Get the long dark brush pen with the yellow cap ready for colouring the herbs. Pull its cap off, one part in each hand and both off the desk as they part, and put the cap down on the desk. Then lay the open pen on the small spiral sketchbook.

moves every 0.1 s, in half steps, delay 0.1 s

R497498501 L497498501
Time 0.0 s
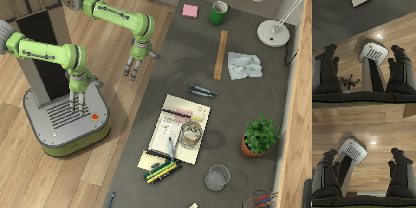C562 R453794413503600500471501404126t518426647i518574647m482574647r482426647e381748442 L506810461500600498438499422126t518574647i518426647m482426647r482574647e440753502

hold
R497500501
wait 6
L500498500t500499500i500501500m500501500r500499500
Rt500506500i500494500m500494500r500506500 L503496497499506497500t500494500i500506500m500506500r500494500
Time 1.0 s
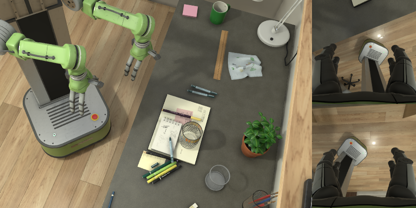C562 R453794413503600500471501404126t518426647i518574647m482574647r482426647e381748442 L506810461500600498438499422126t518574647i518426647m482426647r482574647e440753502

Rt500512500i500489500m500489500r500511500 L506492494499514496500t500488500i500512500m500512500r500488500
Rt500511500i500489500m500489500r500511500 L512488489500524494500t500489500i500512500m500512500r500488500
Rt500509499i500490499m500490499r500510499 L518482485501530492500t500491500i500511500m500511500r500489500
Rt500506500i500489500m500489500r500511500 L523478482501534492500t500494500i500511500m500511500r500489500
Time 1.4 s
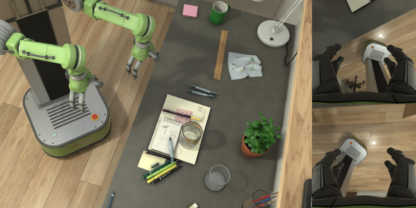C562 R453794413503600500471501404108t518438647i518562647m482562647r482438647e381748442 L509808460503600498429501430107t518562647i518439647m482439647r482561647e441754502

Rt500505500i500489500m500489500r500511500 L526476479499538489500t500495500i500511500m500511500r500489500
Rt500505500i500488500m500488500r500512500 L526476479499538489500t500495500i500511500m500511500r500489500
Rt500507500i500489500m500489500r500511500 L526474477501538490500t500493499i500511497m500511497r500489497
Rt500508500i500489500m500489500r500511500 L526472477501538490500t500492500i500511493m500511493r500489493
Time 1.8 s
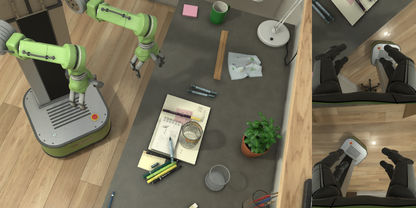C562 R453794413503600500471501404088t518445647i518549647m482549647r482451647e381748442 L514804455509599496413506451087t518555647i518451647m482451647r482549647e444754500

Rt500508500i500488500m500488500r500512500 L526472477502536488500t500491500i500512487m500512487r500488487
Rt500508500i500488500m500488500r500512500 L526470477504536489500t500491498i500512487m500512487r500488487
Rt500509500i500488500m500488500r500512500 L527470475504536489500t500491494i500511491m500511491r500489491
Rt500509500i500495500m500495500r500505500 L529470476504538489500t500492491i500511496m500511496r500489496
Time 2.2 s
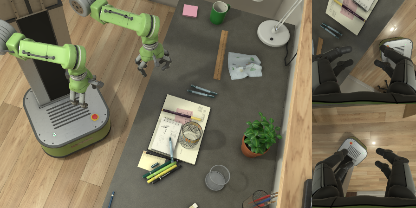C562 R453794413503600500471501404064t518455647i518535647m482535647r482465647e381748442 L521798450516599495404514477059t518543646i518468633m482468633r482532633e449755497

Rt500511500i500495500m500495500r500505500 L526470477506538489500t500490487i500510498m500510498r500490498
Rt500512500i500497500m500497500r500503500 L526470477506536489500t500489489i500506499m500506499r500494499
Rt500505499i500490498m500490498r500510498 L529470476506536489500t500491493i500504499m500504499r500496499
Rt500518495i500470490m500470490r500530490 L529470476506536489500t500493498i500502500m500502500r500498500
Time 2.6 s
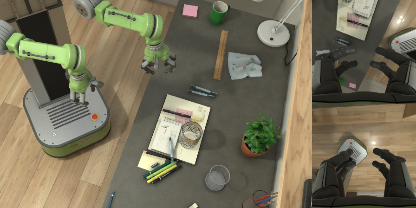C562 R453794413503600500471501404047t518467647i518530647m482530647r482470647e381748442 L526792445521598494402521501038t518532633i518477631m482477631r482523631e454754493

Rt500502500i500498500m500498500r500502500 L529470476506536487500t500495500
Rt500500501i500508502m500508502r500492502 L527470475508536488500t500495500
Re500498500 L527470475508536488500t500496499i500502499m500502499r500498499e526504479
L526472477508536488500t500493497i500509496m500509496r500491496
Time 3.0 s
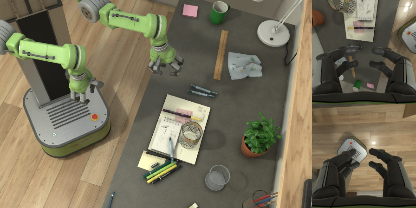C562 R453794413503600500471501404033t518473646i518523646m482523646r482477646e381748442 L534786439528596492409529531028t518523631i518479631m482479631r482521631e459754489

L526472479511536487500t500499499i500502499m500502499r500498499
L526472477511536487500t500500501i500498501m500498501r500502501
Ri500501500m500501500r500499500 L526474479511536487500
L523476480511534487500
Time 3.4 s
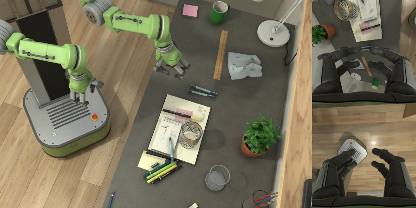C562 R453794413503600500471501404039t518472646i518527646m482527646r482473646e381747442 L540780434534594491424533556023t518521630i518482630m482482630r482518630e464754484

L521478480511534487500
L521478480513534487500
L521480481513534487500
L519482481513534487500
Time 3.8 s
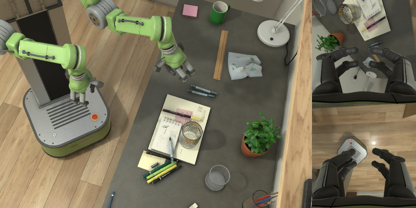C562 R453794413503600500471501404039t518472646i518528646m482528646r482472646e381747442 L546776429540591490443533575025t518521630i518480630m482480630r482520630e467753481

L518484483515534486500
L517486487515534486500
L515488486515534486500
L513490487515534486500
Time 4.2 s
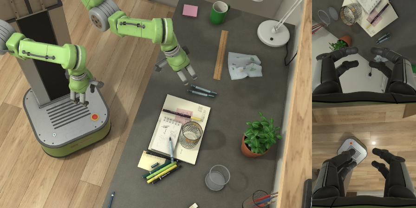C562 R453794413503600500471501404039t518472646i518528646m482528646r482472646e381747442 L550773426545588489464530589025t518521630i518480630m482480630r482520630e470753478

L513492487515532486500
L509496490517532487500
L509498492517532487500
L506502494518532485500
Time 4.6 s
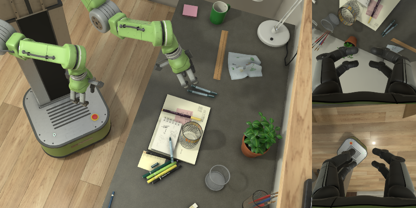C562 R453794413503600500471501404039t518472646i518528646m482528646r482472646e381747442 L553772423551585487492519598025t518521630i518480630m482480630r482520630e470754477

L504504495518530485500
L501508496517528487500
L501508498516526488500
L498506499513520492500
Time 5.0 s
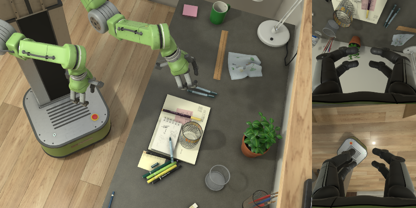C562 R453794413503600500471501404039t518472646i518528646m482528646r482472646e381747442 L555774422557581486515506599025t518521630i518480630m482480630r482520630e469756478

L498504499509514492500
hold
L497498501501502498500
hold
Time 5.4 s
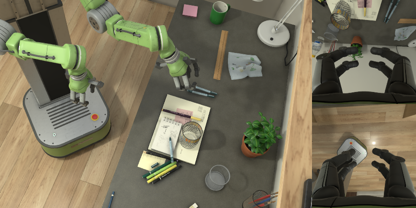C562 R453794413503600500471501404039t518472646i518528646m482528646r482472646e381747442 L555774421559580486524500597025t518521630i518480630m482480630r482520630e467757479

L497498501
hold
hold
hold
R495498503 L495496503
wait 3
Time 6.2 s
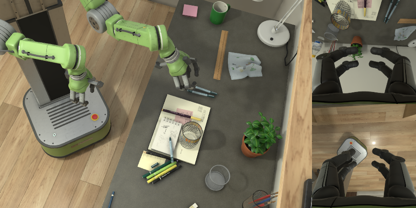C562 R453794414503600500471501404039t518472646i518528646m482528646r482472646e381747442 L555774422559580486524500597025t518521630i518480630m482480630r482520630e467757479

hold
R499500497
R498502493496502501500
R496506486491504501500
R494512479487506500500
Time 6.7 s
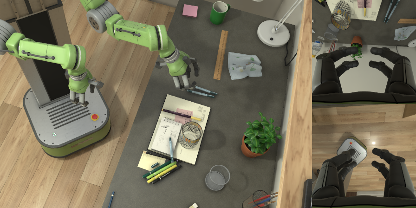C562 R453794413503600500470501404039t518472646i518528646m482528646r482472646e381747442 L555774422559580486524500597025t518521630i518480630m482480630r482520630e467757479

R495516469483508501500
R496518461479510500500
R496520454475510500500e495504503
R496520448469510498500e492498504 Le502500501
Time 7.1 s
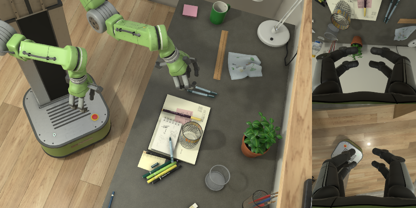C562 R452797407502599490466491406039t518472646i518528646m482528646r482472646e381749442 L555774422559580486524500597025t518521630i518480630m482480630r482520630e467757479

R499518445466510495500
R503516440463510492500
R508510435461508490500e494512504
R513508433460506487500e495506503
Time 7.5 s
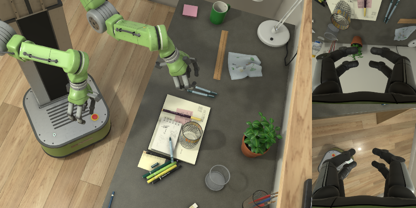C562 R453802394502594465458469415039t518472646i518528646m482528646r482472646e379751443 L555774422559580486524500597025t518521630i518480630m482480630r482520630e467757479

R522502431457500484500e495506503
R532492433455494483500e497508501
R544482434457486482500e500508500
R554474438457478482500e503508497
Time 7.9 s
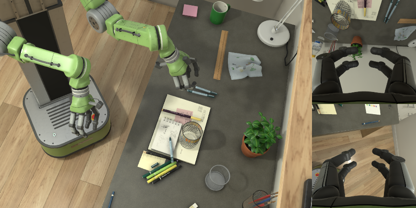C562 R458802379510579439453450427039t518472646i518528646m482528646r482472646e379752444 L555774422559580486524500597025t518521630i518480630m482480630r482520630e467757479

R564464439457470484500
R573454442456462486500
R582444442455456490500
R585434445453454495500
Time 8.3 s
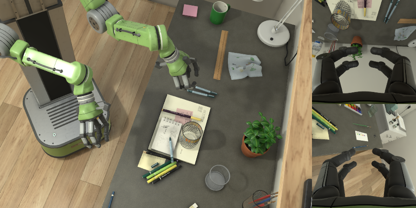C562 R472795365532556423460434436039t518472646i518528646m482528646r482472646e381753442 L555774422559580486524500597025t518521630i518480630m482480630r482520630e467757479

R586424448449452500500
R582418453446450504500
R578414460442450504500
R571412468439450506500
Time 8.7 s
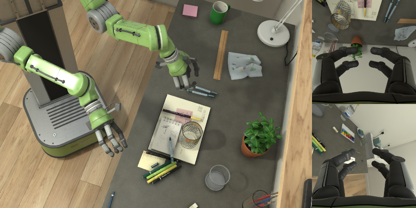C562 R491779354558529424480414452039t518472646i518528646m482528646r482472646e386753437 L555774422559580486524500597025t518521630i518480630m482480630r482520630e467757479

R564414479439452506500
R555416486437454505500
R544422495435456506500e522490457
R535428503433458506500e521486454
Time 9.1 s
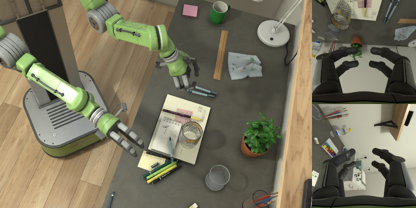C562 R506761349580502441494401489039t518472646i518528646m482528646r482472646e392751430 L555774422559580486524500597025t518521630i518480630m482480630r482520630e467757479

R525434508434458504500
R515444513436460504500
R505452518436462504500
R495462522436464504500
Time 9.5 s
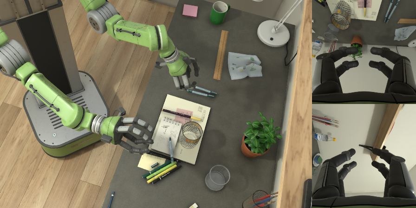C562 R513749351593486466496404529039t518472646i518528646m482528646r482472646e396748421 L555774422559580486524500597025t518521630i518480630m482480630r482520630e467758479

R486470523438466503500e511472453
R478478522441466502500
R470486522443468501500
R464494520445468501500
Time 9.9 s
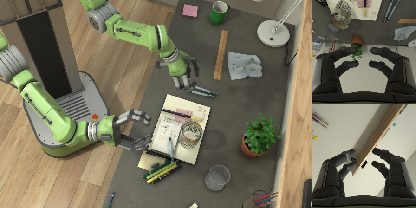C562 R512742357598481502485429569039t518472646i518528646m482528646r482472646e397744412 L555774422559580486524500597025t518521630i518480630m482480630r482520630e467757479

R460498519448470500500
R457502516450472499500
R456508513454474500500
R455508509458476499500
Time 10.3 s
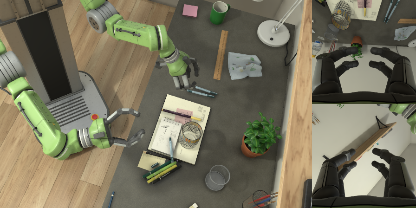C562 R504742362595487529468458585039t518472646i518528646m482528646r482472646e397740404 L555774422559580486524500597025t518521630i518480630m482480630r482520630e467757479

R456510507462478500500
R456510505466478500500
R458512505471480499500
R463510503473484500500
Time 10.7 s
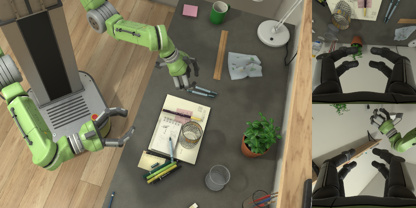C562 R495745364589497546454482587039t518472646i518528646m482528646r482472646e396737399 L555774422559580486524500597025t518521630i518480630m482480630r482520630e467757479

R468510502479486500500
R473506500484488499500
R479506501487492500500
R484504503489494501500
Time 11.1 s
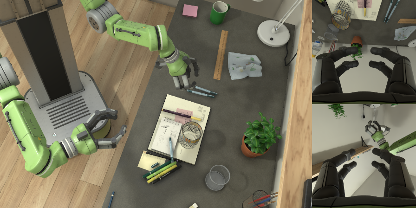C562 R489748364584504555446496584039t518472646i518528646m482528646r482472646e396734395 L555774422559580486524500597025t518521630i518480630m482480630r482520630e467757479

R491502503
hold
hold
L497500501
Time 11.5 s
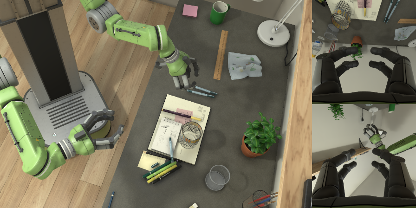C562 R487748364582507557443500582039t518472646i518528646m482528646r482472646e395733394 L555774422559580486524500597025t518521630i518480630m482480630r482520630e467757479

R497506501 L497506501e503508499
R497516503e501512496 L497516501e503520497
R497528503e501524496 L497526501e504532495
R497536501e501536496 L499536502e503540497
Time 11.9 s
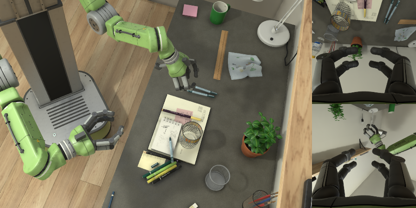C562 R487750364582507557443500582039t518472646i518528646m482528646r482472646e395735394 L555776422559580486524500597025t518521630i518480630m482480630r482520630e467759479

R497546501e503544497 L499548502e503546499
R497552501e504544495 L497554501e500548500
R497554501e504544495 L497556501e500550500
R497550501e504544495 L497552501e501548498
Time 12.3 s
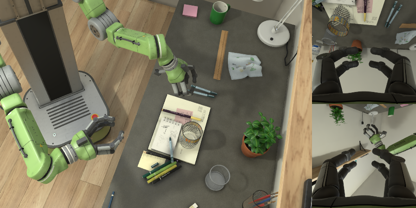C562 R487762364582507557443500582039t518472646i518528646m482528646r482472646e395744394 L555788422559580486524500597025t518521630i518480630m482480630r482520630e467768479

R497546503e503544497 L497544501e503546497
R497542503e503542497 L497542501e503544497
R497542503e503542497 L497542501e503544499
R497544501e503542497 L497544501e503544499
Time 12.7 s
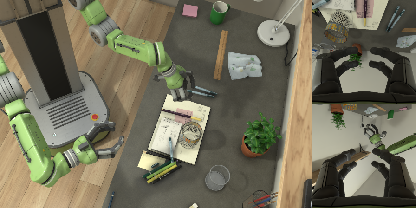C562 R487772364582507557443500582039t518472646i518528646m482528646r482472646e395754394 L555798422559580486524500597025t518521630i518480630m482480630r482520630e467778479

R497544501e503542497 L497544501e503544499
R497542501e503542497 L497542501e503544497
R499540502e503542497 L499542502e503544497
R499542502e503542497 L499544502e503546497
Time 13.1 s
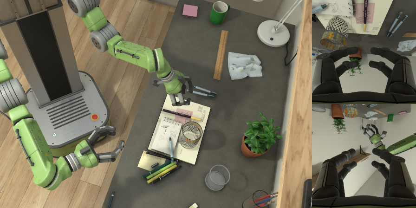C562 R487781364582507557443500582039t518472646i518528646m482528646r482472646e395763394 L555807422559580486524500597025t518521630i518480630m482480630r482520630e467788479

R497544503e501542496 L497544501e503546499
R497544503e501542498 L497542501e503544499
R497542501e501540496 L497542501e503542499
R497540501e501540496 L497542501e503542499
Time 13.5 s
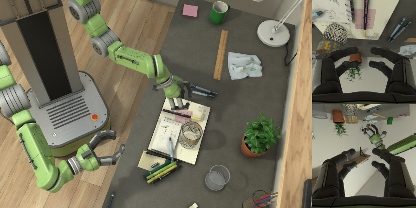C562 R487790364582507557443500582039t518472646i518528646m482528646r482472646e395773394 L555816422559580486524500597025t518521630i518480630m482480630r482520630e467798479

R497538501e501540496 L497540501e503542497
R497532501e501540498 L499532502e506540496
R497522503e501534498 L499522502e506534494
R497512503e501518498 L499510502
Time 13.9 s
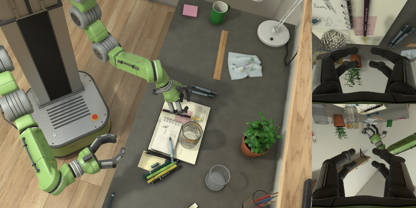C562 R487798364582507557443500582039t518472646i518528646m482528646r482472646e395782394 L555824422559580486524500597025t518521630i518480630m482480630r482520630e467807479

hold
L497498501
hold
hold
L500502500
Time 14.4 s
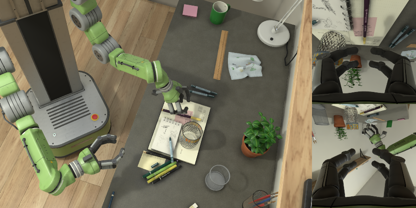C562 R487800364582507557443500582039t518472646i518528646m482528646r482472646e395784394 L555825422559580486524500597025t518521630i518480630m482480630r482520630e467809479

L509512499
L520526498
L531540495
R499498502 L540548494500502500500
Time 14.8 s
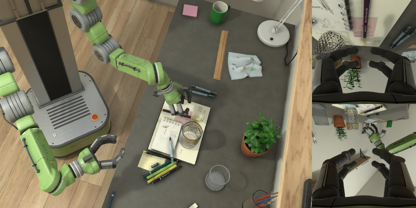C562 R487800364582507557443500582039t518472646i518528646m482528646r482472646e395784394 L557828421559580486524500597025t518521630i518480630m482480630r482520630e468809479

L540554494
L531558495
L518550497
L506536500
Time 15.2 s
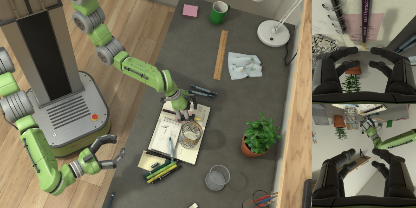C562 R487800364582507556443500582039t518472646i518528646m482528646r482472646e395784394 L565840420558580486524500597025t518521630i518480630m482480630r482520630e471810477

L499518502
L497506501
hold
hold
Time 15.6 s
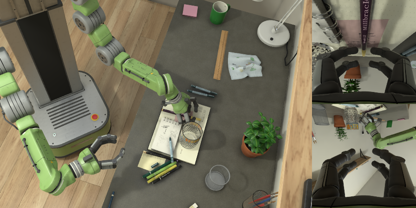C562 R487800364582507557443500582039t518472646i518528646m482528646r482472646e395784394 L566845420558580485524500597025t518521630i518480630m482480630r482520630e471810478

hold
L497502501
L497504501
L497506501
L498504499
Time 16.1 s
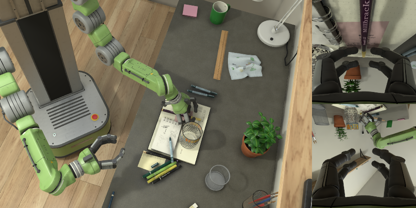C562 R487800364582507557443500582039t518472646i518528646m482528646r482472646e395784394 L566846420558580485524500597025t518521630i518480630m482480630r482520630e471810478

L498504499
L497506501
L497506501
L499506502
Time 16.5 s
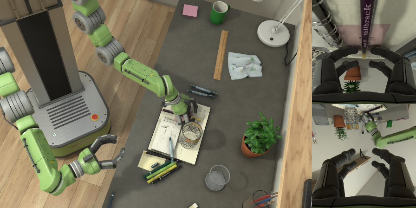C562 R487800364582507557443500582039t518472646i518528646m482528646r482472646e395784394 L566847419558580485524500597025t518521630i518480630m482480630r482520630e471811478

L499506502
L497506501
L499498502
Lt500500501i500499501
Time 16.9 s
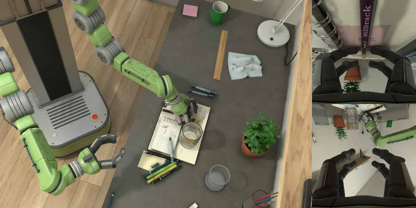C562 R487800364582507557443500582039t518472646i518528646m482528646r482472646e395784394 L566848419559580485524500597025t518521630i518480630m482480630r482520630e471811478

hold
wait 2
L498500499
Lt500497500i500503500m500502500r500498500
L497500501t500495500i500505500m500505500r500495500
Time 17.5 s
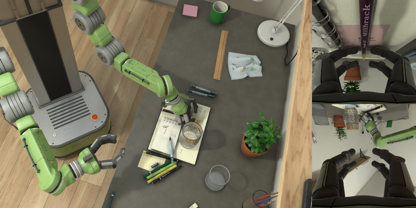C562 R487800364582507557443500582039t518472646i518528646m482528646r482472646e395784394 L566847420558580485524500597025t518520631i518479630m482480630r482520630e471811478

hold
L497500501t500497500i500505500m500505500r500495500
Lt500497500i500505500m500505500r500495500
Li500505500m500505500r500495500
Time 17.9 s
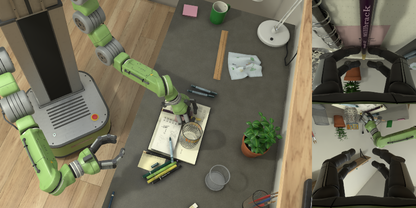C562 R487800364582507557443500582039t518472646i518528646m482528646r482472646e395784394 L566848419558580485524500597015t518515630i518484630m482485630r482515630e471811478

Lt500497500i500505500m500505500r500495500
Lt500497500i500505500m500505500r500495500
Lt500502500i500499500m500505500r500495500
Lt500502500m500505500r500495500
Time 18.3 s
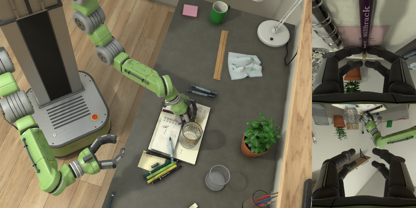C562 R487800364582507557443500582039t518472646i518528646m482528646r482472646e395784394 L566847419558580485524500597008t518513631i518489631m482491630r482509630e471811478

Lt500499500i500502500m500501500r500499500
Lt500496499i500505498m500502498r500498498
Lt500494498i500509497m500505496r500495496
Lt500494497i500509495m500507495r500493495
hold
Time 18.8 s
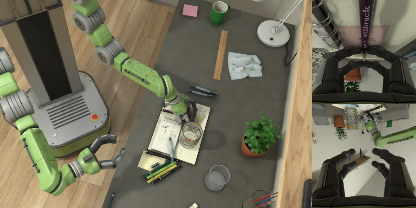C562 R487800364582507557443500582039t518472646i518528646m482528646r482472646e395784394 L566847419558580485524500597008t518513630i518489630m482493630r482507630e471811478

Li500509496
hold
hold
hold
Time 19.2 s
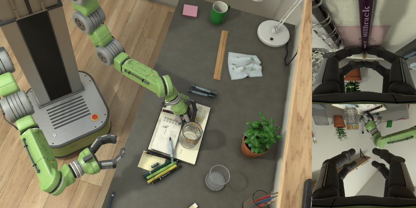C562 R487800364582507557443500582039t518472646i518528646m482528646r482472646e395784394 L566848419558580485524500597007t518512630i518490630m482494629r482506629e471811478

hold
L487486502
L477470501500502500500
L468458496503512503500t500495498i500508496m500505498r500495498
L465458491508524507500t500497499i500505497m500503499r500497499
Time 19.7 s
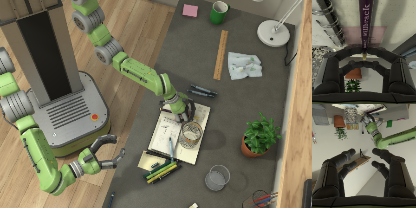C562 R487800364582507557443500582039t518472646i518528646m482528646r482472646e395784394 L563845420558580485525500597007t518512630i518490631m482494629r482506629e470811479

L466462487512530508500m500502499r500498499
L471468486512534508500t500496498i500506497m500503498r500497498
L471474486512536508500m500504498r500496498
L473476485510536509500t500495497i500508496m500505497r500495497
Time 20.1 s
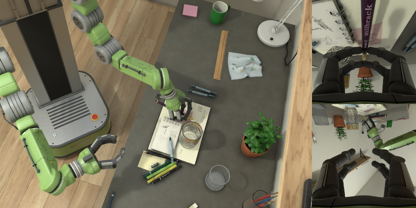C562 R487800364582507557443500582039t518472646i518528646m482528646r482472646e395784394 L556837417549585480547494588007t518513631i518490631m482494629r482506629e470809478

R497500503 L472476483510536509500t500496498i500505498m500503499r500497499
L470476482508538507500
L469476479506538506500t500497498m500502499r500498499
L467476479506538506500
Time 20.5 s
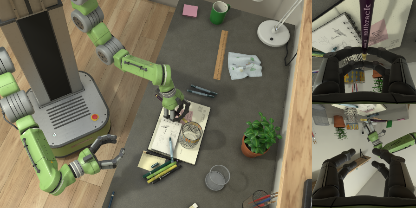C562 R487800364582507557443500582039t518472646i518528646m482528646r482472646e395785394 L550833413538588473569492572007t518513631i518489631m482494630r482506630e472807477

L468476477506538506500
L468478477506538506500
L466476476504538506500
L464478476503538505500
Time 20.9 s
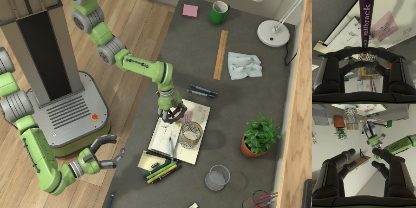C562 R487800364582507557443500582039t518472646i518528646m482528646r482472646e395785394 L543828407527591469586492550007t518513631i518489631m482494630r482506630e474804474

L464478474501538504500
L464478474501538504500
L465478472499538504500
L463478471499538504500
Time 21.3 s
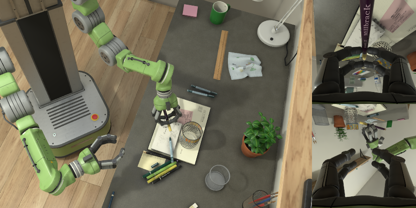C562 R487800364582507557443500582039t518472646i518528646m482528646r482472646e395785394 L536824402516592464596494528007t518513631i518489631m482494630r482506630e475802472

L463480471497538503500
L463478471495538503500
L463478471495538503500
L463478471495538503500
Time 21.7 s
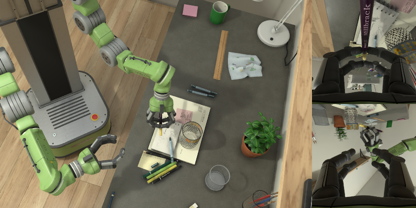C562 R487800364582507557443500582039t518472646i518528646m482528646r482472646e395785394 L527820395502591459600496497007t518513631i518489631m482494630r482506630e477799469

L463480471493538502500
L463480471491536501500
L463478471489536501500
L463478471489536501500
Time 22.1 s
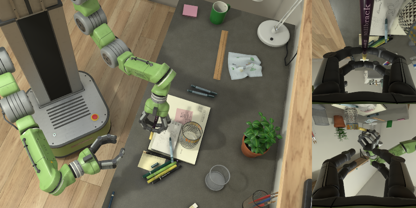C562 R487800364582507557443500582039t518472646i518528646m482528646r482472646e395785394 L519816389490589456595496470007t518513631i518489631m482494630r482506630e478796466

L463478471489538501500
L463478471487538500500
L464480474485536499500
L464480474485534499500
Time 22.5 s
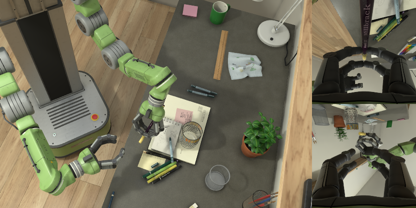C562 R487800364582507557443500582039t518472646i518528646m482528646r482472646e395785394 L511811382477585453584493446007t518513631i518489631m482494630r482506630e480794463

L464480474485534499500
L466476474484534499500
L469480479484532499500
L472482483485528499500
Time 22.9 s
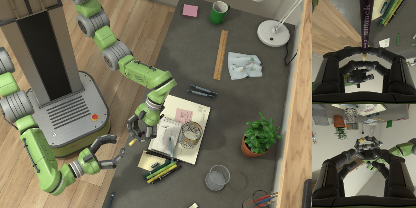C562 R487800364582507556443500582039t518472646i518528646m482528646r482472646e395785394 L505808377467581452570487430007t518513631i518489631m482494630r482506630e481792460

L479486487487522500500
L486488491492514499500
L490494497496508501500
L496498501498502499500
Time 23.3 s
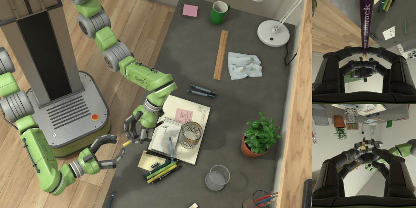C562 R487800364582507557443500582039t518472646i518528646m482528646r482472646e395785394 L500805374459577451557479420007t518513631i518489631m482494630r482506630e481791458

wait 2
L497498501
hold
R503498505t500505500i500495500m500495500r500505500
R513500511
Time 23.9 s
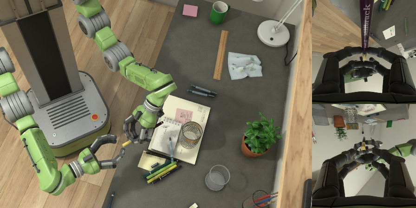C562 R487800364582507557443500582039t518472646i518528646m482528646r482472646e395785394 L500805373459577451557479420007t518513631i518489631m482494630r482506630e481791458

R520500515501498498500t500505500
R524502518t500505500i500495500m500495500r500505500
R524500518501498498500t500505500i500495500m500495500r500505500
R522502518t500505500i500495500m500495500r500505500
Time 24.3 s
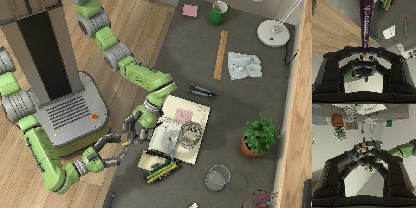C562 R491800366582506557442500582028t518479646i518523646m482523646r482477646e398784394 L500805373459577450557479420007t518513631i518489631m482494630r482506630e481791458

R515500513t500505500i500495500m500495500r500505500
Rt500504500i500495500m500495500r500505500
Rt500504500i500495500m500495500r500505500
Rt500504500i500495500m500495500r500505500
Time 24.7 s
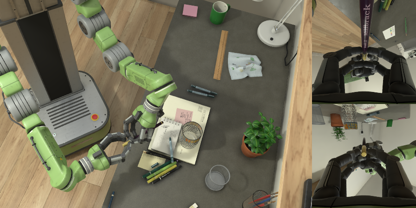C562 R494801369581506558442500581016t518485646i518517646m482517646r482483646e400783395 L500805373459577450557479420007t518513631i518489631m482494630r482506630e481791458

Rt500504500i500495500m500495500r500505500
Rt500505500i500495500m500495500r500505500
Rt500499500i500500499m500495500r500505500
Ri500500499m500495500r500505500
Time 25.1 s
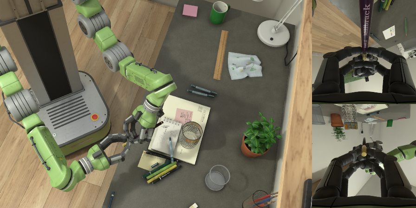C562 R494801368581506558442500582009t518488647i518513647m482511647r482489647e400783395 L500805373459577451557479420007t518513631i518489631m482494630r482506630e481791458

Rm500495500r500505500
Rt500510496i500488495m500490495r500510495
Rt500526486i500465480m500469478r500531478
Rt500537474i500451460m500455458r500545458
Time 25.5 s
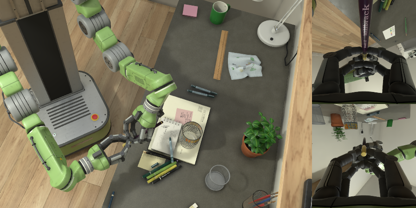C562 R494801368581506558442500582009t518488646i518513646m482506647r482494647e400783395 L500805373459577450557479420007t518513631i518489631m482494630r482506630e481791458

Rt500539470i500449453m500453452r500547452
Rt500538471m500453454r500547454
Rt500533477i500454462m500458463r500542463
Rt500528483i500459471m500463472r500537472
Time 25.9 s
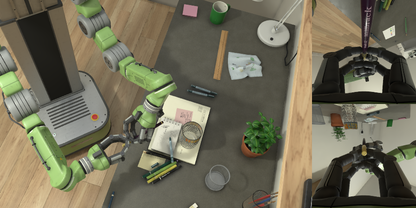C562 R494801369581506558442500582004t518491645i518511645m482504644r482496644e400783395 L500805373459577451557479420007t518513631i518489631m482494630r482506630e481791458

Rt500523487i500466478m500469479r500531479
Rt500518492i500472485m500476486r500524486 Lt500499502i500503500m500500502r500500502
Rt500518491m500476485r500524485 Lt500511510i500489510m500486512r500514512
Lt500533517i500464518m500460520r500540520
Lt500551514i500447515m500444515r500556515
Lt500546505i500450505m500448504r500552504
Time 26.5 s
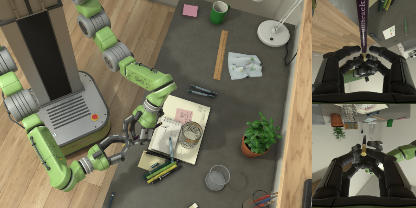C562 R494801368581506558442500582005t518490646i518511646m482505645r482495645e400783395 L500805373459577450557479420031t518525642i518478642m482479642r482521642e481791458

Lt500529498m500468497r500532497
Rm500476485r500524485 Lt500512498i500485497m500485497r500516497
Rm500477485r500523485
Rt500520490 Lt500502500
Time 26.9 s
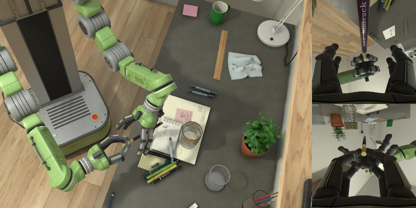C562 R494801368581506558442500582005t518490646i518511646m482505645r482495645e400783395 L500805373459577451557479420126t518572647i518429647m482428647r482572647e481791458

Lt500502500m500499500
L506498506t500490500i500506500m500505500r500494500
L520496517t500487500i500511500m500511500r500488500
Rm500476486r500524486e503494497 L534496526498502506500i500511499m500511499e523500505
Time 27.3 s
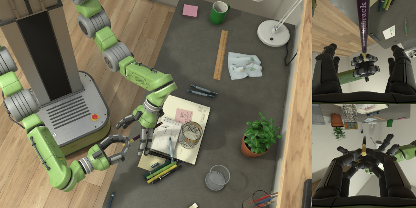C562 R494801368581506558442500582005t518490646i518511646m482505644r482495644e400783395 L501805374459577451557479420126t518572647i518427647m482427647r482573647e482791458

Rm500477486r500523486 L541496530496502513500t500493499i500510499m500510499r500490499
Rm500476486r500524486 L541498528491502522500t500495500i500511500m500511500r500490500
L534500526488502530500t500495500i500512500m500512500r500489500
L529500522487504534500t500495500i500512500m500512500r500488500
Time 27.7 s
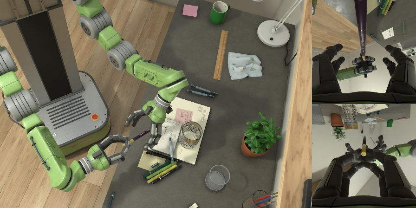C562 R494801368581506558442500582005t518490646i518511646m482505644r482495644e400783395 L508804379452571449558482420100t518559647i518442647m482442646r482558647e487791460

L525498519487504534500t500494500i500511500m500512500r500489500
L525498519487504534500t500493500i500512500m500512500r500489500
L525500519487504534500t500492500i500512500m500512500r500488500
L525500519487502534500t500491500i500512500m500512500r500488500
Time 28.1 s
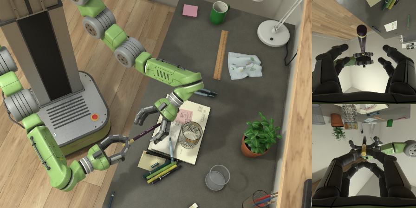C562 R494801368581506558442500582005t518490646i518511646m482505645r482495645e400783395 L514804383435552445559489420079t518551647i518456647m482457647r482545647e494789463

L525500521487502534500t500491500i500512500m500512500r500488500
L523500520487502534500t500491500i500506500m500506500r500489500
L522498518488502530500t500490500i500505500m500505500r500495500
L517498514490502524500t500488500i500504500m500504500r500495500
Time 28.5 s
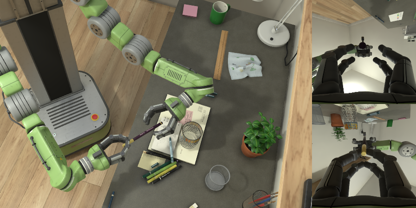C562 R494801369581506558442500582005t518490646i518511646m482505645r482495645e400783395 L520804387423528442559496419055t518540647i518469647m482469647r482531647e502785464

L510498509494502517500t500498500i500503500m500502500
L502498507497502510500t500489497i500520494m500519494r500480494
Lt500497500i500501500m500501500r500499500
L497498503t500490498i500511497m500511497r500490497
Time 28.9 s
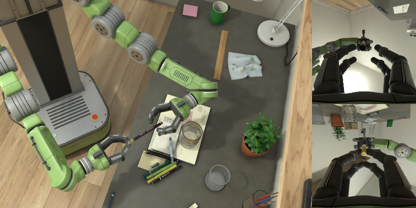C562 R495801368581506558442500582005t518490646i518511646m482505645r482495645e400783395 L523803388420515442558500419039t518531646i518476646m482475646r482523646e507781463

L497498501500500500500t500500501i500492502m500492502r500509502
hold
Li500492502
hold
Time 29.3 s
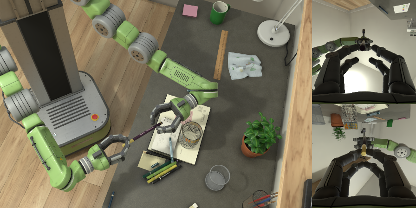C562 R494801369581506558442500582005t518490646i518511646m482505645r482495645e400783395 L523803389419514443558500419032t518526646i518477646m482477646r482523646e507781463

hold
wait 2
L495500503t500495500i500505500m500504500r500496500
L494504504
L492506504t500495500i500505500r500496500
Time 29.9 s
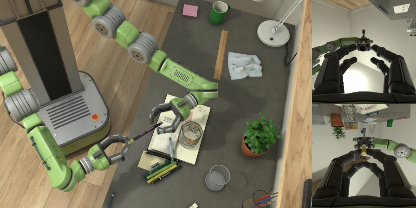C562 R494801369581506558442500582005t518490646i518511646m482505645r482495645e400783395 L523804389419514443558500419035t518526646i518475647m482474646r482526646e507781463

L494504504t500495500i500505500m500504500r500496500
L494502504t500495500i500505500r500496500
Lt500495500i500505500m500504500r500496500
Lt500495500i500505500m500504500r500496500
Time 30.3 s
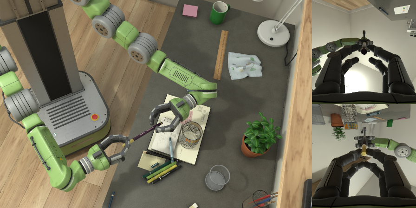C562 R494801369581506558442500582005t518490646i518511646m482505645r482495645e400783395 L522805389419514443558500419020t518518646i518482647m482480646r482520646e507782464

Lt500495500i500505500r500496500
Lt500495500i500505500m500504500r500496500
Lt500495500i500505500r500496500
Lt500501500i500501500m500504501r500496500
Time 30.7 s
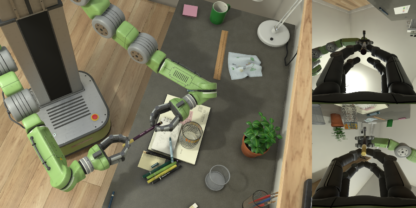C562 R494801369581506558442500582005t518490646i518511646m482505645r482495645e400783395 L522805389419514443558500419010t518512647i518486647m482484646r482515646e506782464

Lt500501500m500504501r500496501
Li500500499m500504500r500496500
Lm500506500r500495500
Lm500506500r500494500
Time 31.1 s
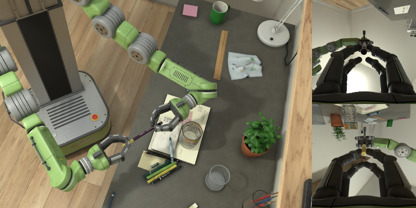C562 R494801369581506558442500582005t518490646i518511646m482505645r482495645e400783395 L522805389419514443558500419011t518513647i518486647m482488647r482511647e506782464

Lm500505500r500495500
Lt500499500r500498500
Lt500482492i500524489m500523487r500478487
Lt500468480i500543470m500541468r500459468
Lt500464475i500548462m500545459r500455459
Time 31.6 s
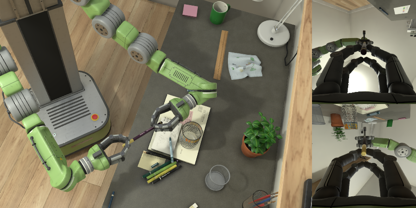C562 R494801369581506558442500582005t518490646i518511646m482505645r482495645e400783395 L522805389419514443558500419007t518511646i518488646m482494646r482506646e506782464

Lt500465475i500547461m500545459r500455459
Lt500465475i500548460m500545459r500455458
Li500548459m500546458
Lt500464474i500549458m500546457r500454457
Lt500464473i500549457m500547455r500453455
L497496503t500463472i500550455m500547454r500453454
Li500550454m500548453r500452453
hold
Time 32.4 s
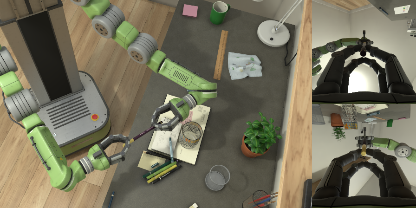C562 R495801369581506558442500582005t518490646i518511646m482505645r482495645e400783395 L522805389419514443558500419003t518509645i518489645m482496645r482504645e506782464

hold
Rt500510496i500485494m500487494r500513494
Rt500500499i500499500m500499500r500501500
Rt500499500i500501500m500501500r500499500
Rt500499500i500501500m500501500r500499500
Rt500499499i500502499m500501499r500499499
Rt500498499i500502499m500502499r500498499
hold
Rt500499500i500501500m500504500r500496500
Ri500500501m500505502r500495502
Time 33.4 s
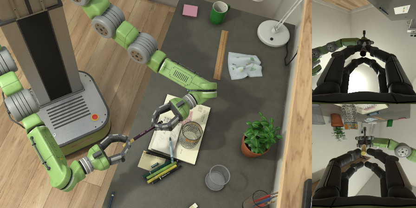C562 R494801368581506558442500582012t518486646i518514646m482508645r482492645e400783395 L522805389419514443558500419003t518509645i518489645m482496645r482504645e506782464

R497500503t500500501m500505502r500495502
R497502503
R495504503
R496502501t500499500m500501500r500499500
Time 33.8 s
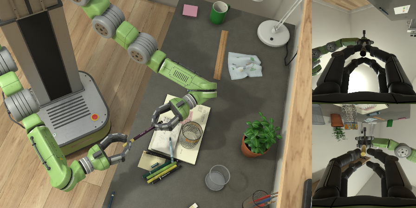C562 R494801369581506558442500582013t518486646i518515646m482513646r482487646e400783395 L522805389419514443558500419003t518509645i518489645m482496645r482504645e506782464

Rm500501500r500499500
Ri500501500
R497498503
hold
Rt500505500i500495500m500495500r500505500
R497496501i500495500
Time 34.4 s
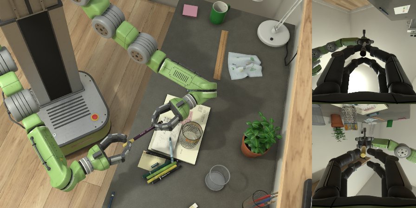C562 R494802369581506558442500582014t518485646i518515647m482515646r482485646e400783395 L522805389419514443558500419003t518509645i518489645m482496645r482504645e506782464

Rt500505500i500495500
R497496501t500499500i500500499m500495500r500505500
Ri500500499m500495500r500505500
Rm500495500r500505500
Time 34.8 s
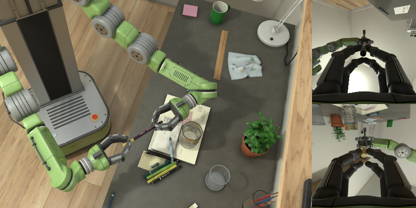C562 R494802369581506558442500582009t518488647i518513647m482509647r482491647e400783395 L522805389419514443558500419003t518509645i518489645m482496645r482504645e506782464

Rt500508497i500489496m500491496r500509496
Rt500520491i500474487m500477486r500523486
Rt500522489i500470484m500473482r500527482
Rt500521489i500471484m500473483r500527483
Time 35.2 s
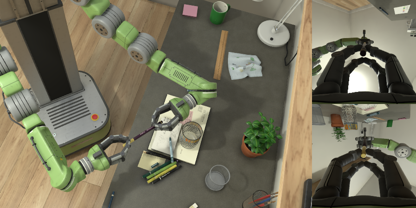C562 R495802369581506558442500582006t518489646i518511646m482505646r482495646e400783395 L522805389419514443558500419003t518509645i518489645m482496645r482504645e506782464

Rt500521489i500470483m500473483r500527483
Rt500522488i500469482m500472482r500528482
Rt500523487i500468481m500471480r500529480
Rt500524487i500467480m500470480r500530480
Rt500524486i500466479m500469478r500531478
Rt500525486i500465478m500468478r500532478
Rt500526485i500464477m500467477r500533477
R495496503t500526484i500463476m500466475r500534475
Rt500527483i500463474m500465474r500535474 Lt500464473i500551453
Rt500528483i500462474m500464473r500536473
R496498501t500528483i500461473m500463472r500537472
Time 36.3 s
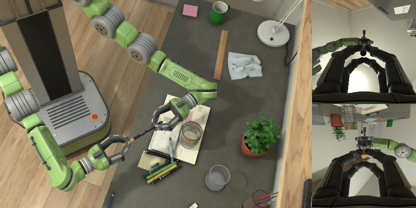C562 R494801369581506558442500582003t518491646i518510645m482505645r482495645e400783395 L522805389419514443558500419003t518509645i518489645m482496645r482504645e506782464

Rt500521487i500469479m500465475r500535475
Rt500516491i500477486m500472482r500528482
Rt500499503i500501504m500499502r500501502
Ri500501503
Rt500501502i500499502
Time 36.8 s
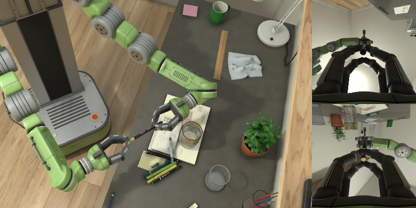C562 R494801369581506558442500582000t518494645i518505644m482505646r482495646e400783395 L522805389419514443558500419003t518509645i518489645m482496645r482504645e506782464

Rt500508496i500488494m500485493r500515493
Rt500520489i500473484m500471482r500529482
Ri500473484m500471482r500529482
Rt500520488i500471482m500469480r500531480
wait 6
Rt500517490i500475485m500473483r500527483
Rt500506496i500488493m500487492r500513492
Rt500494499i500505499m500505498r500495498
Rt500489501i500511501m500511500r500489500
Rt500491501
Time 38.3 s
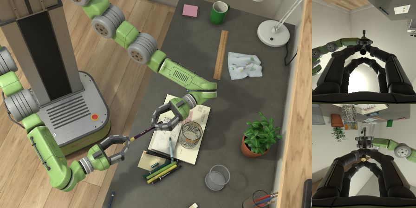C562 R494801369581506558442500582000t518493646i518505645m482506646r482494646e400783395 L522805389419514443558500419003t518509645i518489645m482496645r482504645e506782464

hold
hold
hold
hold
hold
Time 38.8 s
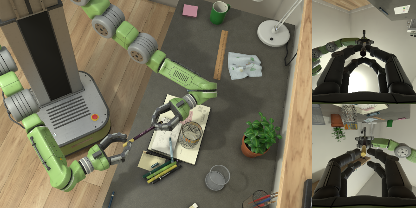C562 R494801369581506558442500582016t518484647i518516647m482516647r482484647e400783395 L522805389419514443558500419003t518509645i518490645m482496645r482504645e506782464

R497496501497500501500
R497492503496498505500
R499486504493496508500
R501482504490496511500
R501482504492498512500
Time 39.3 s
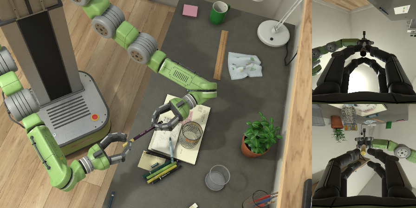C562 R494800369580510559441500581016t518484647i518516647m482516647r482484647e400782395 L522805389419514443558500419003t518509645i518490645m482496645r482504645e506782464

R499486504492498510500
R499492504
Lt500464474i500551452
hold
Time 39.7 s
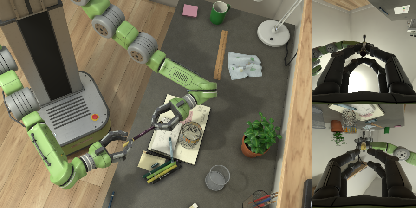C562 R495798369579518559440500580016t518484647i518516647m482516647r482484647e401781395 L522805389419514443558500419003t518509645i518490645m482496645r482504645e506782464

R496498501
hold
R496500501 Lt500467478i500548458m500545459r500455459
R496504501503500497500 Lt500469480i500546462m500543463r500457463
R496508501506498494500 Lt500471482i500544465m500541466r500459466
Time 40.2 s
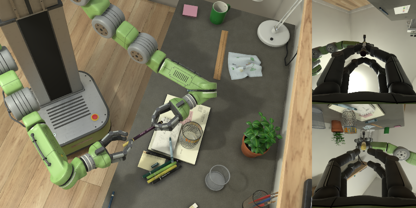C562 R495798369579518559440500580016t518484647i518516647m482516647r482484647e401781395 L522805389419514443558500419003t518509645i518490645m482496645r482504645e506782464

R494512498507498492500 Lt500472483i500543467m500540468r500460468
R494512498507500492500 Li500542468m500539469r500461469
R494510500507500492500 Lt500473484i500541469m500538470r500462470
R496506501 Li500541470m500538471r500462471
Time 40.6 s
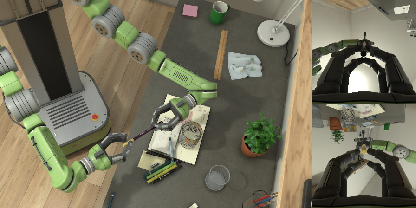C562 R495801369579511560439500579016t518484647i518516647m482516647r482484647e401780393 L522805389419514443558500419004t518509645i518490645m482495645r482504645e506782464

R496500501 Lt500474485m500537472r500463472
Li500540471
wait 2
R495500503 Lm500536473r500464473
R494502504 Li500539472
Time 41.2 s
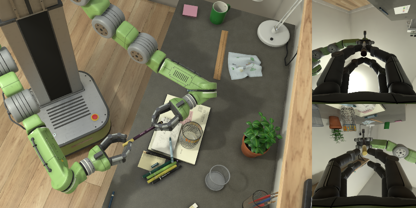C562 R494801368579509561439500579016t518484647i518516647m482516647r482484647e401780393 L522805389419514443558500419004t518510646i518490645m482495645r482504645e506782464

hold
hold
hold
Rt500505500i500495500m500495500r500505500
hold
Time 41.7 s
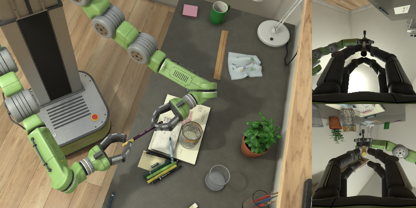C562 R494802369579509561439500579016t518484647i518516647m482516647r482484647e401780393 L522805389419514443558500419004t518510646i518490645m482495645r482504645e506782464

Rt500505500i500495500m500495500r500505500
Rt500501500i500499500m500495500r500505500
Rm500495500r500505500
Rm500495500r500505500
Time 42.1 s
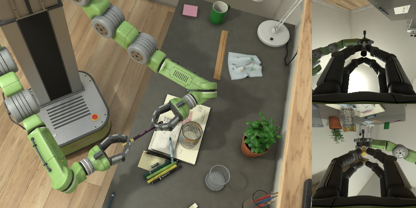C562 R494802369579509561439500579009t518488647i518513647m482510647r482490647e401780393 L522805389419514443558500419004t518510646i518490645m482495645r482504645e506782464

Rt500504499i500495498m500497499r500503499
Rt500509496i500487495m500491495r500509495
Rt500513494i500480491m500484491r500516491
Rt500514493i500478490m500482490r500518490
hold
Rt500510496i500485494m500489495r500511495
Rt500506497i500490496m500494497r500506497
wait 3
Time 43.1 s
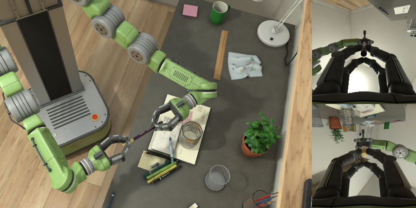C562 R494802369579509561439500579006t518489646i518511647m482506645r482494645e401780393 L522805389419514443558500419004t518510646i518490645m482495645r482504645e506782464

hold
hold
hold
hold
Rt500511496i500485494m500489495r500511495
Rt500513495i500482492m500485493r500515493
Ri500481491
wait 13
Rt500518491i500474486m500478487r500522487 Lt500466477i499548457m500546458r500454458
Rt500520489i500470483m500475484r500525484 Lt500464474i499550453m500547454r500453454
Rt500521489m500474484r500526484 Li500550452m500548453r500452453
Lt500463473
hold
hold
hold
hold
hold
R496498501
R494498500 L499498504
R492496499
R490496497t500522488i500467480m500472482r500528482 L501498504
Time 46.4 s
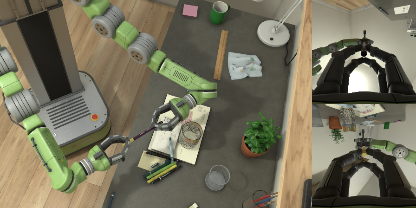C562 R494802369579509561439499579005t518490646i518511647m482505645r482495645e401780393 L522805389419514443558500419003t518509645i518490645m482496645r482504645e506782464

Rt500526485i500462475m500467477r500533477
R490498497t500530481i500458469m500463471r500538471 L502496507
Rt500533478i500454464m500459466r500541466
Rt500536474i500451458m500455460r500544460 L502498507
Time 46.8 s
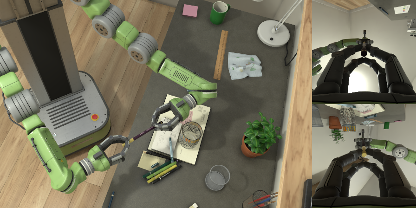C562 R494802369579509561439499579004t518491646i518511646m482505645r482496645e401780393 L522805389419514443558500419003t518509645i518490645m482496645r482504645e507782464

Rt500539470i500448451m500453454r500547454
hold
R491496495t500538470
R489496494
R487496494 L504498508
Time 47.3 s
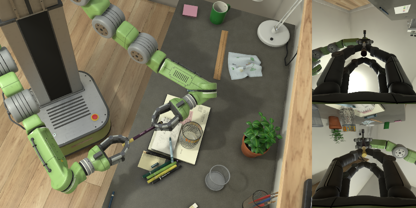C562 R494802369579509561439499579003t518491646i518510646m482504644r482496644e401780393 L522805389419514443558500419003t518509645i518490645m482496645r482504645e506782464

R485496493 L506498508
L506496508
Rt500533477i500452459m500457462r500543462
Rt500528483i500457468m500462471r500538471
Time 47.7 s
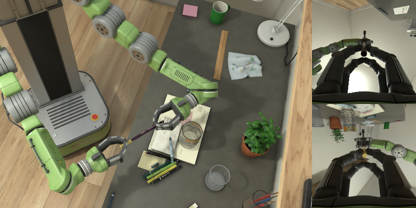C562 R492802367579509561439500579003t518492645i518511646m482504644r482496644e400780392 L523805390419514443558500419003t518509645i518490645m482496645r482504645e507781464

Rt500522488i500463477m500469479r500531479
Rt500518491i500470483m500475485r500525485
R496498501
hold
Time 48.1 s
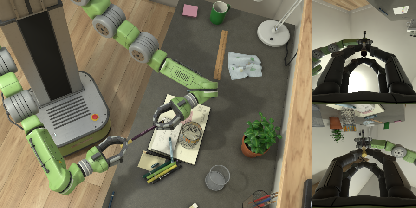C562 R493802367579509561439500579004t518491646i518511646m482505645r482495645e400780392 L523805390419514443558500419003t518509645i518490645m482496645r482504645e507781464

R489496496t500517492i500474486m500478488r500522488 L501498504t501468478i499546460m500544461r500456461
R475496488t500515493i500477488m500481490r500519490 L505498510t501471483i499543467m500540468r500460468
R467496479499502502500t500514494i500479490m500483491r500517491 L508500513500498500500t500474485i499540471m500537472r500463472
R465498478498508506500t500513494i500480491m500484492r500516492 L506504513503496499500t500476487i499537474m500535475r500465475
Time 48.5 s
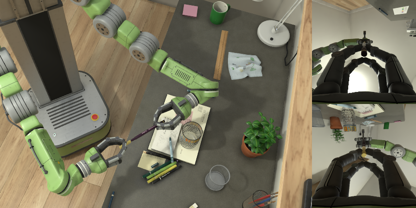C562 R491802366579509561439500579005t518490646i518511646m482505645r482495645e399780391 L524805391419514443558500419003t519509645i518490645m482496645r482504645e508781464

R475506481494514513500t500512494i500482491m500485492r500515492 L503508509506490496500t500477488i499536476m500533477r500467477
R490522484492522518500m500486493r500514493 L503514511508482494500t500478488i499534477m500532478r500468478
R504538480491526522500t500511495i500483492 L503520516511476493500t500478489i499533479m500531480r500469480
R513554479493528523500t500513494i500482491m500485492r500515492 L506526519511472491500t500479489i499532479m500530480r500470480
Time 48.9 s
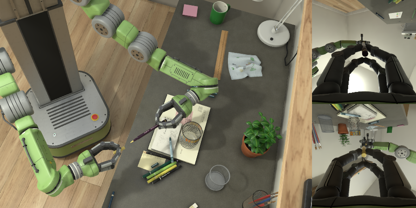C562 R486803361582516554445498584005t518490647i518511647m482505645r482495645e394785395 L526807392423517439562501422004t519510646i518490645m482495645r482505645e505785468

R519566475491530522500t500512494 L506528519514468490500i499532480
R523576474490530524500t500514493i500479489m500482490r500518490 L506530519514466490500i499531481m500529481r500471481
R524582476490530524500t500517492i500476487m500480488r500520488 L505528516513468492500i499531481
R523584480490530524500t500519490i500473485m500477486r500523486 L505528516513468492500i499530481
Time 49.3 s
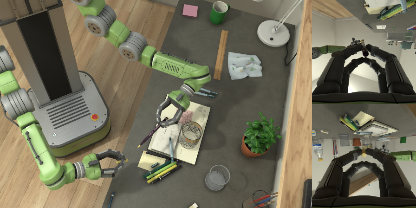C562 R491818355587535533466496594005t518489646i518511646m482505645r482495645e394790399 L529814396441530425580503440004t519511646i518490645m482495645r482505645e495797476

R519582485490528524500t500521489i500471483m500474484r500526484 L505530516514468490500i499530481
R516572488491526522500t500522488i500468481m500472482r500528482 L504532514514468490500i499530482m500528482
R510556495492522518500 L501530511513470492500
R504540499494518513500 L500528506513472492500
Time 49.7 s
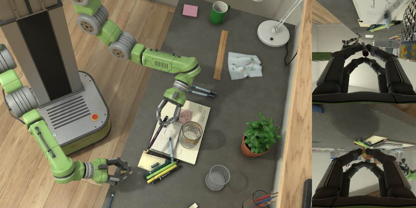C562 R495835351585551514485498599004t518490646i518510646m482505645r482495645e396793404 L531821399462541417592503460004t519511646i518490645m482495645r482505645e484804482

R502522501498510508500t500519490i500472484m500476485r500524485 L499524504511476493500
R498508499499504504500t500513494i500481491m500484492r500516492 L497516503508482494500
Rt500510496i500485493m500488494r500512494 L497510503503490497500
L497502501501496498500
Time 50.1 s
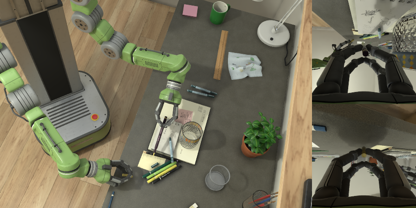C562 R496841350582557506493500600004t518490646i518510646m482505645r482495645e396795406 L532826400478548415597501475004t519511646i518490645m482495645r482505645e475808485

hold
hold
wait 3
L496500499
L497500497
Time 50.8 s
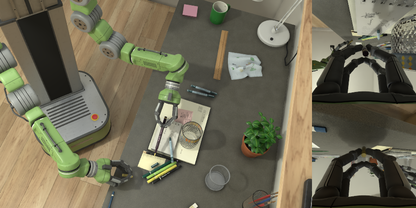C562 R496841350582557505493500600006t518489647i518511646m482505645r482495645e396795406 L532827400481550415598500478004t519511646i518490645m482495645r482505645e474809485

hold
hold
hold
R497500501t500509496i500487494m500490495r500510495
R495504503t500508497i500489496m500492497r500508497
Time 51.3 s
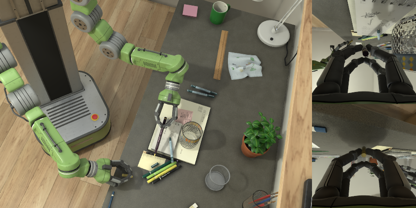C562 R496841350582557505493500600006t518489647i518511646m482505645r482495645e396795406 L532827399481550415598500478004t519511646i518490645m482495645r482505645e474809485

R493506502t500507497i500490496m500493497r500507497
R491508501i500491496m500494497r500506497
R491508501t500506498i500492497
R491510501500502500500m500495498r500505498
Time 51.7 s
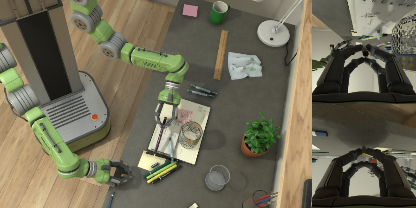C562 R495843350582557505493500600006t518489647i518511647m482506646r482494646e396795407 L532827400481550415598500478004t519511646i518490645m482495645r482505645e474809485

R492508499t500505498
R494510500i500492497
R496508501i500493497m500495498r500505498
R497506501 Lt499479489i501529483r500472482
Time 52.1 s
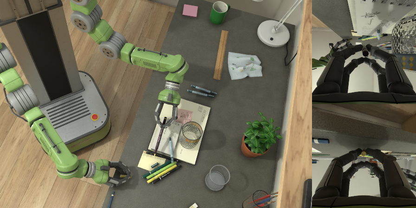C562 R494845350582557505494500600007t518489647i518511647m482506646r482494646e395796407 L532827400481550415598500478004t519511646i518490645m482495645r482505645e474809485

R497504501
R497506501
R497506501
R497508501
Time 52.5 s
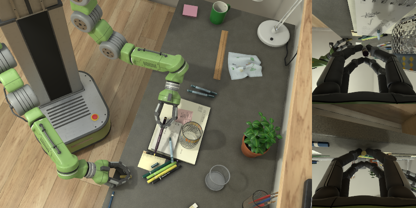C562 R494846350582557505494500600006t518489647i518512647m482506646r482494646e395796407 L532827400481550415598500478004t518511646i518490645m482495645r482505645e474809485

R497498501t500506498i500490497m500493497r500507497
hold
hold
Rt500507497
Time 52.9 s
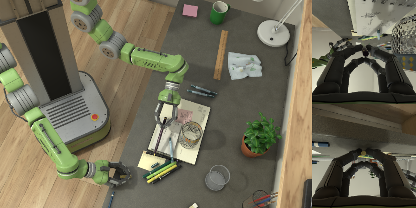C562 R494846350582557505494500600006t518489647i518511647m482506646r482494646e395796407 L532827399481550415598500478004t518511646i518490645m482495645r482505645e474809485

hold
hold
R497498501t500504498i500495498m500496498r500504498
Rt500501500i500499500m500499500r500501500
R497496501t500499500i500501500m500501500r500499500
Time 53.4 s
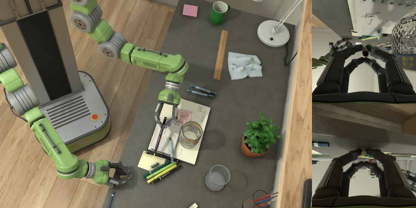C562 R494846350582557505494500600006t518489647i518511647m482506646r482494646e395796407 L532827400481550415598500478004t518511646i518490645m482495645r482505645e474809485

Rt500498500i500502500m500502500r500498500
Rt500498500i500502500m500502500r500498500
R497494501t500497500i500502500m500503500r500497500
R494480500t500495499i500505499m500508500r500492500 L497504501
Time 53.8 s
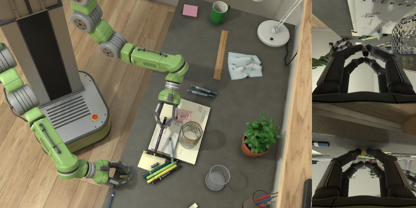C562 R494846350582557505494500600011t518487647i518514647m482508646r482492646e395796407 L532827399481550415598500478004t518511646i518490645m482495645r482505645e474809485

R485462499m500508500r500492500 L500510500500498500500
R467446498t500498500i500503500 L500512500500496500500
R448440498i500501500 L500512500
R437438499 L499512502501498498500
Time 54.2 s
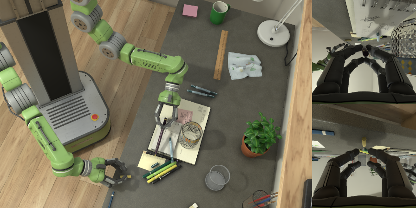C562 R489838350582557504495500600019t518482647i518518647m482516646r482484646e393797409 L532830399482550415598500480004t518511646i518490645m482495645r482505645e474809485

R434444497m500501501r500499501 L499512502500496500500
R446456497500498500500 L500512500500496500500
R465468499 L500510500
R481482500 L500506500
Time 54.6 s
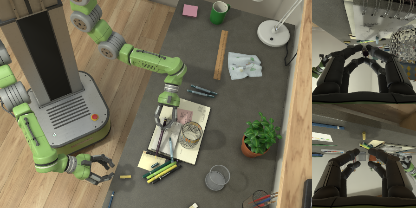C562 R477828349582557504494500600019t518483647i518518646m482517647r482483647e386799412 L532832399484550415598500482004t518511646i518490645m482495645r482505645e473810486

hold
hold
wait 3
R500498500 Lt501478488i500528484
hold
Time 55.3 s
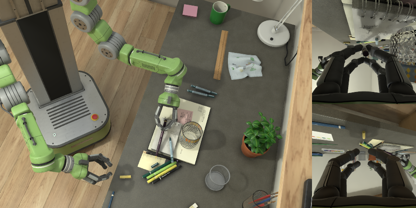C562 R476826349582557505494500600019t518483647i518518646m482517647r482483647e385799412 L533833399484550415598500482004t518511646i518490645m482495645r482505645e473810486

hold
hold
L497500501
L499504502
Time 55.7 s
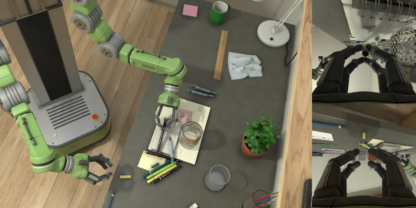C562 R476826349582557505494500600019t518483647i518518646m482517647r482483647e385799411 L533833399484550415598500482004t519510646i518490645m482495645r482505645e473810486

L499508504
L499508504
L499508504
L499508504
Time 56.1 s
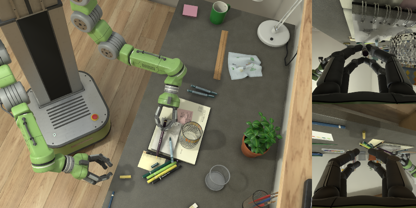C562 R476826349582557505494500600019t518483647i518518646m482517647r482483647e385799411 L533835400484550415598500482004t519510646i518490645m482495645r482505645e473810486

L499508502
L499508502
L499508502
L497510503
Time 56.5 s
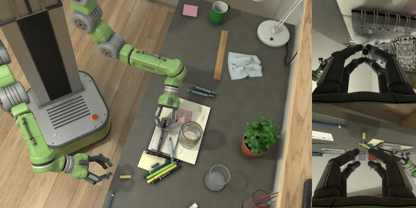C562 R476826349582557505494500600019t518483647i518518646m482517647r482483647e385799411 L533837400484550415598500482004t519510646i518490645m482495645r482505645e473810486

L497510503
L497508501502498501500
L499506502
L497506501
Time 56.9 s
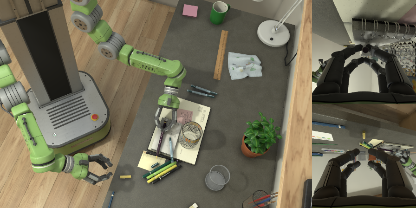C562 R476826349582557505494500600019t518483647i518518646m482517647r482483647e385799411 L533839400484550415598500482004t519510646i518490645m482495645r482505645e472811486

L497506501
L498506499
L498508499
L497498501500500500500
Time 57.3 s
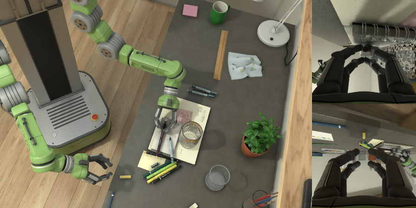C562 R476826349582557505494500600019t518483647i518518646m482517647r482483647e385799411 L533840400485550415598500483004t519510646i518490645m482495645r482505645e472811486

hold
hold
hold
hold
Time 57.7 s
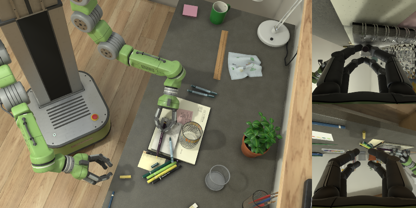C562 R476826349582557505494500600019t518483647i518518646m482517647r482483647e385799411 L533840400485550415598500483004t519510646i518490645m482495645r482505645e472811486

hold
Lt499480489i501526486m500526484r500474484
Lt500491496i500512495m500512494r500488494
L500496500t500501500i500500501m500500501r500500501
Li500499500m500499500r500501500
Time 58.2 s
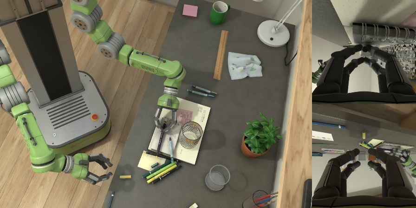C562 R476826349582557505494500600019t518483647i518518646m482517647r482483647e385799411 L533840400485550415598500483005t518511646i518489645m482494646r482505646e472811486

Lt500501500i500499500m500499500r500501500
L497496501t500501500i500499499m500499499r500501499
L497484503t500503499i500497499m500497499r500503499
L496470507t500506500i500493500m500491500r500509500
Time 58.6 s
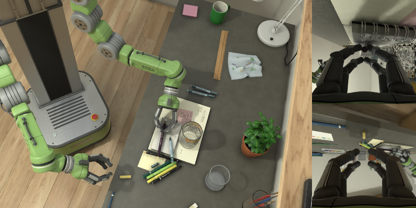C562 R476826349582557505494500600019t518483647i518518646m482517647r482483647e385799411 L533839400485550415598500483010t519513647i518487646m482492646r482507646e472811486

L491452516t500505500i500494501
L487440527t500502500i500497501m500493501r500507501
L483438539i500500501
L481438544t500499500
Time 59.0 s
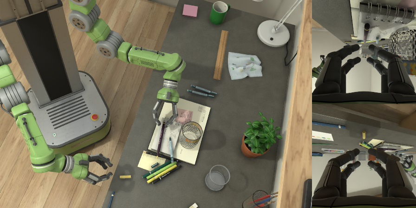C562 R476826349582557505494500600019t518483647i518518646m482517647r482483647e385799411 L531829404485550415599500483020t519518646i518482646m482484646r482516646e471810488

L481442544r500501500
L483446541500502500500
L486458531r500501500
L489470520
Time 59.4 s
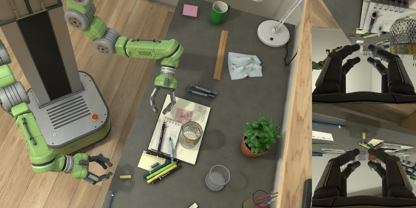C562 R476826349582557505494500600019t518483647i518518646m482517647r482483647e385799411 L528818413485550415599500483019t519517646i518482647m482483646r482517646e467809491

L494484511
hold
hold
hold
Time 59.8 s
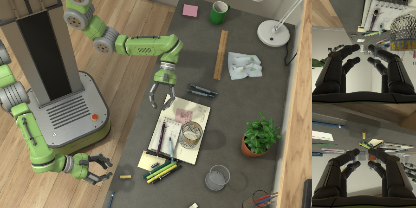C562 R476826349582557505494500600019t518483647i518518646m482517647r482483647e385799411 L527815415485550415598500482019t519517646i518482647m482483646r482517646e467809491

hold
hold
hold
hold
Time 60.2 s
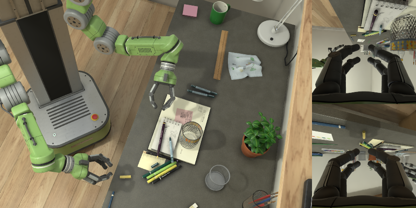C562 R476826349582557505494500600019t518483647i518518646m482517647r482483647e385799411 L527815415485550415598500482019t519517646i518482647m482483646r482517646e467809491

hold
hold
hold
hold
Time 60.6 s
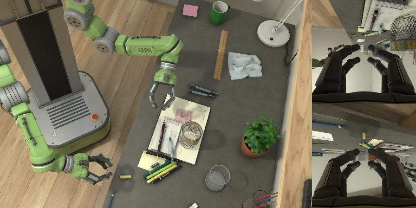C562 R476826349582557505494500600019t518483647i518518646m482517647r482483647e385799411 L527815415485550415598500482019t519517646i518482647m482483646r482517646e467809491

done
